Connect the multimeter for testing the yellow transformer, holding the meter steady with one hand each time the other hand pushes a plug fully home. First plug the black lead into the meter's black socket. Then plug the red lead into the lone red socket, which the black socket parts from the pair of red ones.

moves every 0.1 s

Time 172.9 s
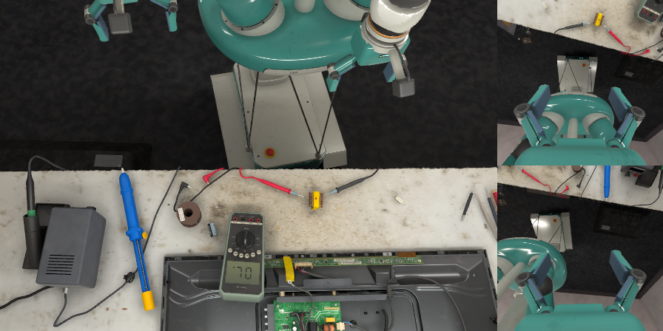C569 R457632356500600500402500480096e463586426 L552655348500600500402500480096e588592410

R500499500500500500460 L500499500500500500460
R500500500500502499460 L499499500499501502460
R500502499499506497460 L499499500497503505460
R501514494498510495460 L494505495495505509500
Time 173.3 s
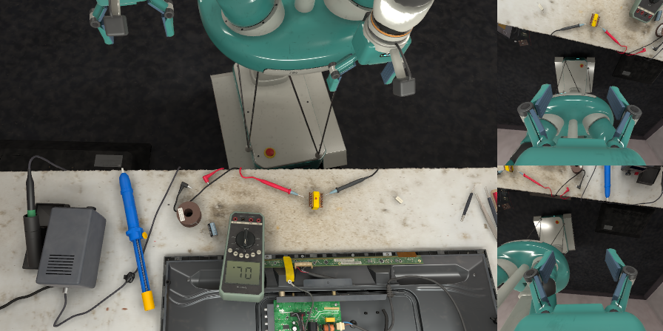C569 R457633355503600499401502486078e463586426 L551655348495600497402495483087e589592411

R501529487497511494460 L487514486494507514460
R501541481498511495460 L479523478494508515460
R501547478498509496460 L475529472494507513460
R501549477498508496500 L473531471495506510460
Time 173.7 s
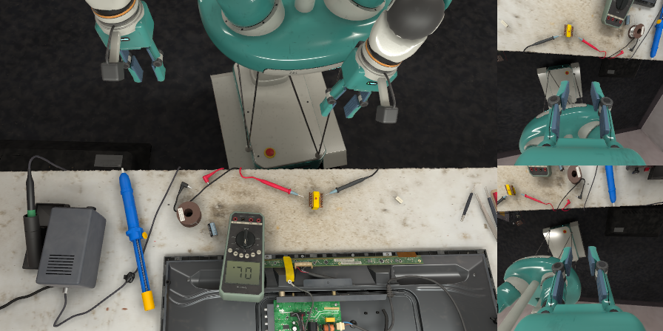C569 R458649348509600496400509499028e462587422 L544664339477597491403477493038e590594407

R500549478498507497500 L472532471495505509462
R501549478499506497500 L472532471495504509500
R501549478499506497500 L473532471496504508500
R501549478498506497500 L473532470496504508500
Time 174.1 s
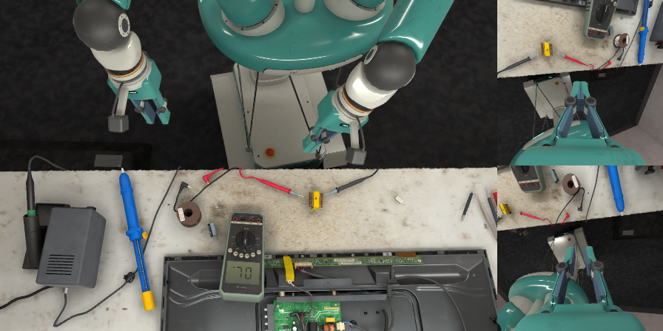C569 R458673337514599493402514510017e460590410 L531680325464592487407464502000e585603395

R501549478498506497500 L472533470496504508500
R501549478498506497500 L473533471496504508500
R501549478498506497500 L473532471496504508500
R502549478498507497500 L474533472495505509500
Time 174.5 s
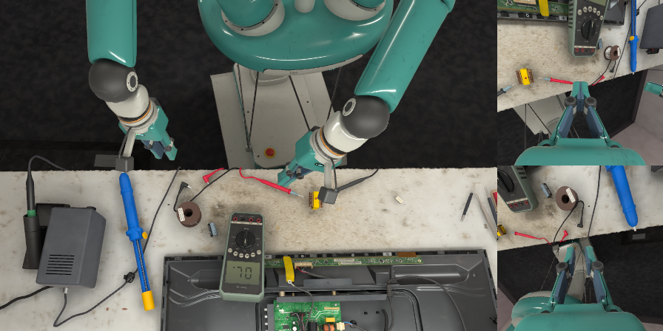C569 R458695327518598489404520518017e456598396 L520694313452587485412453510000e578617384

R502549479498508497500 L474533472494505511500
R503545482498508496500 L477532475494506512500
R503539485498508496500 L483528480494506511500
R502529490498506497500 L489522487496504509500
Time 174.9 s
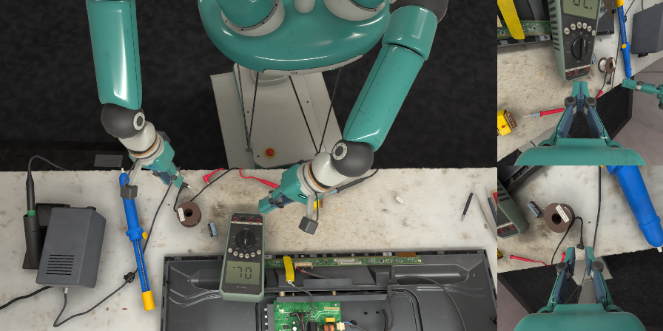C569 R460714320522597485408525529017e453608383 L512707303439577483421442521000e574634375

R502520496 L495515492
R502510499499501500500 L498508497
hold
hold
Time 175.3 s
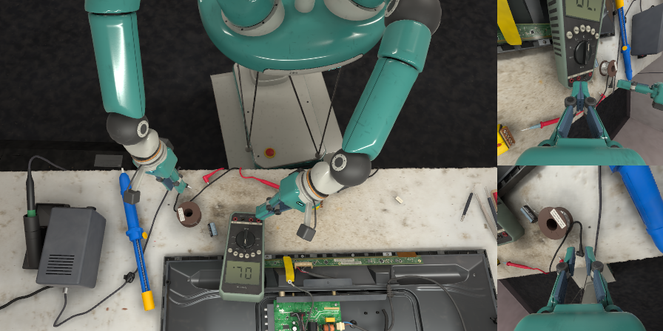C569 R460718319522596484408526530017e452612380 L511711302436575483423440522000e574640373

L500499501
hold
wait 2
R499497501 L499497501
hold
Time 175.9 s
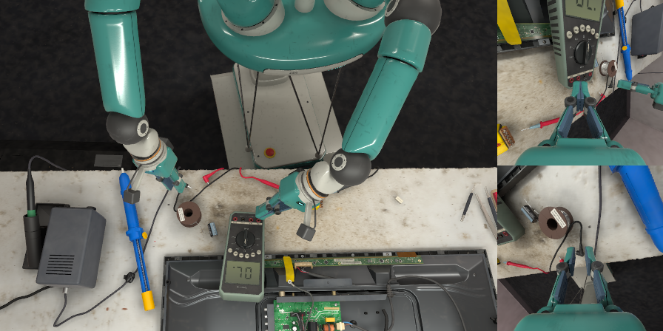C569 R460718319522596484408526530017e452612380 L511711302436575483423440522000e574640373

hold
hold
R501502500 L500502499
R501505500 L500506499
R502508501 L500509499500501500500
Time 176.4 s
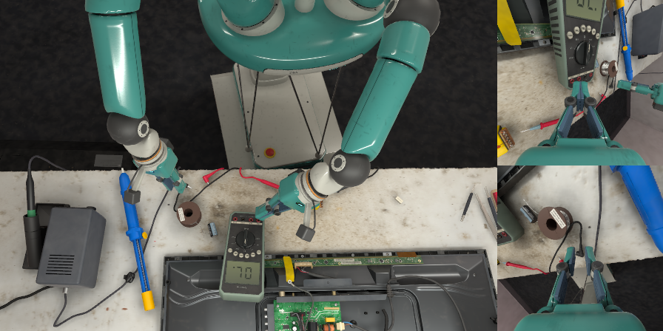C569 R460719319522596484408526530017e452612380 L510712301436575483423440522000e574641372

R502510501 L500509498
R502509500 L500507499
R501507499 L499506500
R501506499 L499504500
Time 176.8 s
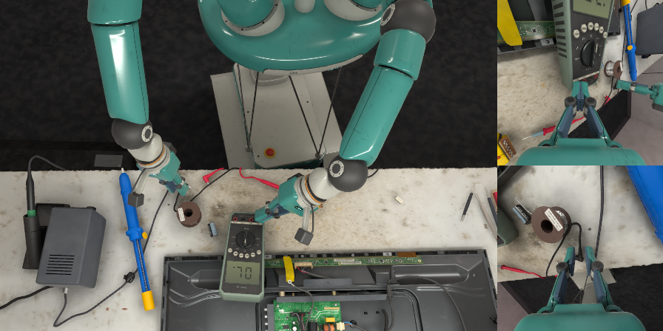C569 R461723319522596484408526530017e452615377 L510716301436575484423440523000e573644372

R501505500 L499503499
R501502500 L500502500
L500502500
hold
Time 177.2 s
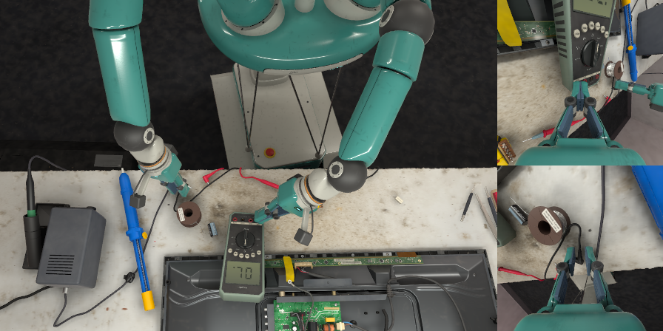C569 R461725319522596484408526530017e452616377 L510716300436575483424440523000e573645371

hold
R500499500500500500483
L500503500
hold
hold
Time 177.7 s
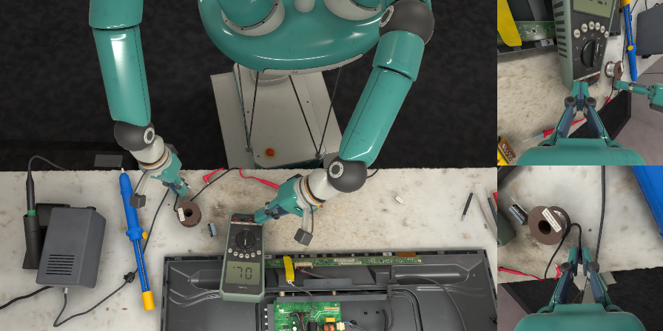C569 R462725319522596484408526530007e452616377 L510716300436575483424440523000e573645371

hold
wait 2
L500504500
R500496500 L500505500
R500490499
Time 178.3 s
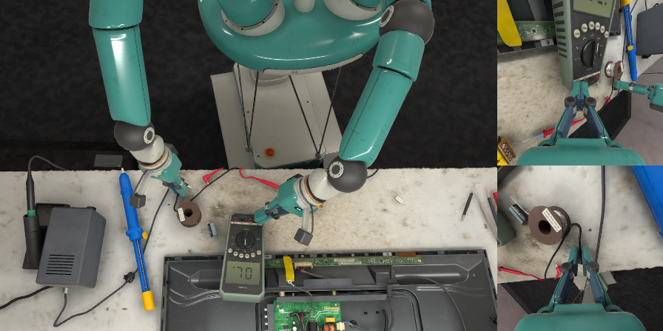C569 R462724319522596484408526530006e452615377 L510716300436575483424440523000e573645371

R501484499502504498500
R503482498506512494500
R506483498510519491500
R508486497513523490500
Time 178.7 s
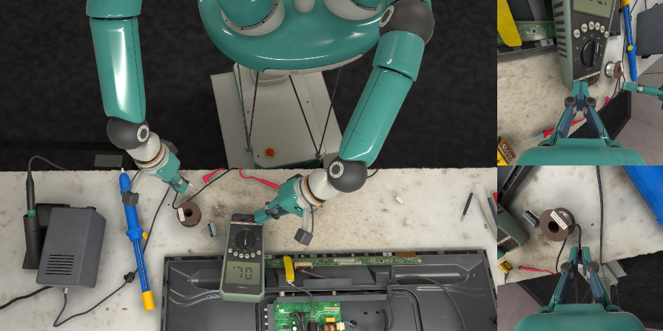C569 R463718318527596488416529546006e453613378 L510716300436575483424440523000e573645371

R510489496514524490500
R512491495515524490500
R515492493515524491500
R517492492516524491500
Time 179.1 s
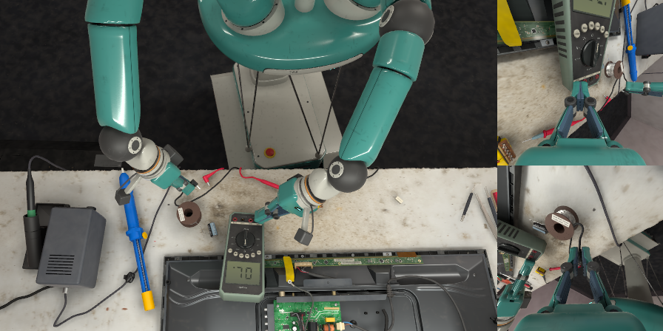C569 R468714316537593497443526578006e453616375 L510716300436575483424440523000e573645371

R518493492517523492500
R519494492517523493500
R521494491518522493500
R522494491519522494500
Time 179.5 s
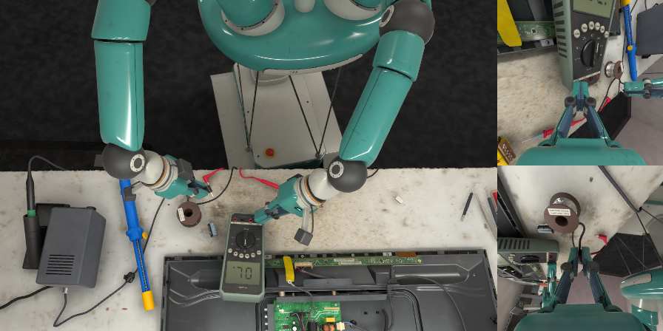C569 R476711313547588506474508596006e456621370 L510716300436575483424440523000e573645371

R521495491519522495500
R521496491520522495500
R520496491520521496500
R519497491521520497500
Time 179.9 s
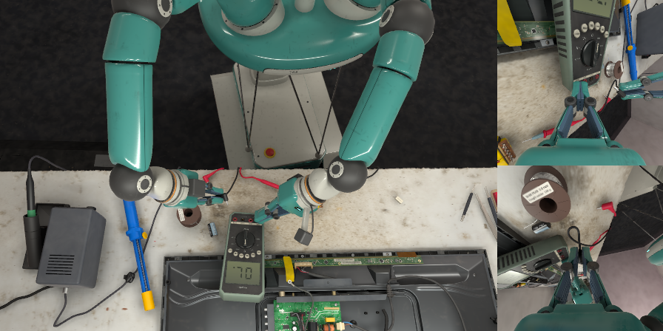C569 R485709309556582514505479598006e459627364 L510716300436575483424440523000e573645371

R517497492522520497500
R515498493522519497500
R513499494523519498500
R511500495524518499500
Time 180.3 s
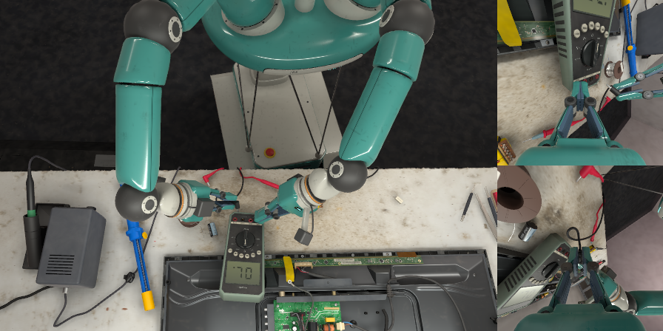C569 R492709306564573523530449581006e462636358 L510716300436575483424440523000e573645371

R508501496523517499500
R506502497520515500500
R504503497515511500500
R502504497508505500500
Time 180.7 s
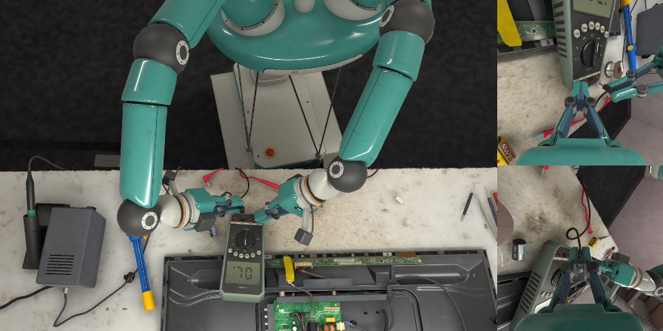C569 R495709305570566529544429555006e464646355 L510716300436575483424440523000e573645371

R501504498503502500500
R500502499
hold
hold
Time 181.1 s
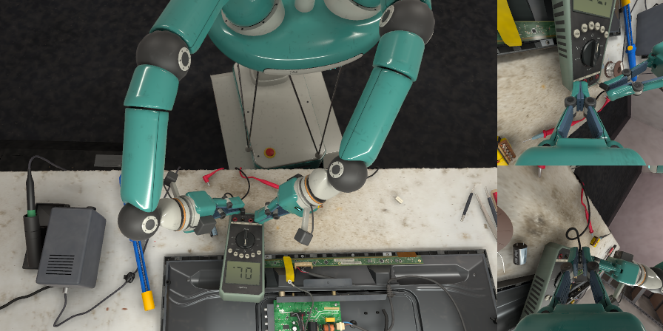C569 R495711305570565529545428552006e464648354 L510716300436575483424440523000e573645371

hold
hold
hold
R500500499
hold
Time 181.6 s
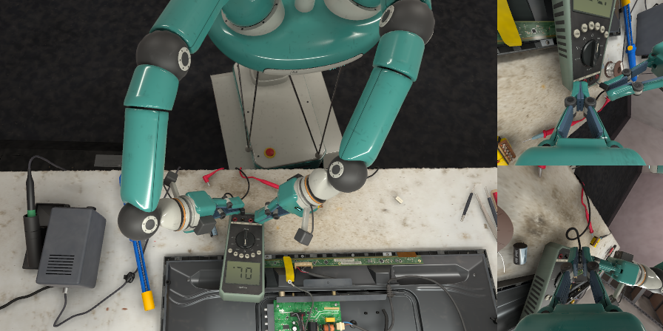C569 R495711304570565529545428552006e464648354 L510716300436575483424440523000e573645371

hold
hold
R500501498
R500502498
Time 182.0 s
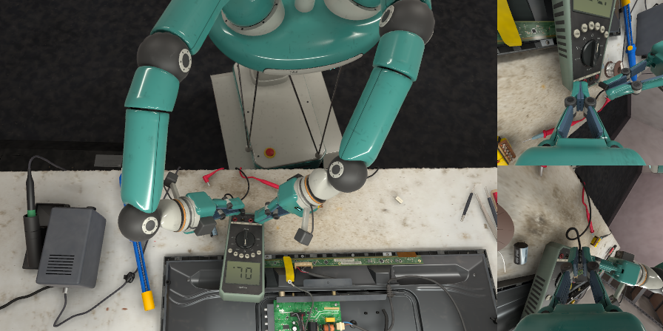C569 R495711304570565529545428552006e464649354 L510716300436575483424440523000e573645371

R501503498
R500503497
R500504497
R500504498
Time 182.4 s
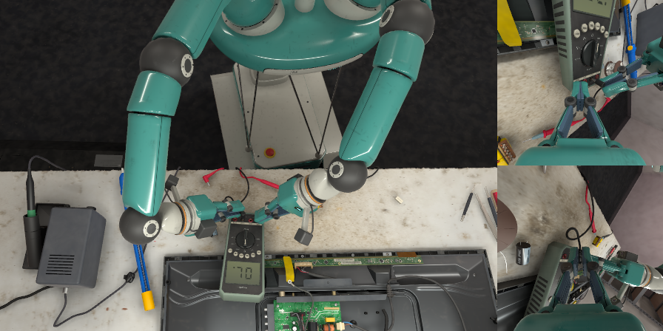C569 R495713303570565529545428552006e465651353 L510716300436575483424440523000e573645371

R500503499
R500504499
R500505499
R500507499
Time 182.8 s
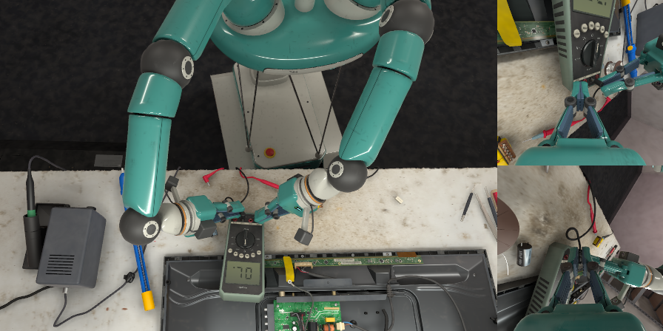C569 R495714303571565529545428552006e465653353 L510716300436575483424440523000e573645371

R501507499
hold
R501504499
hold
R501503499500500501510
R501502499500500501507
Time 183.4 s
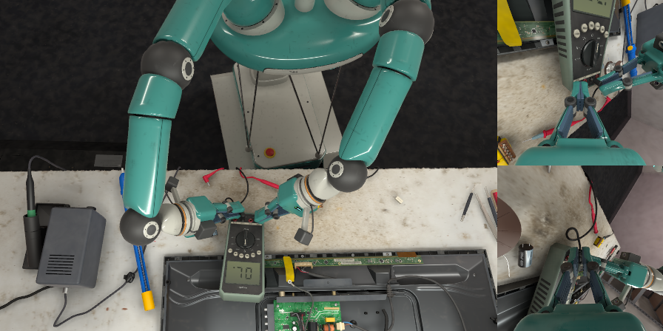C569 R495715303571565529545428553006e465653353 L510716300436575483424440523000e573645371

R500500499
hold
R499498499
R497497498
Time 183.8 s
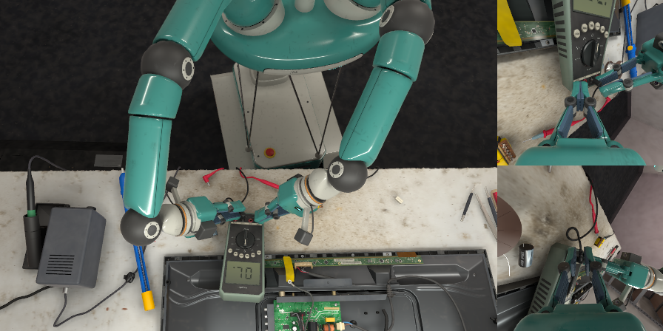C569 R495715303570565529545428553014e465653353 L510716300436575483424440523000e573645371

R495493498
R494487500500500501500
R496483501
R503486500500500501500
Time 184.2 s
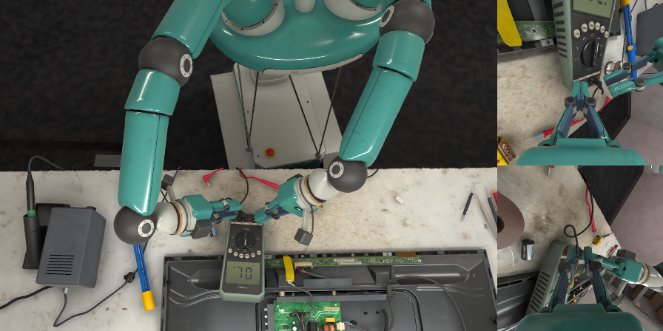C569 R493710303569566529546428553013e464651353 L510716300436575483424440523000e573645371

R510491498500500501500
R512495497500500501500
R510498498
R505499499
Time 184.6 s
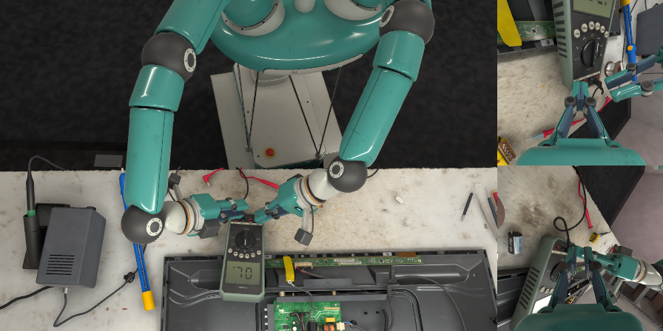C569 R497708302569567529547429553013e467648353 L510716300436575483424440523000e573645371

R502499499
hold
hold
R500503499500500500487 L499506500
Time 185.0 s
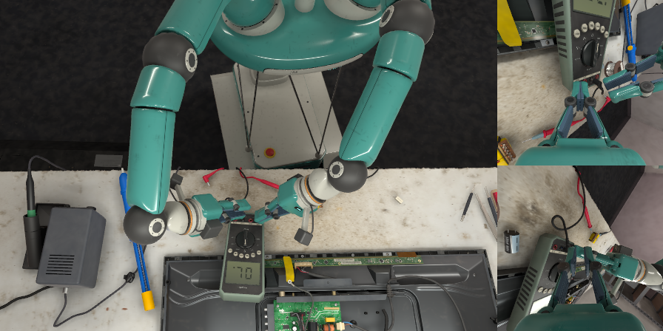C569 R498708302569567529547429553013e467648353 L510716300436575483424440523000e573645371

R499507498 L499507500
R499510498 L499508500
R499512498 L499509500
R500512498 L499510500
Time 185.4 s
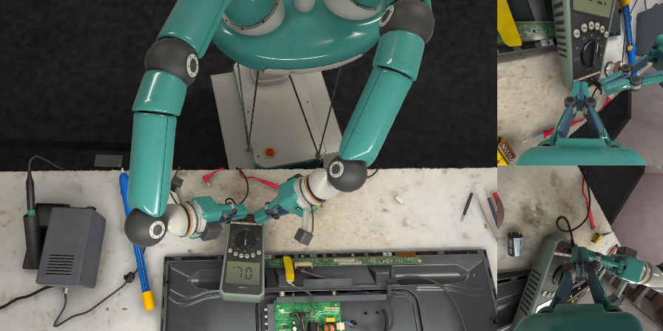C569 R498710301569566529546429553000e467651352 L510716300436575483424440523000e573645371

R501514497 L499512500
R501518497
R502522497 L498513500
R502526497
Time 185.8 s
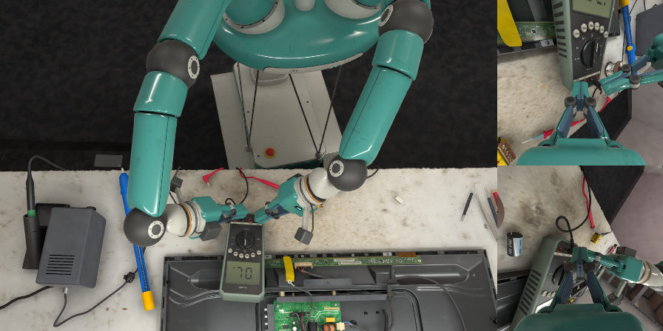C569 R498710301570566528545429554000e467653352 L510716301436574482424440524000e573646371

R503528497
R503529497
L498513500502500499500
hold
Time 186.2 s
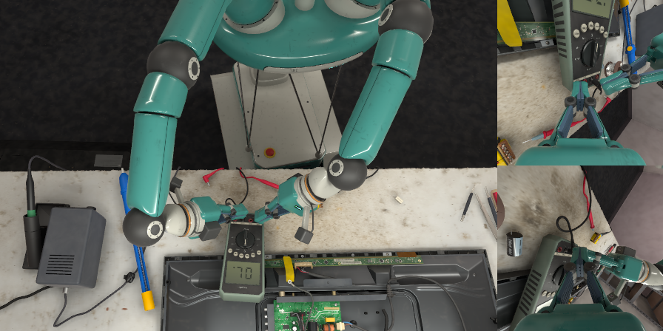C569 R498711301571565528544428554000e467655352 L510716301436574482424440524000e573646371

R499503495501500500510 L499503495501500500500
R499503495501500500505
hold
R502503502
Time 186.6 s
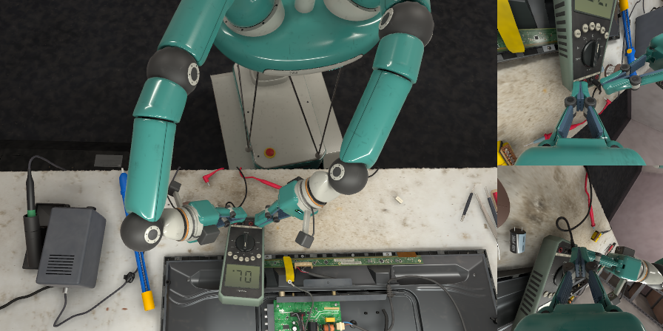C569 R497711300571564529544428554001e467655352 L510716299435574482424439524000e573646371

L499503503
hold
hold
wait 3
R501501501 L499505502
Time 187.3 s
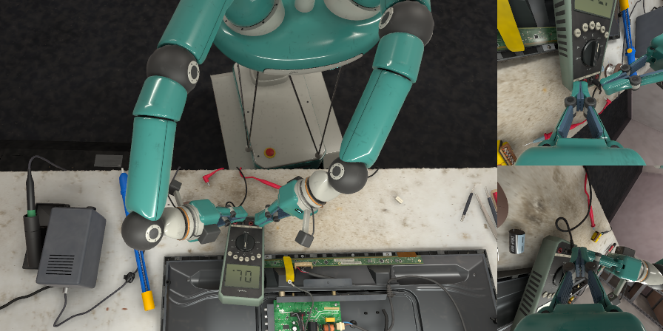C569 R497711300571564529544428554000e467654352 L510716299435574482424440523000e573646371

R501500502 L499506502
R502499503 L499508502
R502499503 L499509502
R501499502
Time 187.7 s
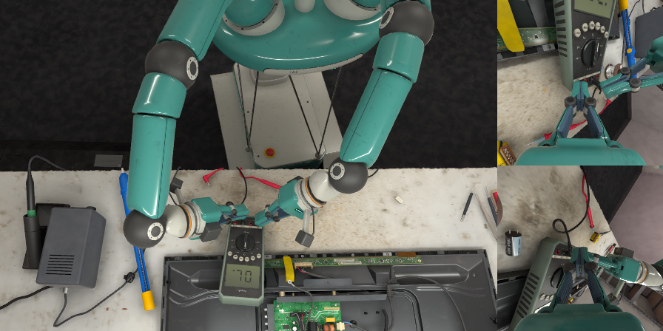C569 R498710301571565529544428553000e467652352 L510717299435574481424439524000e573646371

hold
hold
R499501498 L498510502
R499503496
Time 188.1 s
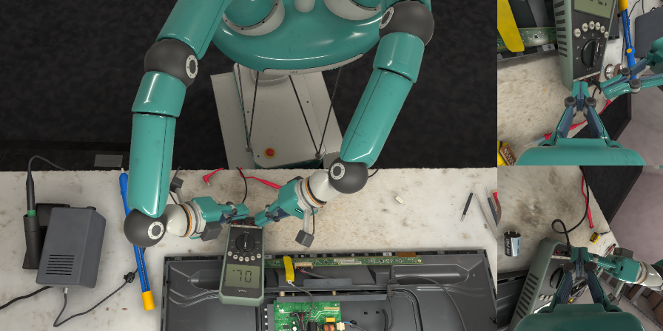C569 R498710301571565529544428553000e467652352 L510717299435574481424439524000e573646371

R499505495 L498511502
R499506496 L498512502
R500509497 L498513502
R500512497
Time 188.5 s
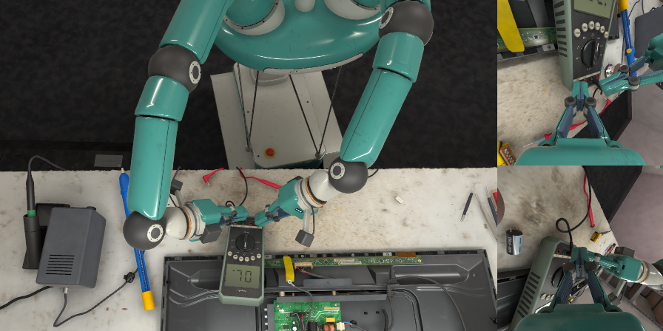C569 R498711300571564529543428554000e468656352 L510717299435574481424439524000e573647371

R500515496
R500517496
R500517496
hold
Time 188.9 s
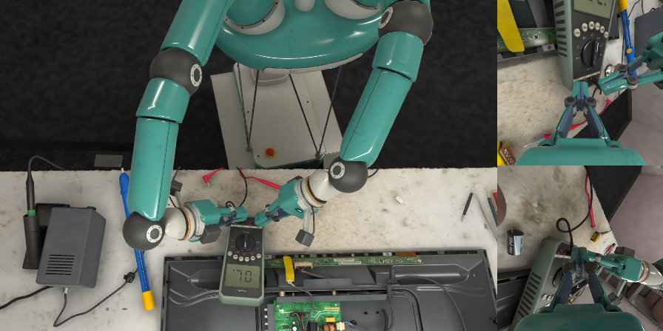C569 R498712300572564529543428554000e468658351 L510717299435573481424439524000e573647371

hold
hold
R501516497 L498514502
R501518496
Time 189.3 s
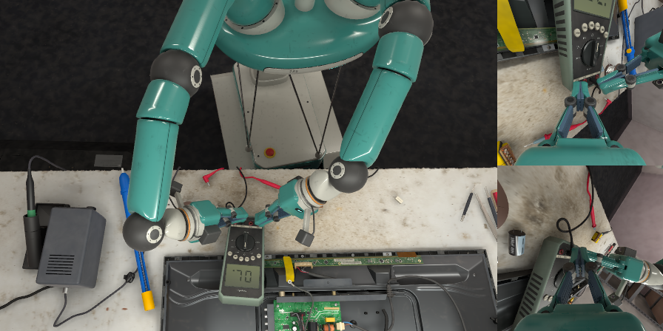C569 R498712300572564529543428554000e468659351 L510717299435573481424439524000e573647371

R501520495
R501521496 L498515502
R501521496
hold
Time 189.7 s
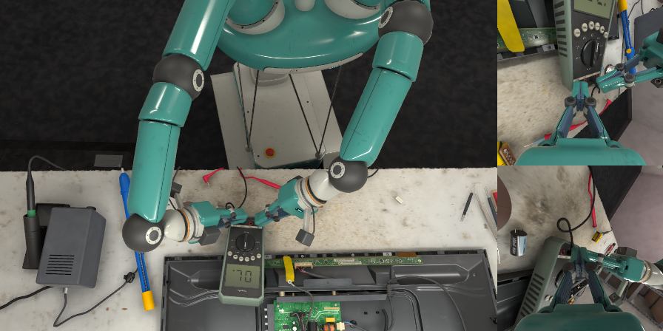C569 R498713300572563529542427554001e469662351 L510717299435573480424439524000e573647371

hold
R501515497501501503519 L498513502
R501508499 L498512502
R500496503499497504500 L498511502
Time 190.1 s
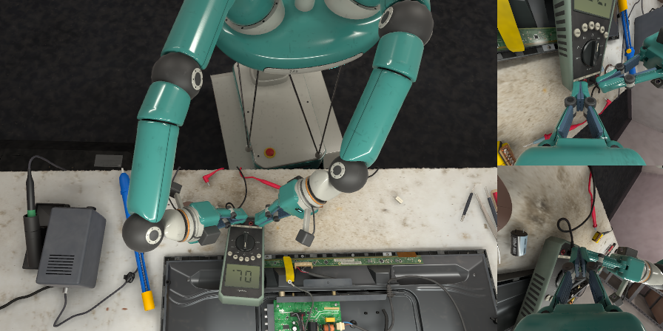C569 R497713300572564528543428554004e468659351 L510717299435573481424439524000e573647371

R499484508496492505500 L499509502
R496482512489484509500
R494488514484477511500
R492496518483473512500
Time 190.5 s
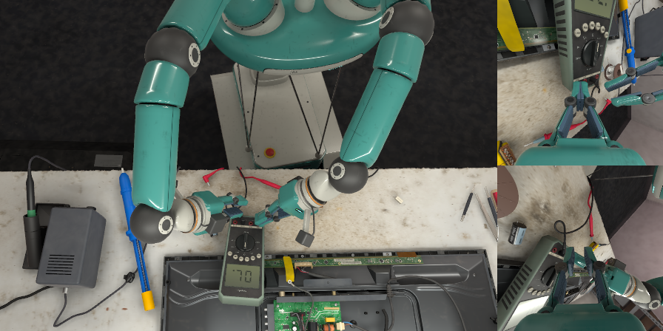C569 R497708304560573532539438568020e469643354 L510717299435574481424439524000e573646371

R490501521483472513500
R488504524482472513500
R486506527482472513500
R485508529483472513500
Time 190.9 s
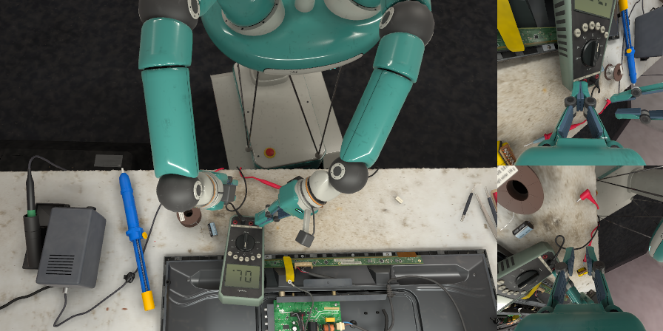C569 R491709314528592528510468594021e470623362 L510717299435574481424439524000e573646371

R486509529483472513500
R486509527483472513500
R487509525483472512500
R488510521483473512500
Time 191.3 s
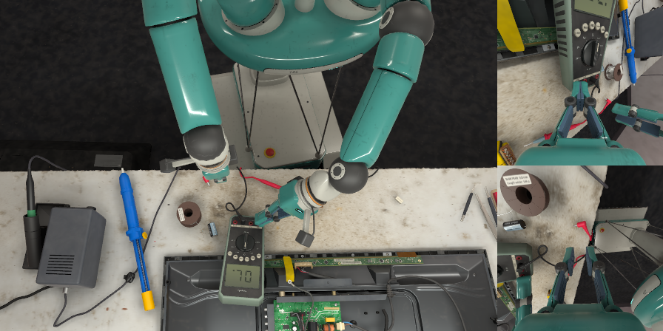C569 R485713326502600509474492596021e469609374 L510717299435574481424439524000e573646371

R490509516483473513500
R493508510484474512500
R496508506486477510500
R497509502491485506500
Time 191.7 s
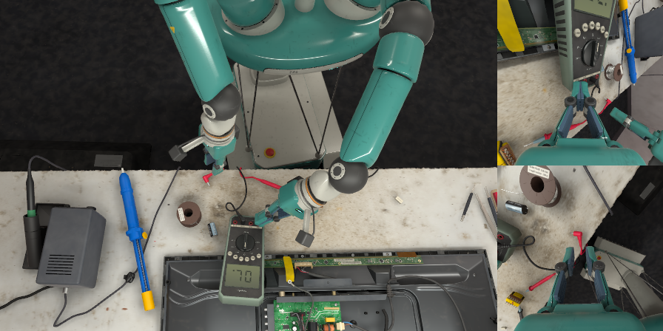C569 R482717331487598483440506580021e469603380 L510717299435574481424439524000e573646371

R498509499496493503500
R498506499
hold
R499500499500500500500
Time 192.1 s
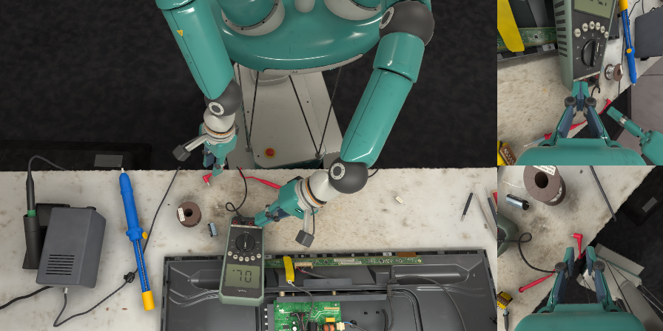C569 R482719332486597479435507576021e469604379 L510717299435574481424439524000e573646371

hold
hold
R499503499499500500500
R499507498
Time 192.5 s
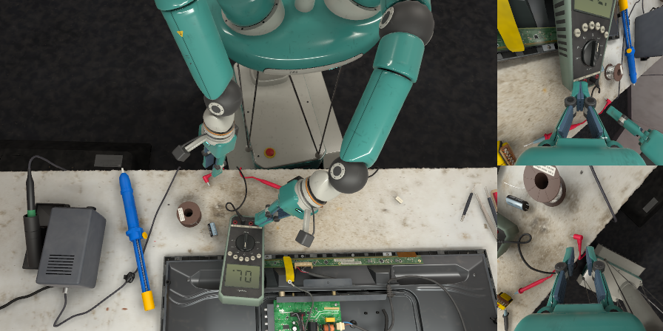C569 R482720331486596478435508576021e469604379 L510717299435574481424439524000e573646371

R498510498
R498511497
R498510497
R499508497
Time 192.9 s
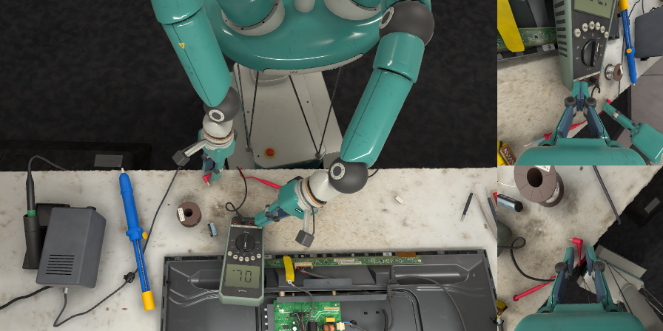C569 R481725330486596478435508576021e469607375 L510717299435574481424439524000e573646371

R499504498
hold
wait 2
R500499500500500500479
hold
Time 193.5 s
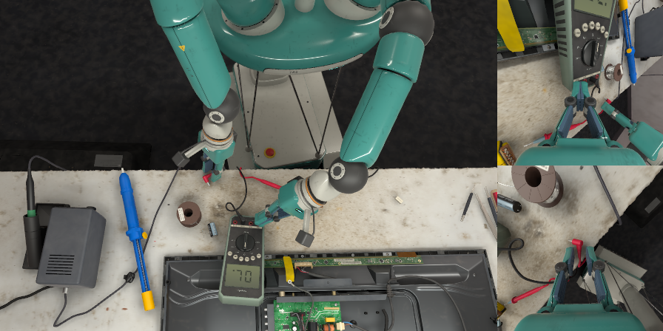C569 R481725330486596477435508576021e468608375 L510717299435574481424439524000e573646371

hold
R500500499
hold
hold
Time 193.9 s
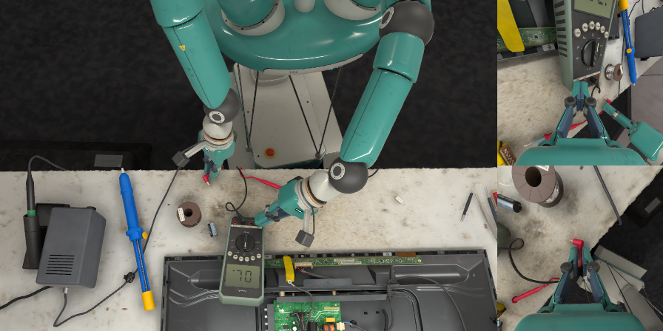C569 R481725330486596477435508576007e469608375 L510717299435574481424439524000e573646371

hold
hold
hold
hold
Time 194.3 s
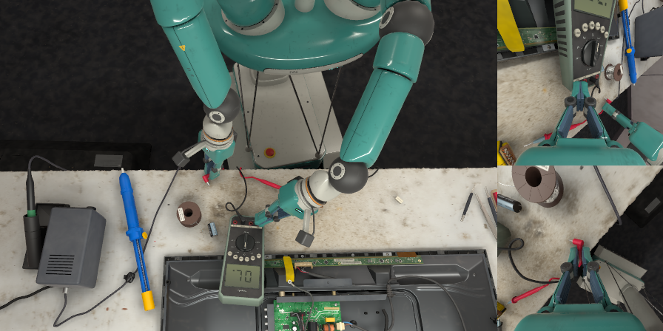C569 R481725330486596477435508576006e469608375 L510717299435574481424439524000e573646371

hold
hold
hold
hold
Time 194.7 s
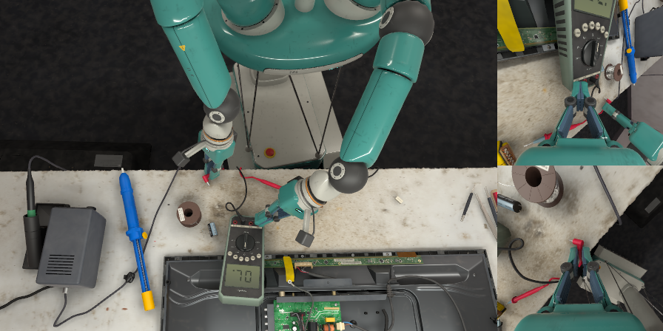C569 R481725330486596477435508576006e469608375 L510717299435574481424439524000e573646371

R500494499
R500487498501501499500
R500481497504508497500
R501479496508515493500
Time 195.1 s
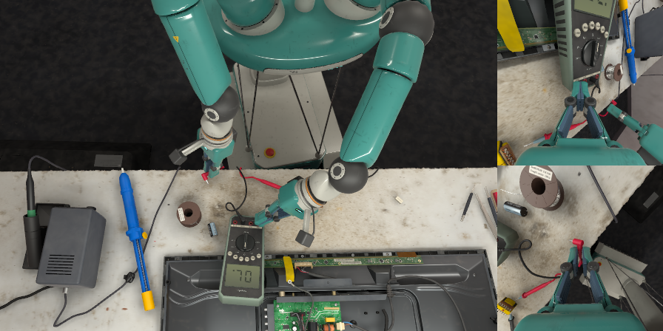C569 R481721330487597480439508579007e469605377 L510717299435574481424439524000e573646371

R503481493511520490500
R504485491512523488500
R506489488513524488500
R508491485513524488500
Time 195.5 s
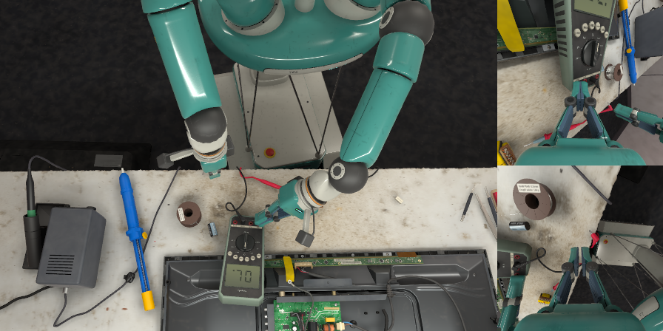C569 R483713325501600502472499596000e468606376 L510717299435574481424439524000e573646371

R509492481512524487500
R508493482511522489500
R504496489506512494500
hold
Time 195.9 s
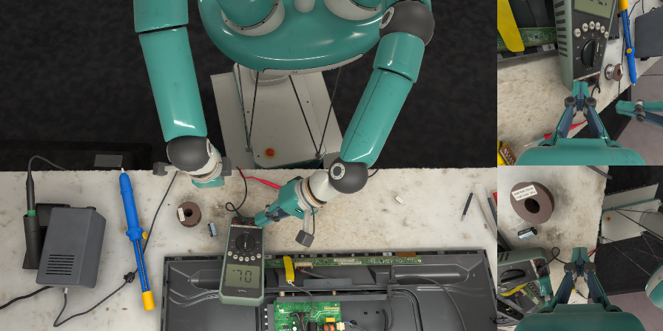C569 R486711320515598512495489599000e467613371 L510717299435574481424439524000e573646371

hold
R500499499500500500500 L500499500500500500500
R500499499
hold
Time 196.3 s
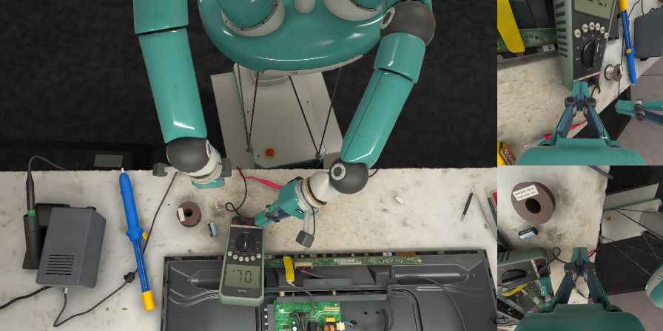C569 R486711319515598512495489599000e467613371 L510716299435573481424439524000e574645371

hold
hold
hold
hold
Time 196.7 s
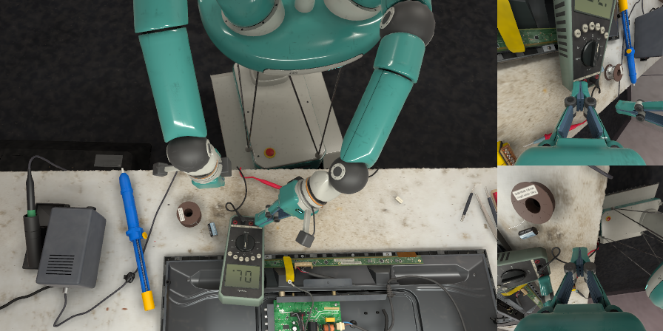C569 R486711319515598512495489599000e467613371 L510716299435574481424439524000e573646371

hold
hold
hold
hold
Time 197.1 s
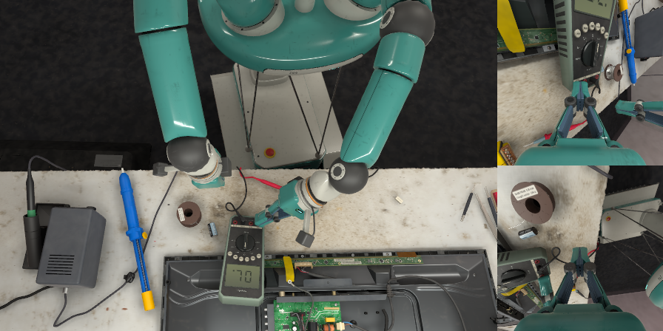C569 R486711319515598512495489599000e467613371 L510716299435574481424439524000e573646371

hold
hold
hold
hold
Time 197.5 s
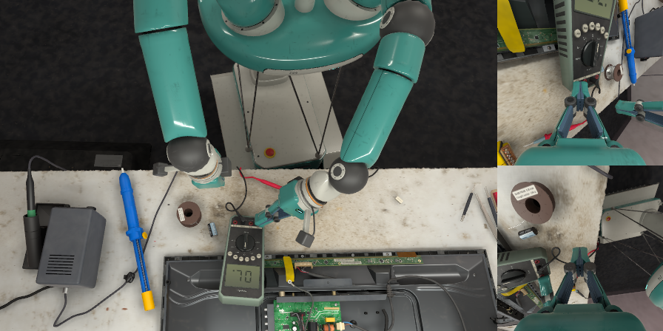C569 R486711319515598512495489599000e467613371 L510716299435574481424439524000e573645371

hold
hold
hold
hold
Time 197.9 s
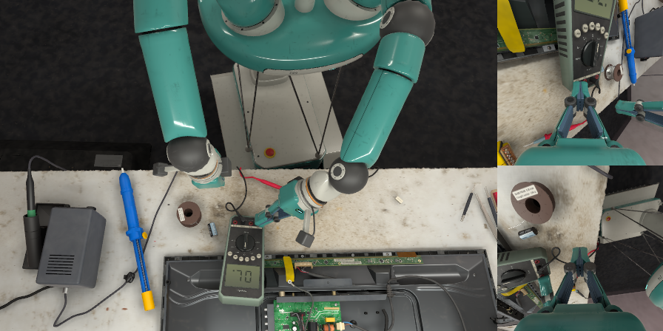C569 R486711319515598512495489599000e467613371 L510716299435574481424439524000e573645371

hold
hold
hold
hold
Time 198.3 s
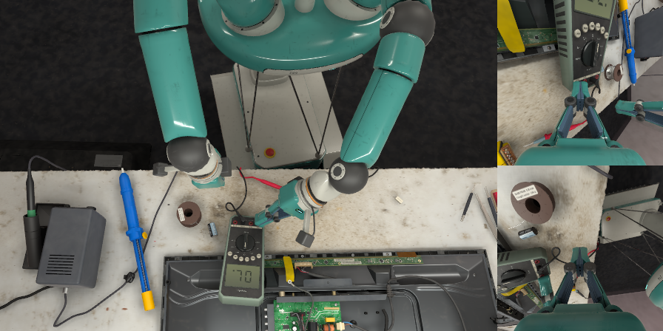C569 R486711319515598512495489599000e467613371 L510716299435574481424439524000e573645371

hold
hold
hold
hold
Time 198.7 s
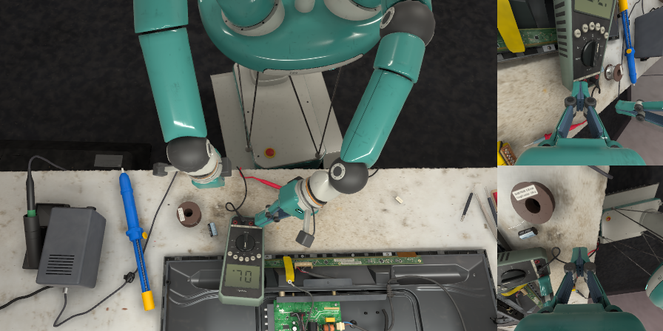C569 R486711319515598512495489599000e467613371 L510716299435574481424439524000e573645371

R500499506499497499540
R499500513498494499500
R499501524497488498500
R499502533496483497500
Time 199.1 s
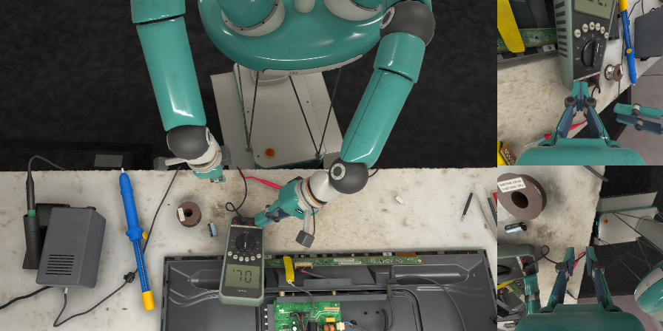C569 R485712326516598511482492598027e466610374 L510716299435573481424439524000e573645371

R498503540494479496500
R498503543494477495500
R499503543494478495500
R499502538495481496500
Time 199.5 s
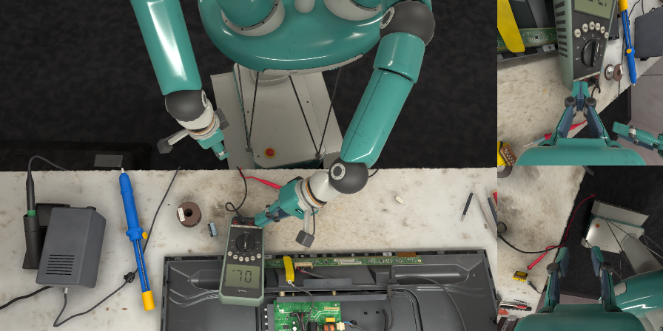C569 R485714344519598507452503587040e462603384 L510716299435574481424439524000e573646371

R499501528497486497500
R500501517498491498500
R500500508499495499500
hold
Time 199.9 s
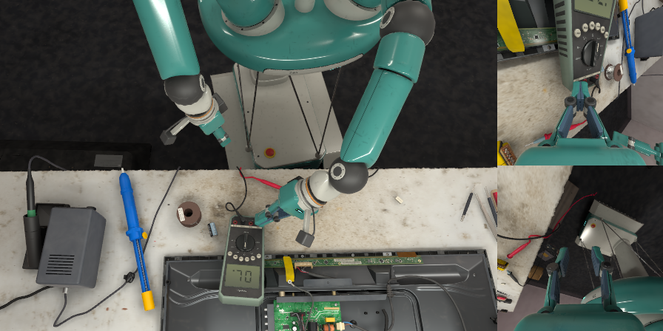C569 R485715350521598506441507581040e460600388 L510716299435574481424439524000e573645371

hold
R500499500
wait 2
R500498501
hold
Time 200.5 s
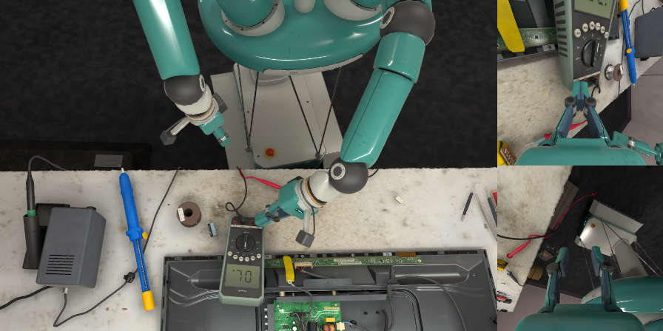C569 R485714350521598507442507581040e460600388 L510716299435574481424439524000e573645371

hold
hold
R498501502501501499510 L500494502
R495504504501502498500 L501487505
R491509507502503496500 L506477511500502498500
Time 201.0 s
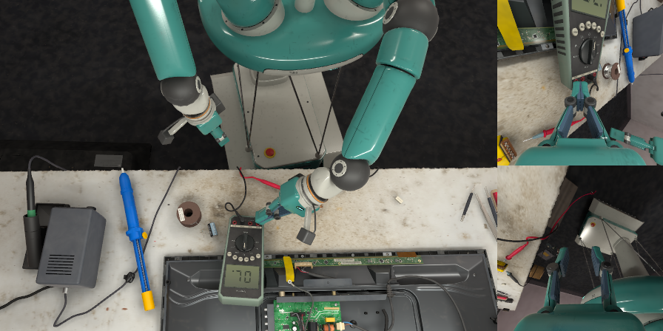C569 R483716351523597507443507582040e460601388 L511713300435574481424439524000e574643372

R488514510504504493500 L513471518499506495500
R484520512506506490500 L524469524498510492500
R481524514507507489500 L532472530498513489500
R480527515507507489500 L537475533498514487500
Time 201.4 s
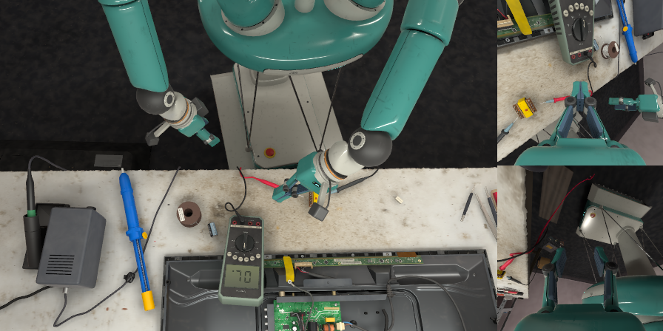C569 R477724356536593513451507587050e452608385 L520703309441580487422448535000e580627377

R481529515506507489500 L538477535498515487500
R482531514506507489500 L538481536498516486500
R484532513506507490500 L539485537498517485500
R487533512506506491500 L540489538498517485500
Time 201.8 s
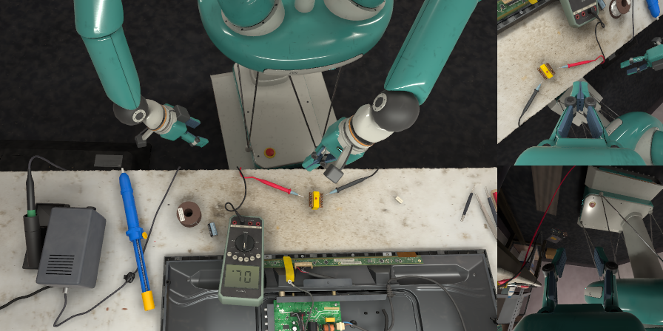C569 R469739362553583517462506592050e440622380 L538694326458591496424467557000e588612387

R489534511505506492500 L540492539498517485500
R490535509505506492500 L540494540498518485500
R491535508504505492500 L540494539498518484500
R492535508504504493500 L540493539498517484500
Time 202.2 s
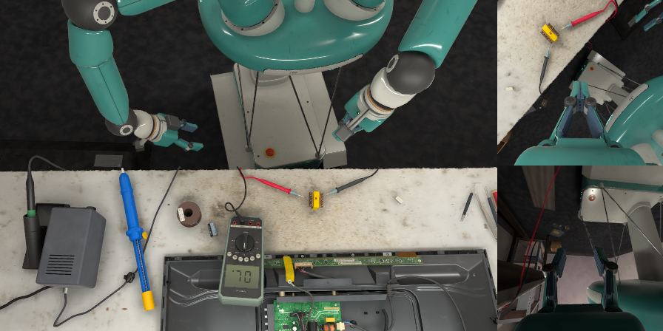C569 R465755366565574518470503595050e431641378 L554692343478598501436485575000e594601397

R493534508504505494500 L540493538498517485500
R494529507503504495500 L537493536498516486500
R495523506503503495500 L533494531498514487500
R496516504502502497500 L524495523499510491500
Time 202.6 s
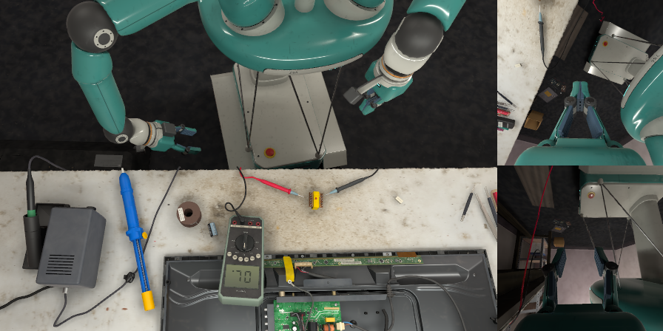C569 R463766368571568518475501597050e427657378 L567690355495600500450497587000e599594409

R497510502501502499500 L515497514500507494500
L507498507
R500500500500500500500
hold
hold
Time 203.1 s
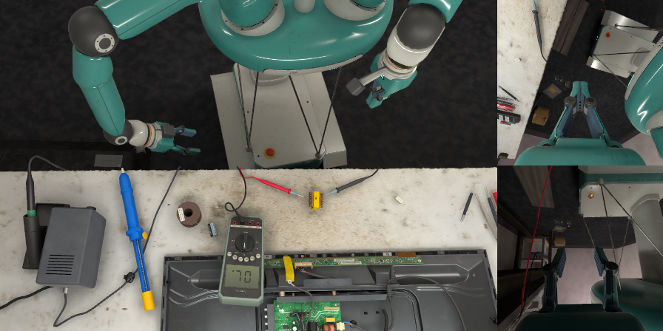C569 R462769369572567518476500597050e426661379 L571689359500600500455500589000e600592412

hold
R500500501 L500501500
R500503501e500505500 L500504500e500505500
R499507500e500509500 L500507500e500509500
R499511500e500512500 L500510500e500512501
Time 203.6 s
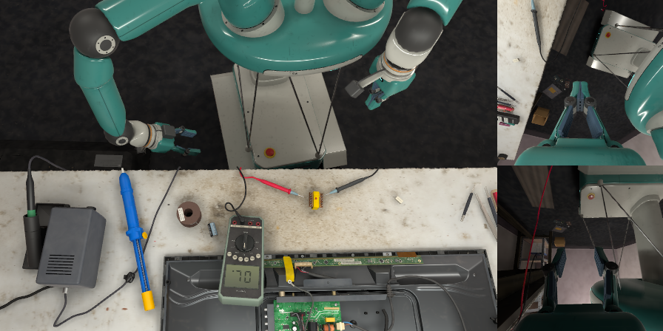C569 R462770369572567518476500597050e426662379 L571692359500600500455500589000e600594412

R500513500e500515500 L500512500e500514501
R501516501e500518500 L500516501e500518500
R500519500e500521500 L500519501e500520500
R500522500e500524500 L500522500e499522499
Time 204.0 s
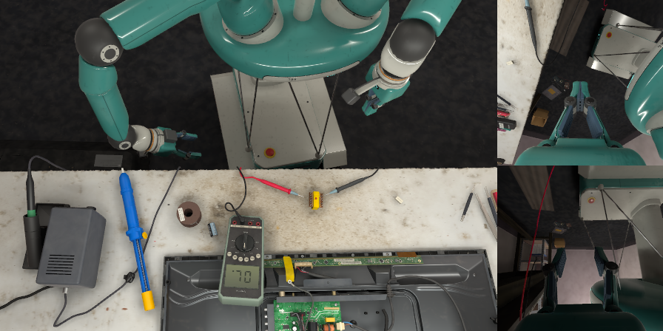C569 R462778369572567518476500597050e426670379 L571699359500600500455500589000e600601412

R500525500e500527500 L500525500e499523497
R500524500e500525500 L500524501e499522498
R500522501e500523500 L500522501e500521499
R500519501e500521500 L500519500e500521500
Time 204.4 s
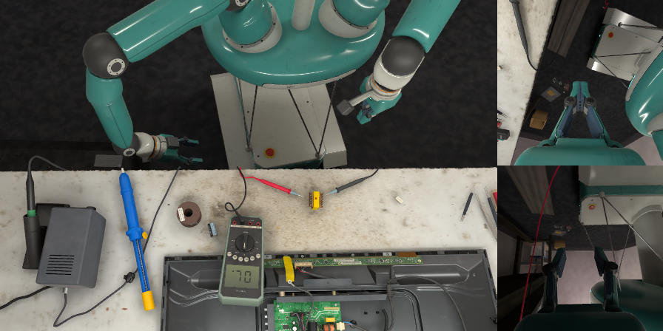C569 R462788369572567518476500597050e426680379 L571709359500600500455500589000e600611411

R500519500e500521500 L500519500e500521500
R500519500e500521500 L500519500e500521500
R500520500e500522500 L500520501e500521500
R500521500e500522500 L500521501e500521500
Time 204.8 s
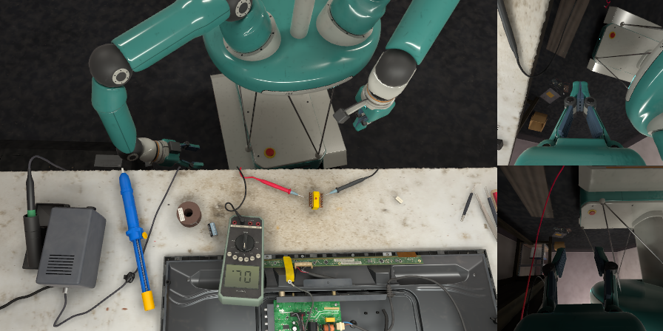C569 R462796369572567518476500597050e426689379 L571717359500600500455500589000e600620411

R500520500e500521500 L500519500e500521500
R500518500e500520500 L500518500e500521501
R500519500e500521500 L500519500e500521500
R500520501e500521500 L500520501e500521500
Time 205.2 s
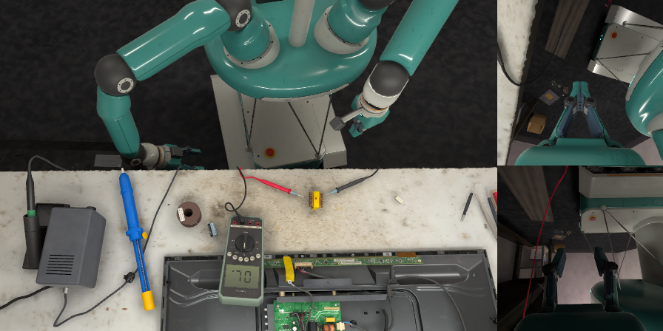C569 R462806369572567518476500597050e426698379 L571727359500600500455500589000e600629411

R500521501e500523500 L500521501e499521499
R500518500e500520500 L500519500e500520500
R500518500e500519500 L500518500e500520500
R500518500e500520500 L500518500e500520501
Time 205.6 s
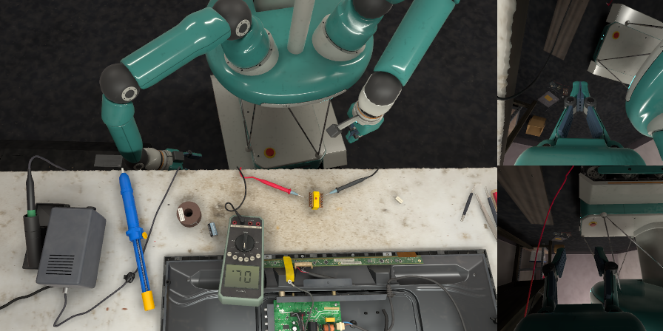C569 R462815369572567518476500597050e426707379 L571736359500600500455500589000e600637411

R500521501e500523500 L500520501e499521500
R500520500e500522500 L499520501e499521500
R500520500e500521500 L500520500e499521500
R500519500e500520500 L500519500e500521500
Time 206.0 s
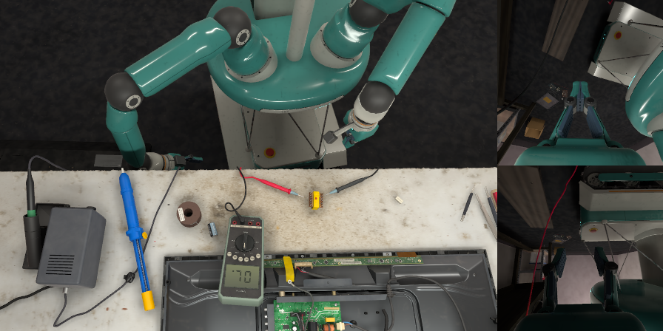C569 R462824369572567518476500597050e426716379 L571745359500600500455500589000e600646411

R500520500e500522500 L500520500e500521500
R500520500e500522500 L500520500e500521500
R500519500e500521500 L500519500e500521500
R500520501e500521500 L500520501e500521500
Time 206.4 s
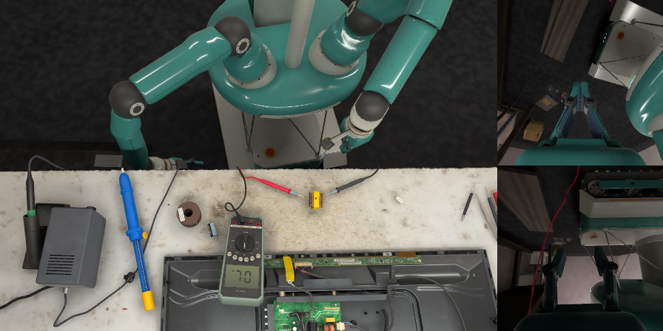C569 R462833369572567518476500597050e426725379 L571754359500600500455500589000e600655411

R500519500e500521500 L500519501e500521501
R500520500e500521500 L500519500e500521500
R500520500e500521500 L500519500e500521500
R500520501e500522500 L500520500e500521500
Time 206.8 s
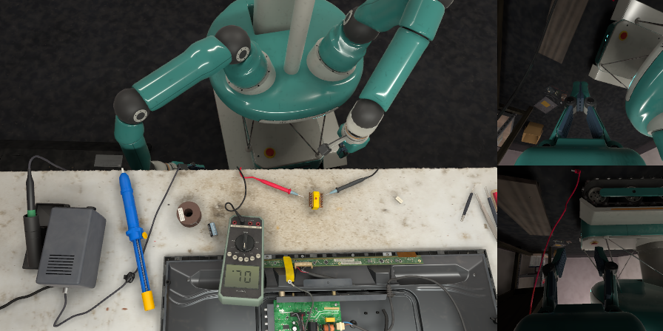C569 R462842369572567518476500597050e426734379 L571763359500600500455500589000e600664411

R500519500e500521500 L500520501e500521500
R500520500e500522500 L500520500e500521499
R500519500e500521500 L500519500e500521500
R500520500e500522500 L500521500e500521500
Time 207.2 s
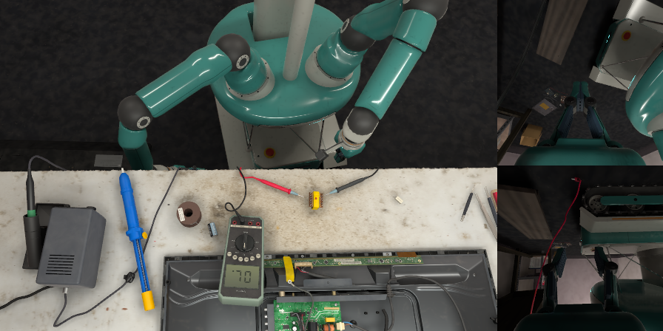C569 R462851369572567518476500597050e426743379 L571772359500600500455500589000e600673411

R500520500e500521500 L500520501e500521500
R500520500e500522500 L500519501e500521500
R500519500e500521500 L500519500e500521500
R500519500e500521500 L500519500e500521500
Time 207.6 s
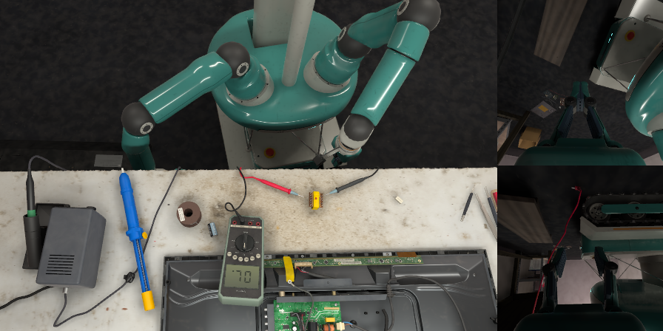C569 R462859369572567518476500597050e426752379 L571780359500600500455500589000e600682412

R500518501e500520500 L500518500e500521501
R500515501e500517501 L500515500e500520503
R500512500e500513501 L500512500e500516502
R500508500e500510500 L500508501e500511501
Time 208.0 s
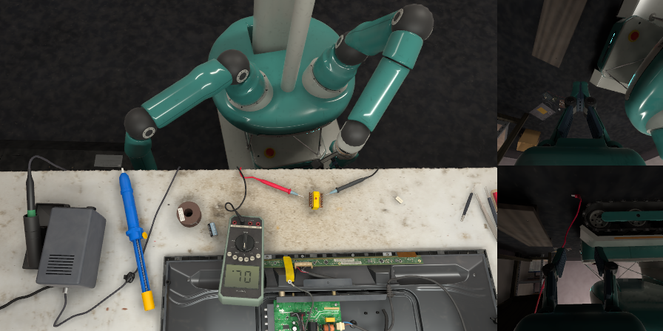C569 R462866369572567518476500597050e426759379 L571787359500600500455500589000e600691412

R499505500 L499505500e500506500
hold
L500500500
hold
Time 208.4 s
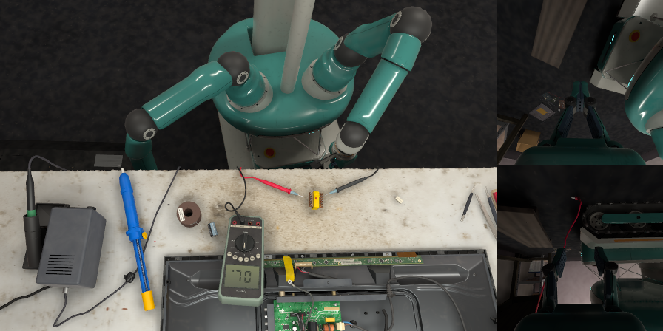C569 R462868369572567518476500597050e426760379 L571789359500600500455500589000e600692412

hold
hold
R501502501501504499469
R501506503503508497500
R502511506505514494500
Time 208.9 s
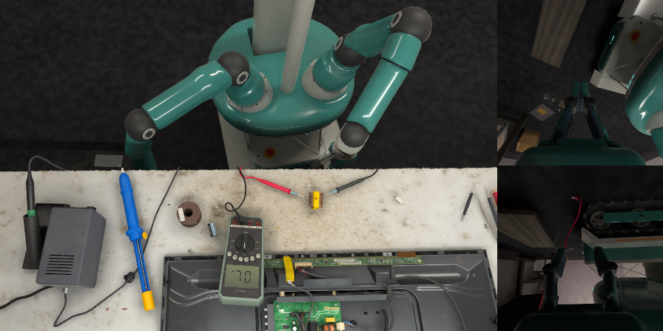C569 R462870370574565515482498598046e425762380 L571789359500600500455500589000e600692412

R503515509507519492500
R503517510508522492500
R503517509508523492500
R502517509508523491500
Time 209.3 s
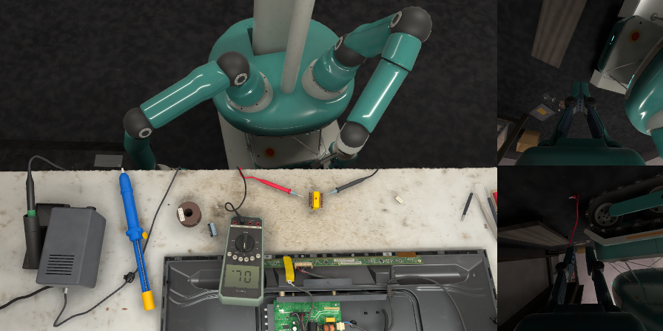C569 R463877373583555498511488599019e420774388 L571789359500600500455500589000e600692412

R502517509508523491500
R502517509508523491500
R502516509509523491500
R502517509509523491500
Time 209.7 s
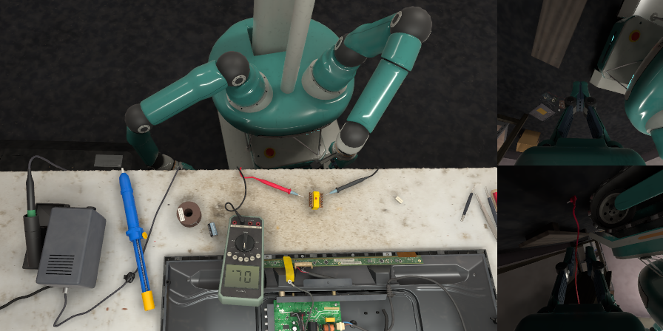C569 R464884377586545475540472587019e417786398 L571789359500600500455500589000e600692412

R502517509508523492500
R502517510508523492500
R502517509508522491500
R504519507508523491500
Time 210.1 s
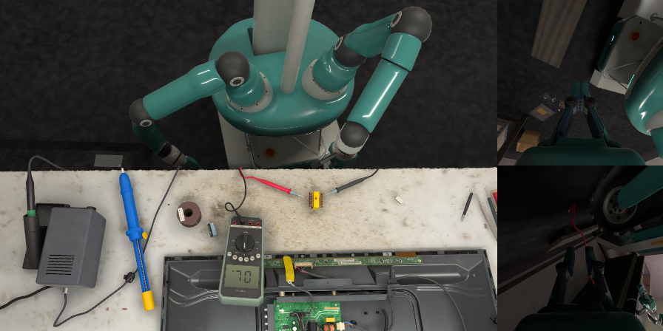C569 R465892381579539452562456565019e416797410 L571789359500600500455500589000e600692412

R507520506509523491500
R510521504509523492500
R513522501508522492500
R515521498507520493500
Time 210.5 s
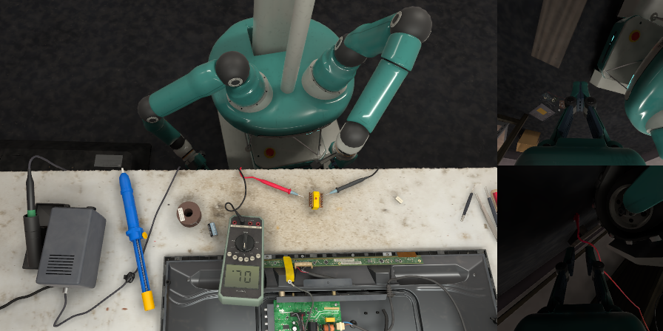C569 R469901383564537433572441536019e420809419 L571789359500600500455500589000e600692412

R515519497507517494500
R513514497505513495500
R510510498504510496500
R505505498
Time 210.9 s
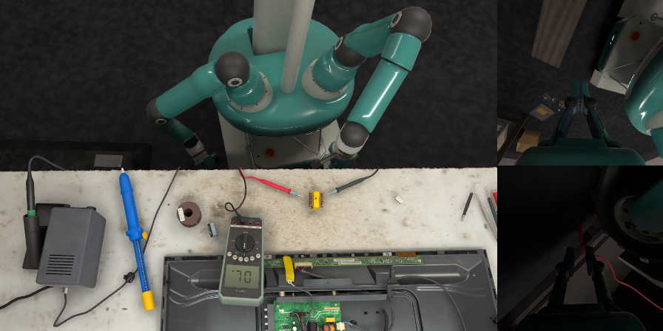C569 R474908382552538424572433516019e425817422 L571789359500600500455500589000e600692412

hold
R500499500
hold
R501499500500500501500
R503501498500500504500
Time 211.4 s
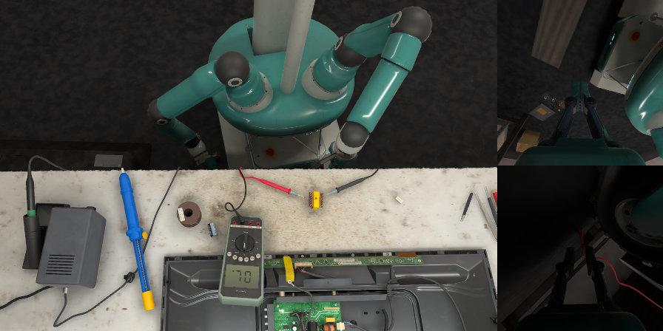C569 R475909381551538423572433515019e425817422 L571789359500600500455500589000e600692412

R507503496499498507500
R510505495499497509500
R511506494499497510500
R510505493500498508500
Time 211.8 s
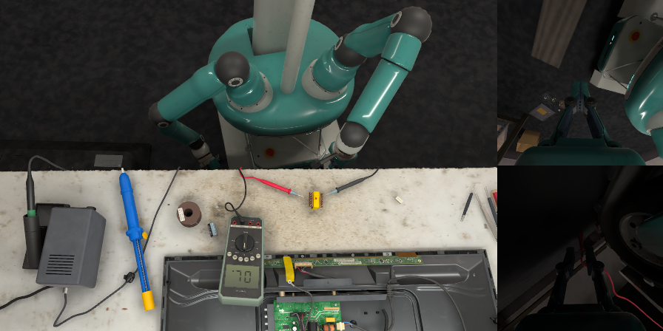C569 R479911379549544424580442518019e427818418 L571789359500600500455500589000e600692412

R508505492500499504500
R506504492
R505503493
hold
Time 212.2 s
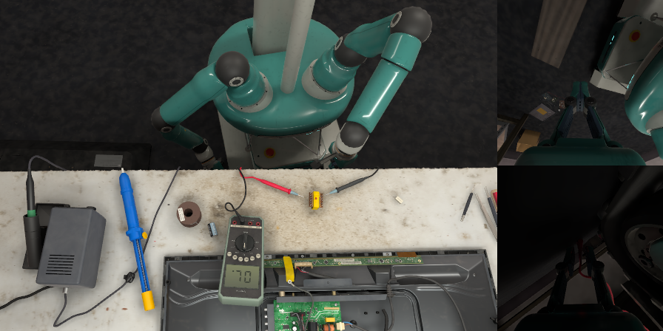C569 R481913376548545425581445519019e429820415 L571789359500600500455500589000e600692412

hold
hold
R500500498
R501500497
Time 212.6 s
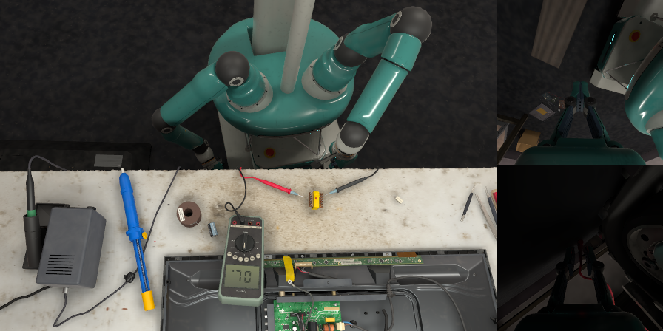C569 R481914375548545425581445519019e429820414 L571789359500600500455500589000e600692412

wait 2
R501500499500500500500
hold
R501500500500500500481
hold
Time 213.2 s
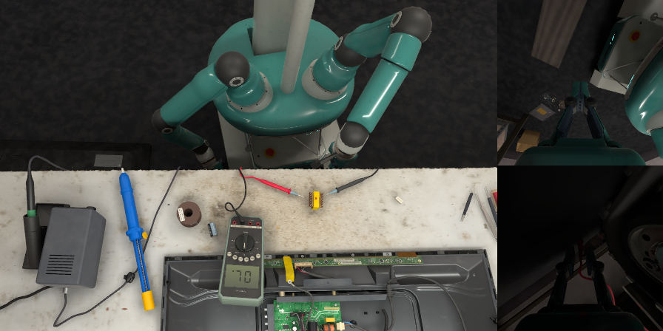C569 R482914375547545425582445518018e429820414 L571789359500600500455500589000e600692412

hold
hold
hold
R500499500
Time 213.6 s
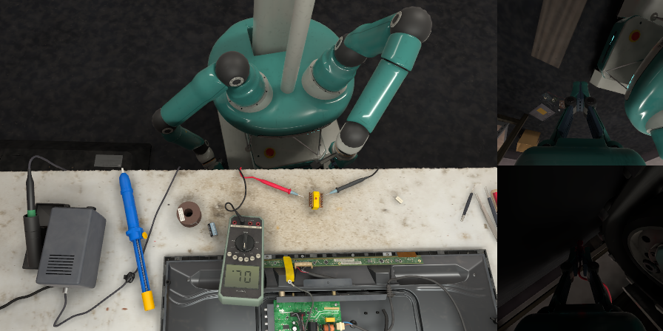C569 R482914375547545425582445518006e430820414 L571789359500600500455500589000e600692412

hold
hold
hold
hold
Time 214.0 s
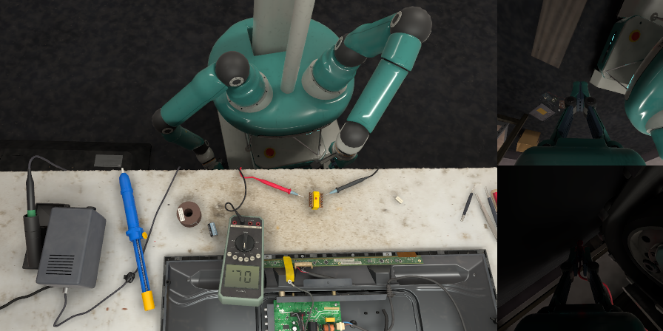C569 R482914375547545425582445518006e430820414 L571789359500600500455500589000e600692412

hold
hold
hold
hold
R497495498499499501500
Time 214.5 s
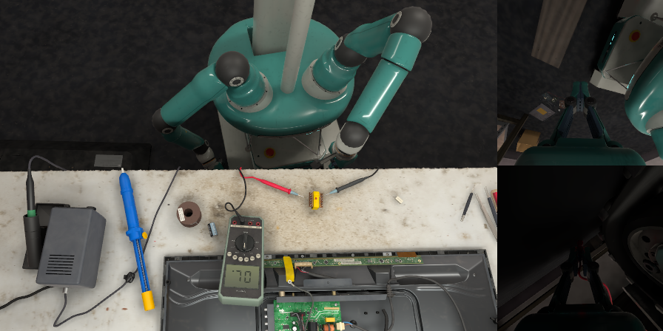C569 R482914375548545425582445519006e430820414 L571789359500600500455500589000e600692412

R493490496499498503500
R488483494498496505500
R485478493497494506500
R483473491494490509500
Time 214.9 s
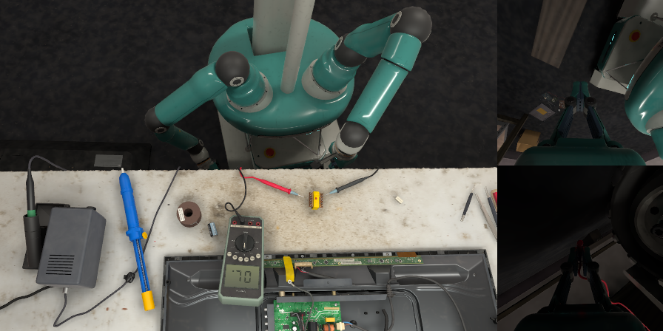C569 R476906373549547426584453526006e425813411 L571789359500600500455500589000e600692412

R484470490490485513500
R487468490487480517500
R490467490484477520500
R491467490483475522500
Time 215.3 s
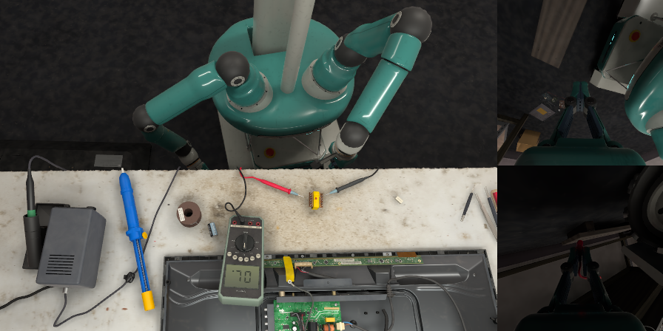C569 R471895369557547432582479554006e419799405 L571789359500600500455500589000e600692412

R492468490483475522500
R492468490483475521500
R493468491483475521500
R493468491482475520500
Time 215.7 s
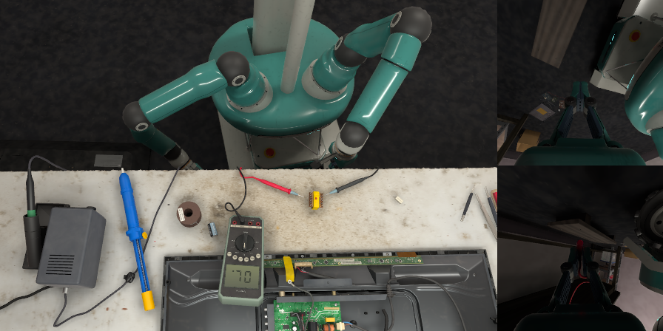C569 R468880364565551444552524582006e416782397 L571789359500600500455500589000e600692412

R494468491481475519500
R495468491480475518500
R496469492480474517500
R497470492480474516500
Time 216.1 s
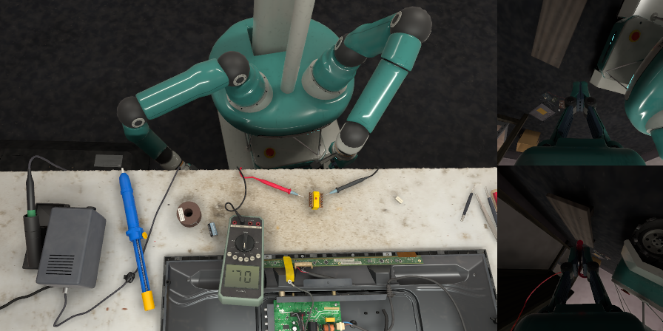C569 R466867361570555454509557582006e417765392 L571789359500600500455500589000e600692412

R498471492479474515500
R499471493479473515500
R499472493479473514500
R499472493479473514500
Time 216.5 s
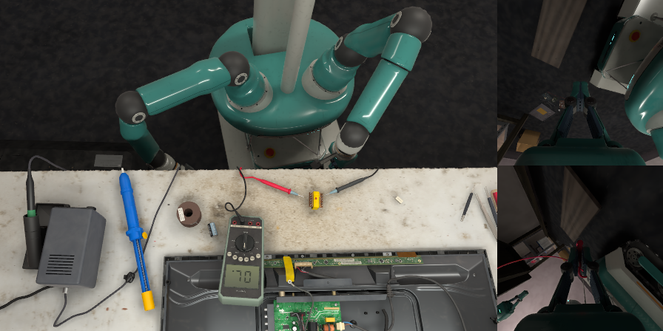C569 R465855357574558466466576555006e420752388 L571789359500600500455500589000e600692412

R500472493480474514500
R500474494481476513500
R499478495484479511500
R499483496489485507500
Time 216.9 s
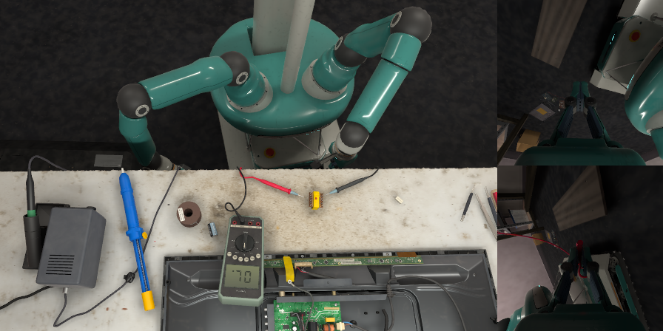C569 R465845355573564475439577519006e425739386 L571789359500600500455500589000e600692412

R499489497493491504500
R500494499496496502500
hold
R500499500
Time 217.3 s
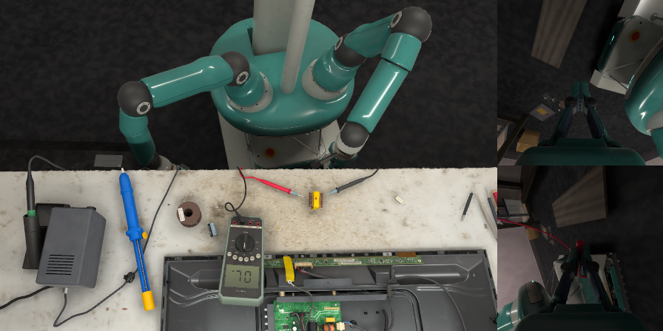C569 R465843354573564476436576512006e426736386 L571789359500600500455500589000e600692412

hold
hold
hold
hold
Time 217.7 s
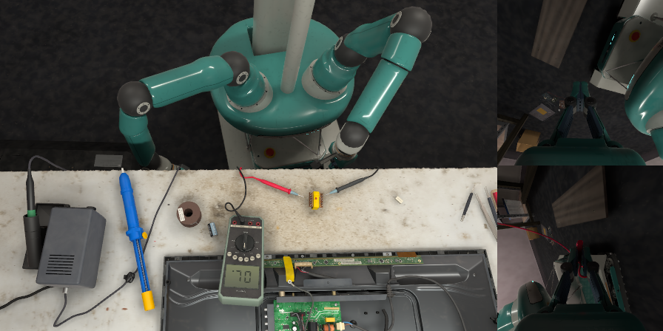C569 R465843354573564476436576512006e426736386 L571789359500600500455500589000e600692412

hold
hold
R500496500 L500496500
R500493500e500495500 L500493500e500494500
R500489500e500491499 L500489500e500490499
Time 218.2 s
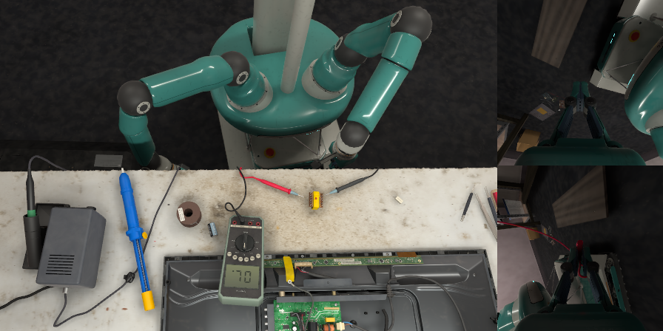C569 R465842354573564476437576512006e427735387 L571788359500600500455500589000e600691412

R500487500e500488499 L500487500e500486499
R500484500e500486499 L500484501e500485499
R500480500e500482500 L500481501e500481500
R500477501e500479500 L500477500e500479500
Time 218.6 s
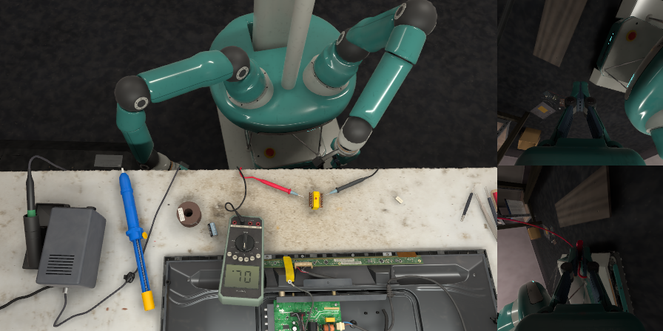C569 R465837354573564476436576512006e426729386 L571783359500600500455500589000e600685412

R500475501e501477500 L500474500e500478501
R500472500e501474501 L500472500e500477503
R500473500e501476500 L500474500e500478502
R500477500e500479500 L500477500e500479500
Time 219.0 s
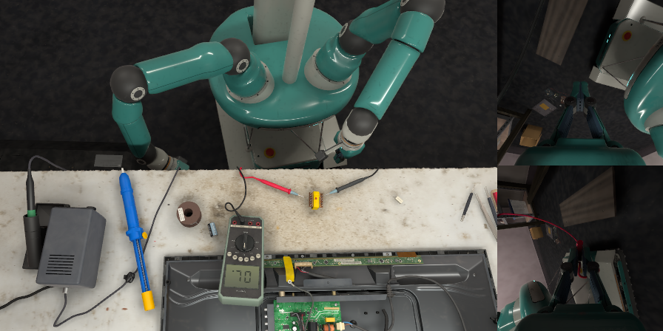C569 R465825354573564476436576512006e427718387 L571771359500600500455500589000e600675413

R500480500e500481499 L500479500e499480499
R500479500e500481499 L500479500e500479499
R500476500e500478500 L500477501e500478500
R500476500e500478500 L500476501e500478500
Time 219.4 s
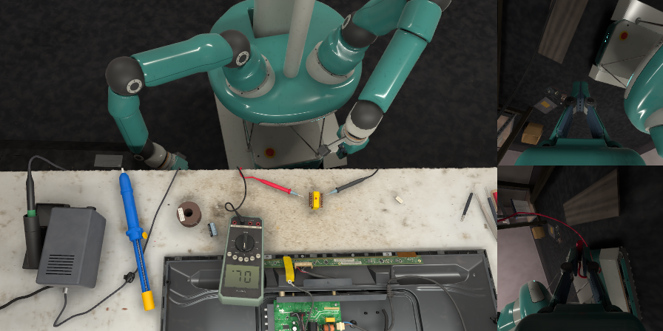C569 R465817354573564476436576512006e427709387 L571763359500600500455500589000e600666413

R500478500e500480500 L500478500e500479500
R500480500e499482499 L500480500e500480499
R500478500e500480500 L500479500e500479500
R500478501e500479500 L500478501e500479500
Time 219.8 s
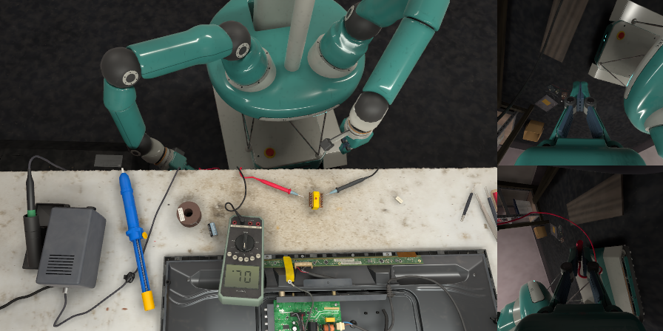C569 R465807354573564476437576512006e427700387 L571753359500600500455500589000e600657413

R500479501e500480500 L500478500e500479500
R500478500e500480500 L500477500e500479500
R499477500e500479500 L500477500e500479500
R500478500e500479500 L500478501e500479500
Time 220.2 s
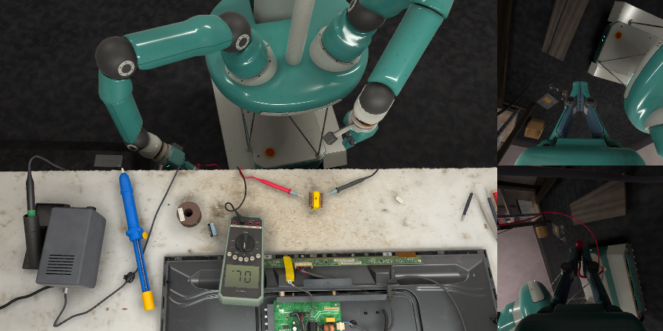C569 R465798354573564476436576512006e427691387 L571744359500600500455500589000e600648413

R500479500e500480499 L500479500e500479499
R500477500e500479500 L500478500e500479500
R500477500e500479500 L500477500e500479500
R500478501e500480500 L500478501e500479500
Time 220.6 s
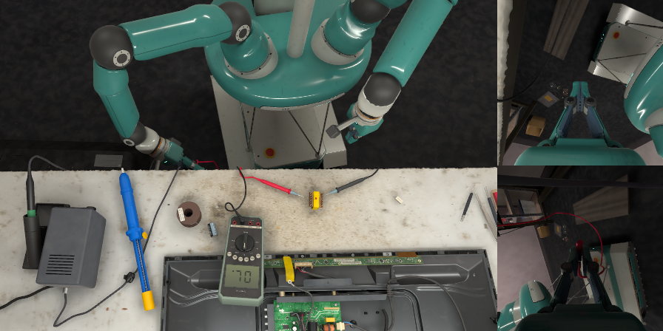C569 R465789354573564476436576512006e427682387 L571735359500600500455500589000e600639413

R500479501e500481499 L500479500e500479499
R500477500e500479500 L500478500e500479500
R500478500e500479500 L500478500e500479500
R500479500e500480499 L500478501e500479500
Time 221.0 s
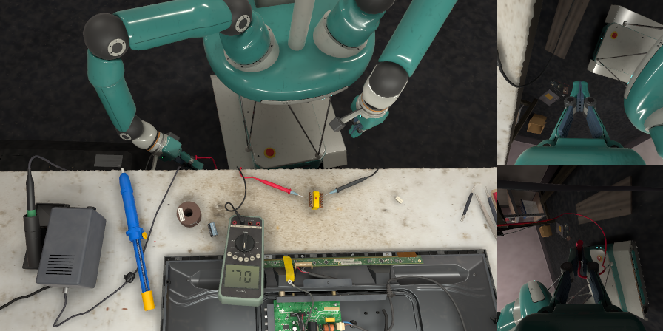C569 R465780354573564476436576512006e427673387 L571726359500600500455500589000e600630413

R500478500e500480499 L500478501e500479500
R500477500e500479500 L500477500e500479500
R500478501e500480500 L500478500e499479499
R500477501e500479500 L500477500e500479500
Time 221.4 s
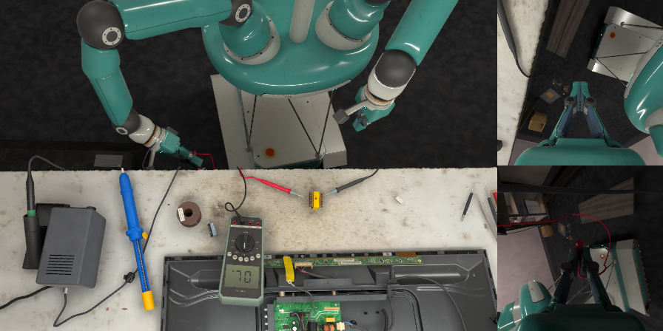C569 R465771354573564476436576512006e427664387 L571717359500600500455500589000e600621413

R500477500e500479500 L500478501e500479500
R500478500e500480499 L500478501e500479500
R500478500e500480499 L500478500e499479500
R500478500e500480500 L500478500e500479500
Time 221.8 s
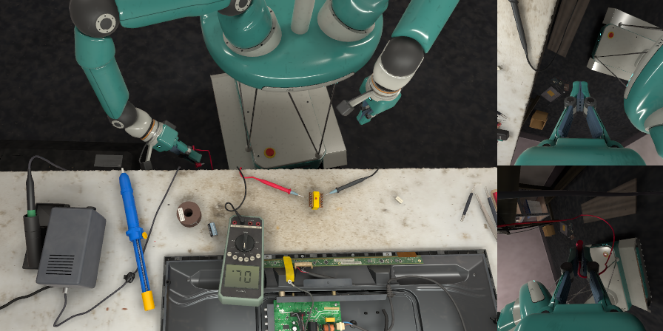C569 R465762354573564476436576512006e427655387 L571708359500600500455500589000e600612413

R500478500e500480500 L500478500e500479500
R500478501e500480500 L500478501e500479500
R500479500e500480500 L499479500e499479499
R500478500e500480500 L500478500e499479499
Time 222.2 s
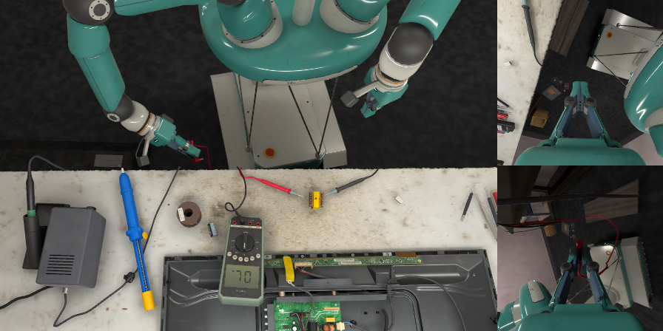C569 R465753354573564476436576512006e427646387 L571699359500600500455500589000e600603413

R500479500e500481499 L500479500e500479499
R499481501e499483499 L500481501e500480498
R499485501e498486498 L500485501e499482497
R500488500e499489499 L500488500e500487498
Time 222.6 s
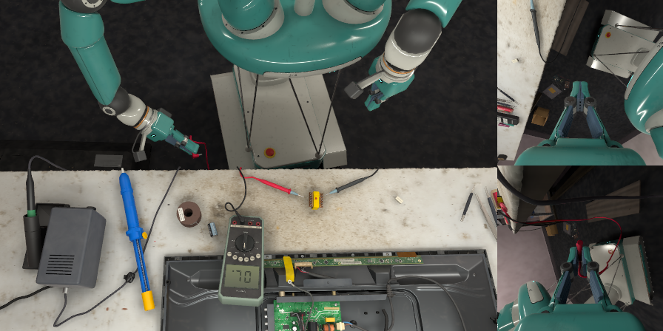C569 R464746354573564476436576512006e426638387 L571692359500600500455500589000e600594412

R501491500e500493499 L500491500e500492500
Le500496501
hold
hold
hold
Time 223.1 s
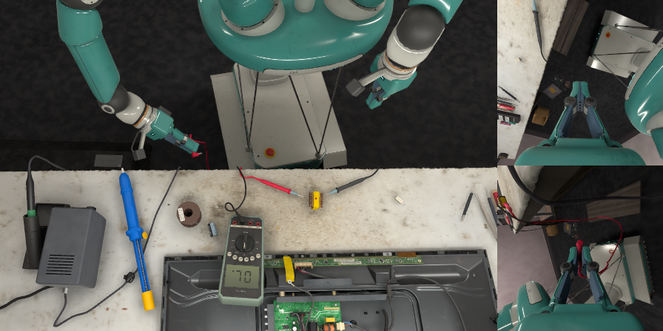C569 R465744354573564476436576512006e426637386 L571690359500600500455500589000e600592412

hold
R501494500498498501500 L500498501500498502500
R502490499495495502500 L499498500501495504500
R504483498490491504500 L496499497502490508500
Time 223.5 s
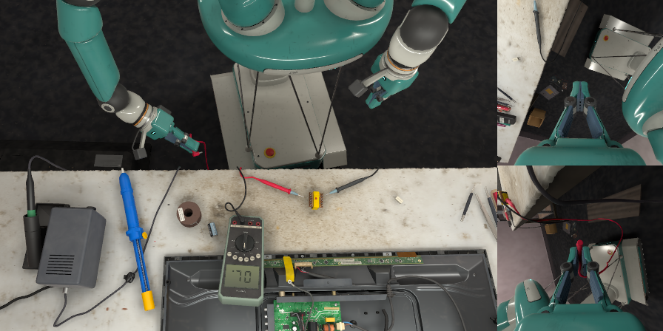C569 R465741354572565476434575505006e427635386 L571690359496600501451497587000e601592412

R506477498485487506500 L490501492502486512500
R508471497481483507500 L480504483502484514500
R509466496478480508500 L472507475503484514500
R509465495477479509500 L468509470503486512500
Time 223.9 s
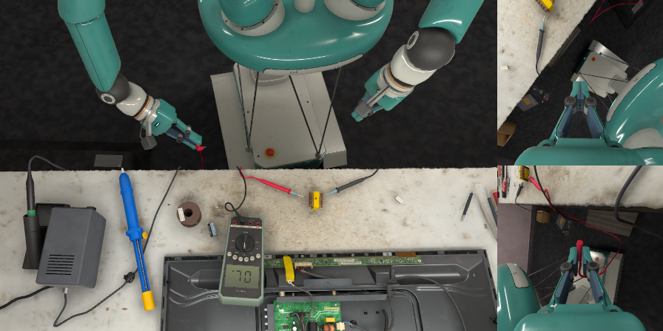C569 R469729352571566476430563467006e432624389 L562692351476597502434482573000e601596406

R509465495476479510500 L467509469502489510500
R510466494476478509500 L467508470501490509500
R511467491477478509500 L467508470501491509500
R512470486477478509500 L467508469501491508500
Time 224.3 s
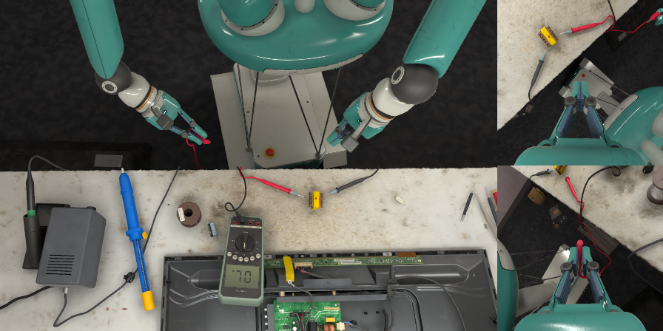C569 R472717350570567475438539432006e439612393 L550696339465594501428473564000e595604395

R513471482476478509500 L467509469500492507500
R514474477477479509500 L467509470500492507500
R515477473478479509500 L467509470501492508500
R515480470479480509500 L468509469501492508500
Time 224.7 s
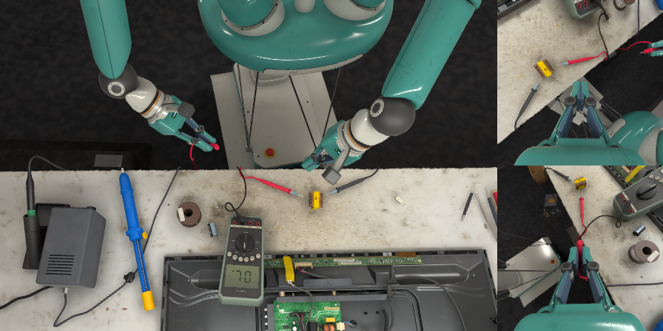C569 R479705338568569475465500406006e446606393 L534701324454589497424463553000e588614385

R515484468480482508500 L468509469501491507500
R514486467481483507500 L467509470501491508500
R514488467482483507500 L467510470501490509500
R513490467484485507500 L469512470501489510500
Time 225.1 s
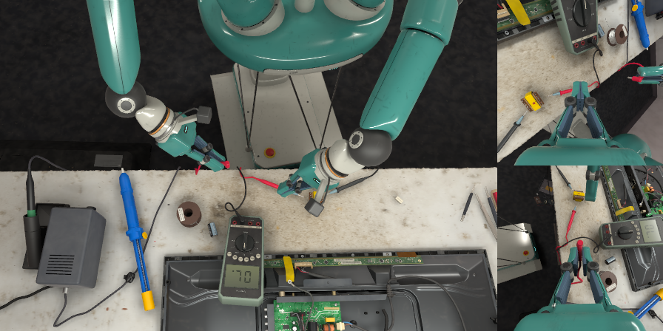C569 R486700324567569474492472404006e451606388 L521706311445583492422453541000e580627377

R511494468487488506500 L471512471501488510500
R507498470489491504500 L476513475501487511500
R505502472492493503500 L481513480501488511500
R503505473494495502500 L489512486501491508500
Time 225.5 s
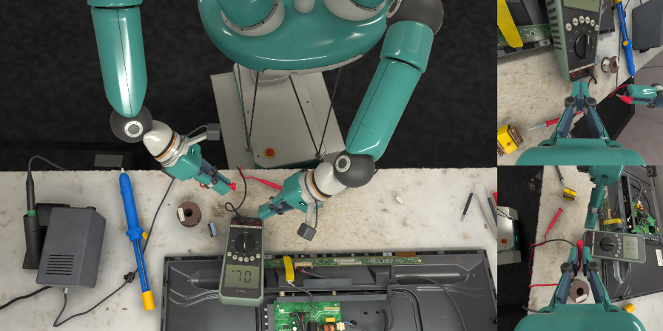C569 R488700313567569473505459409006e453610381 L512711302436575485424441528000e575640373

R502507474496496502500 L494511492
R500510478497497502500 L497509496500498501500
R500511482497498501500 L498507498
R500511487 L499505498
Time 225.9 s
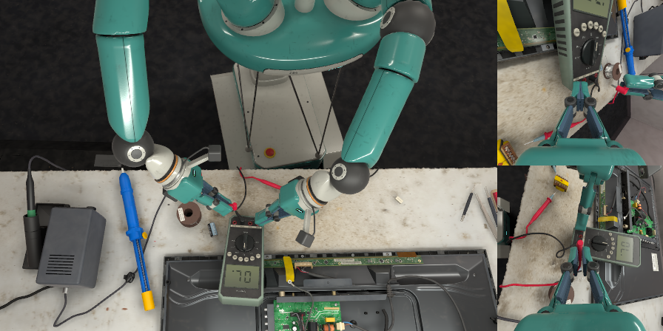C569 R489705302567570473511455411006e454617373 L510716299434573482425439524000e574645371

R500511491 L499505499
R499510495 L499505500
R499509497 L499506500
R499505498
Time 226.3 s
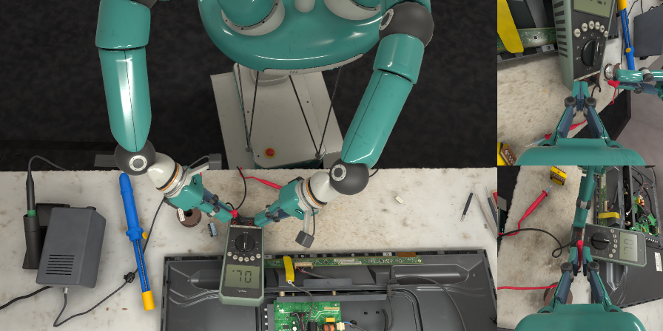C569 R489709300567569472511455412006e454621370 L510717299434573482425439525000e573647371

hold
R500499499500500501500
hold
hold
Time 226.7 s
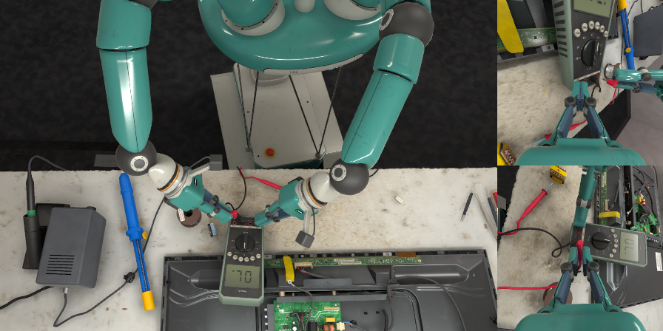C569 R489710300566570472511455412006e454622370 L510717299434573482425438525000e573647371

hold
hold
hold
hold
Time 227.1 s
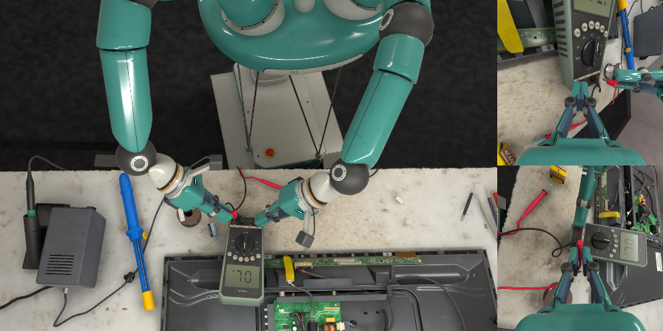C569 R489710300566570472511455412006e455622370 L510717299434573482425438525000e573647371

hold
hold
hold
hold
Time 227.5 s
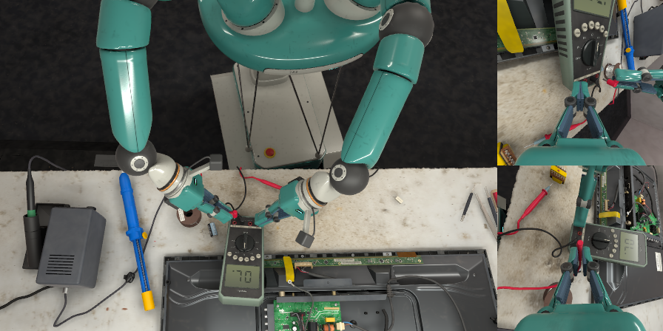C569 R489710300566570472511455412006e455622370 L510717299434573482425438525000e573647371

hold
hold
hold
hold
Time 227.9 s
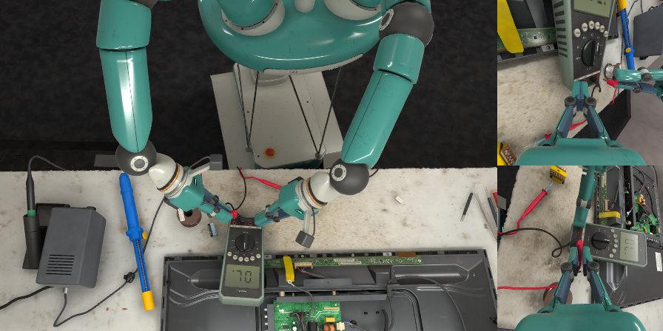C569 R489710300566570472511455412006e455622370 L510717299434573482425438525000e573647371

hold
hold
hold
hold
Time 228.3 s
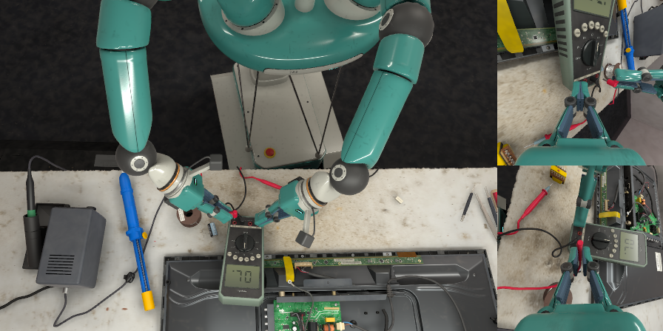C569 R489710300566570472511455412006e455622370 L510717299434573482425438525000e573647371

hold
hold
hold
hold
R499503499 L499507500
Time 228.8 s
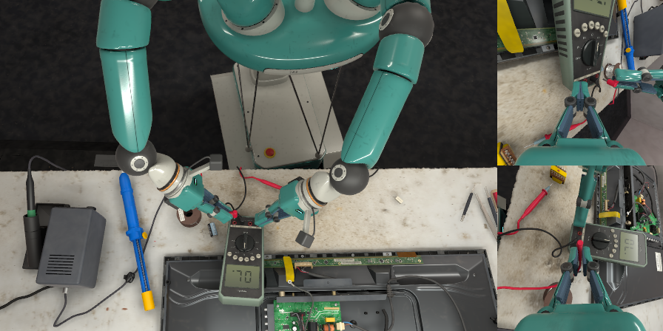C569 R489710300566570472511455412006e455622370 L510717299434573482425438525000e573647371

R499505498
R499506497
R499506497
R499505498 L499508500
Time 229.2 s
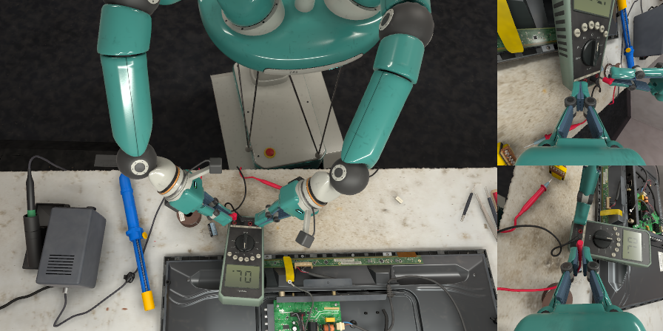C569 R489712299566570472511455412006e454624369 L510717299434573482425438525000e573647371

R499504498
R500504498
R500505498 L499509500
R500505498
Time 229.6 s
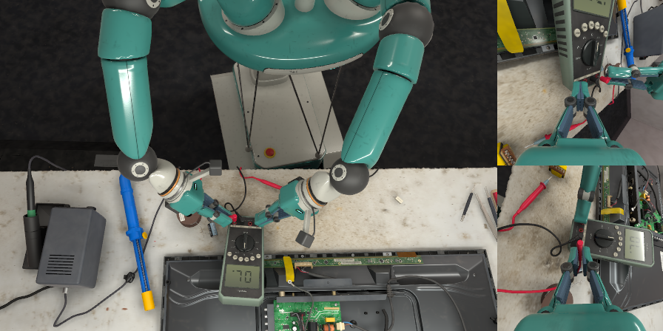C569 R489714299566570472511454412006e454625368 L510717299434573482425438525000e573647371

R500507498
hold
hold
R500503498
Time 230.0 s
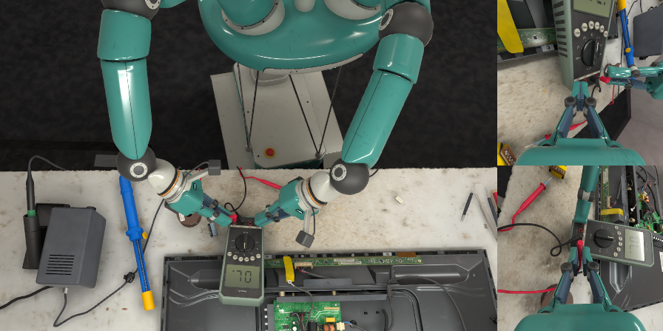C569 R489714299567569472511454412006e454626368 L510717299434573482425438525000e573647371

R500499498
R500500498
R499502498
R500504498
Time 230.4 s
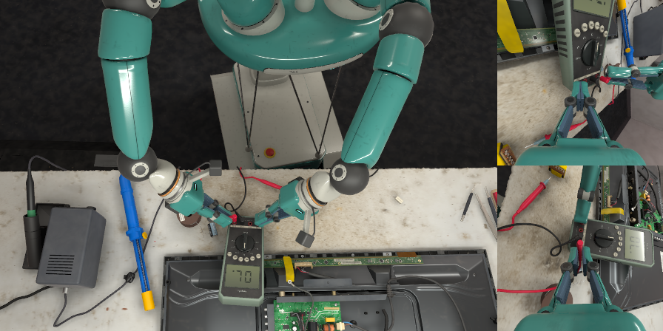C569 R489714299566570472511454412006e454625368 L510717299434573482425438525000e573647371

R500507497
hold
hold
hold
R500507498
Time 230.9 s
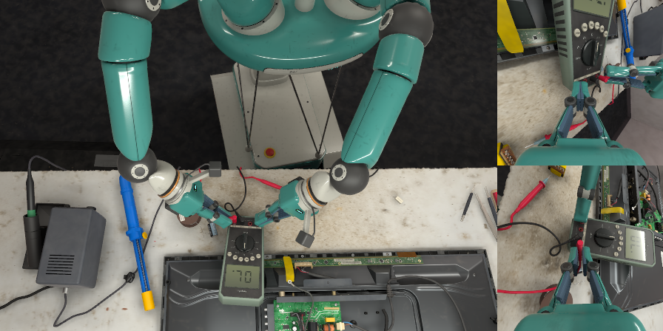C569 R489714298567569472511454412006e454626367 L510717299434573482425438525000e573647371

R501509497 L499510500
R501512497
R501514496 L499511500
R501516496 L499512501
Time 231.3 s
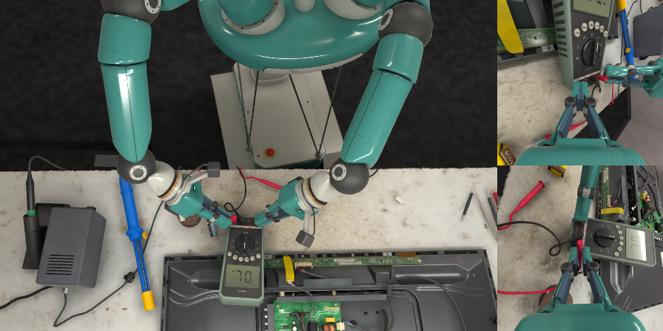C569 R489715298568568472511454412006e454627367 L510717299434573481425439525000e573648371

R502517495
R502517495501501503500
R502515496
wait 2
R502514496 L499513500
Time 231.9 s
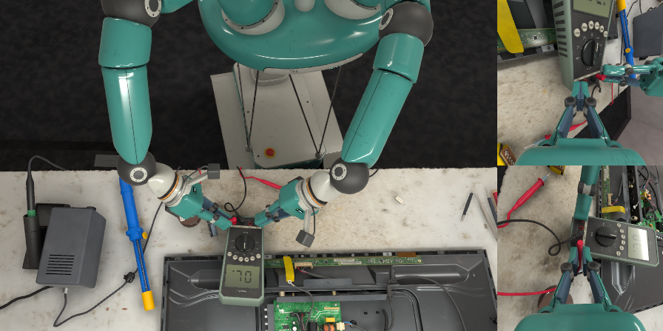C569 R489716298568568472510454412006e454629366 L510717299434572481425438525000e573647371

R502516496
R503518495 L499514500
R503520495
R503521495
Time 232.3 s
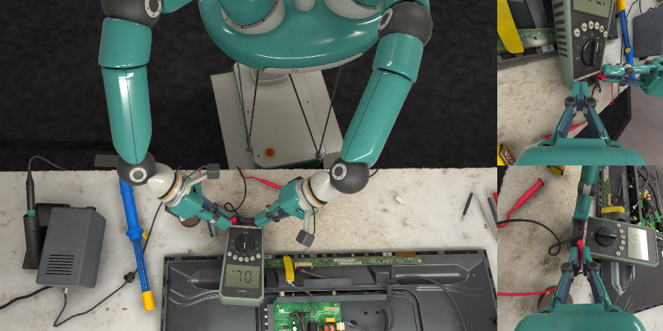C569 R489716298568567472510453412006e454629366 L510717299434572481425438525000e573648371

hold
hold
R502515496 L499513500
R501509498 L499511500
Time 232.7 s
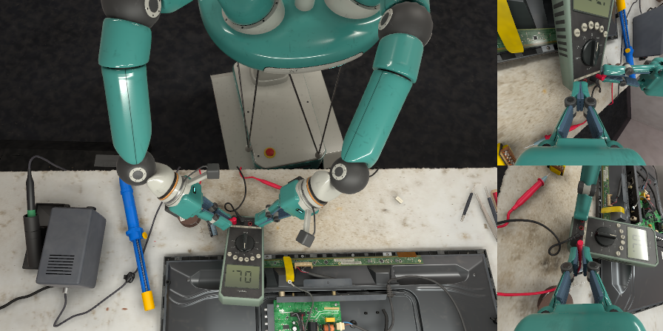C569 R489716298568567472510453412006e453629366 L510717299434572481425438525000e573648371

R500504499 L499509500
R499499500 L499507501
R499498500
hold
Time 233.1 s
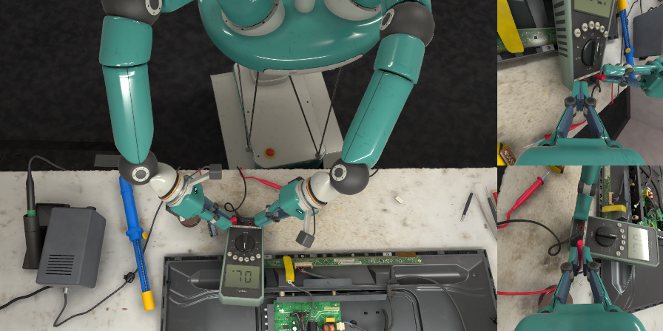C569 R489716298566570472511454412006e454627367 L510717299434573482425438525000e574647371

hold
R499499500500500500514 L500501501
L500497502
L500496502
R500498501 L500496502
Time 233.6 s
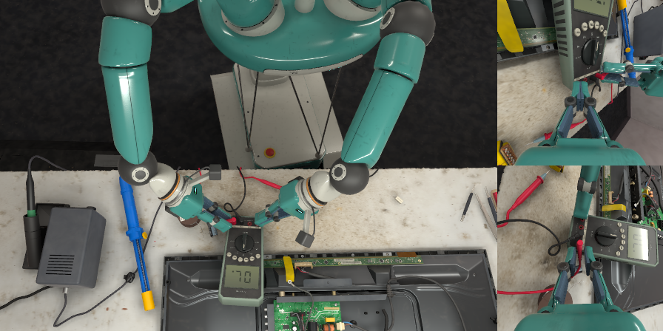C569 R489716298566570472511455412020e454627367 L510716299434573482425439524000e574645371

hold
hold
hold
hold
R500494503500500500504 L500494502500500500540
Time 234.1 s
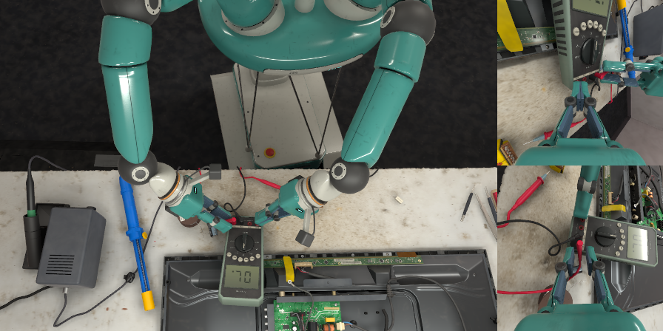C569 R489716298566570472511455412020e454627367 L510715299435573482425439524000e574645371

R499487505 L502487505
R492477509 L509477510
R483470512 L517470514
R475468514 L523468516
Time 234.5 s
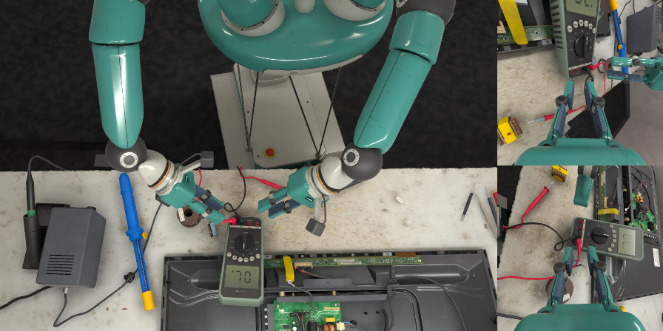C569 R484706302566570472511454412024e453620372 L515706304434573482425439524027e578635374

R473471513 L525472516
R478480510 L520480512
R486488506 L513487507
R493494502 L506494503
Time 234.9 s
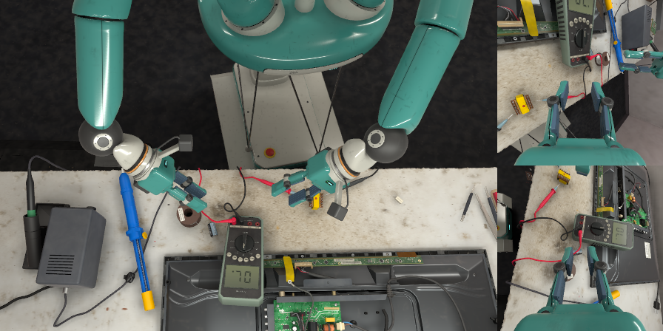C569 R476699305566570472511455412024e450615378 L523698308434573482425439524040e585624378

R498497500
hold
L499499501
hold
hold
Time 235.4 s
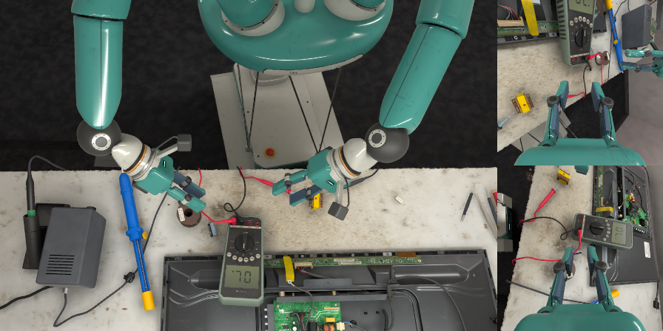C569 R476698305566570472511455412024e450615378 L523698308434573482425439524040e585624379

hold
hold
hold
hold
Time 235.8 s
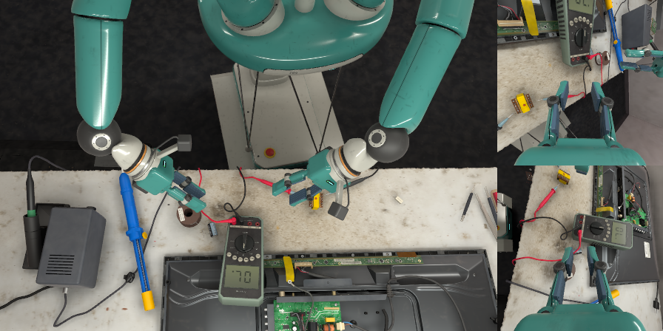C569 R476698305566570472511455412024e450615378 L523698308434573482425439524040e585624379

hold
hold
hold
hold
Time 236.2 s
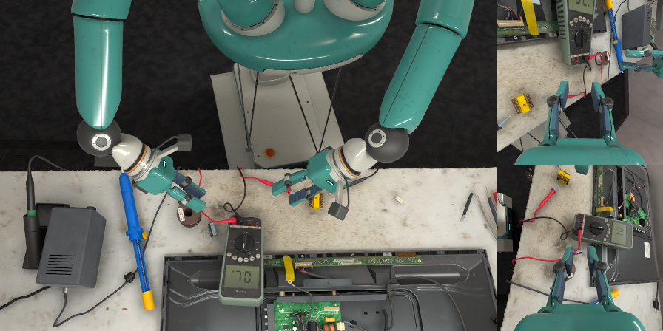C569 R476698305566570472511455412024e450615378 L523698308434573482425439524040e585624379

done
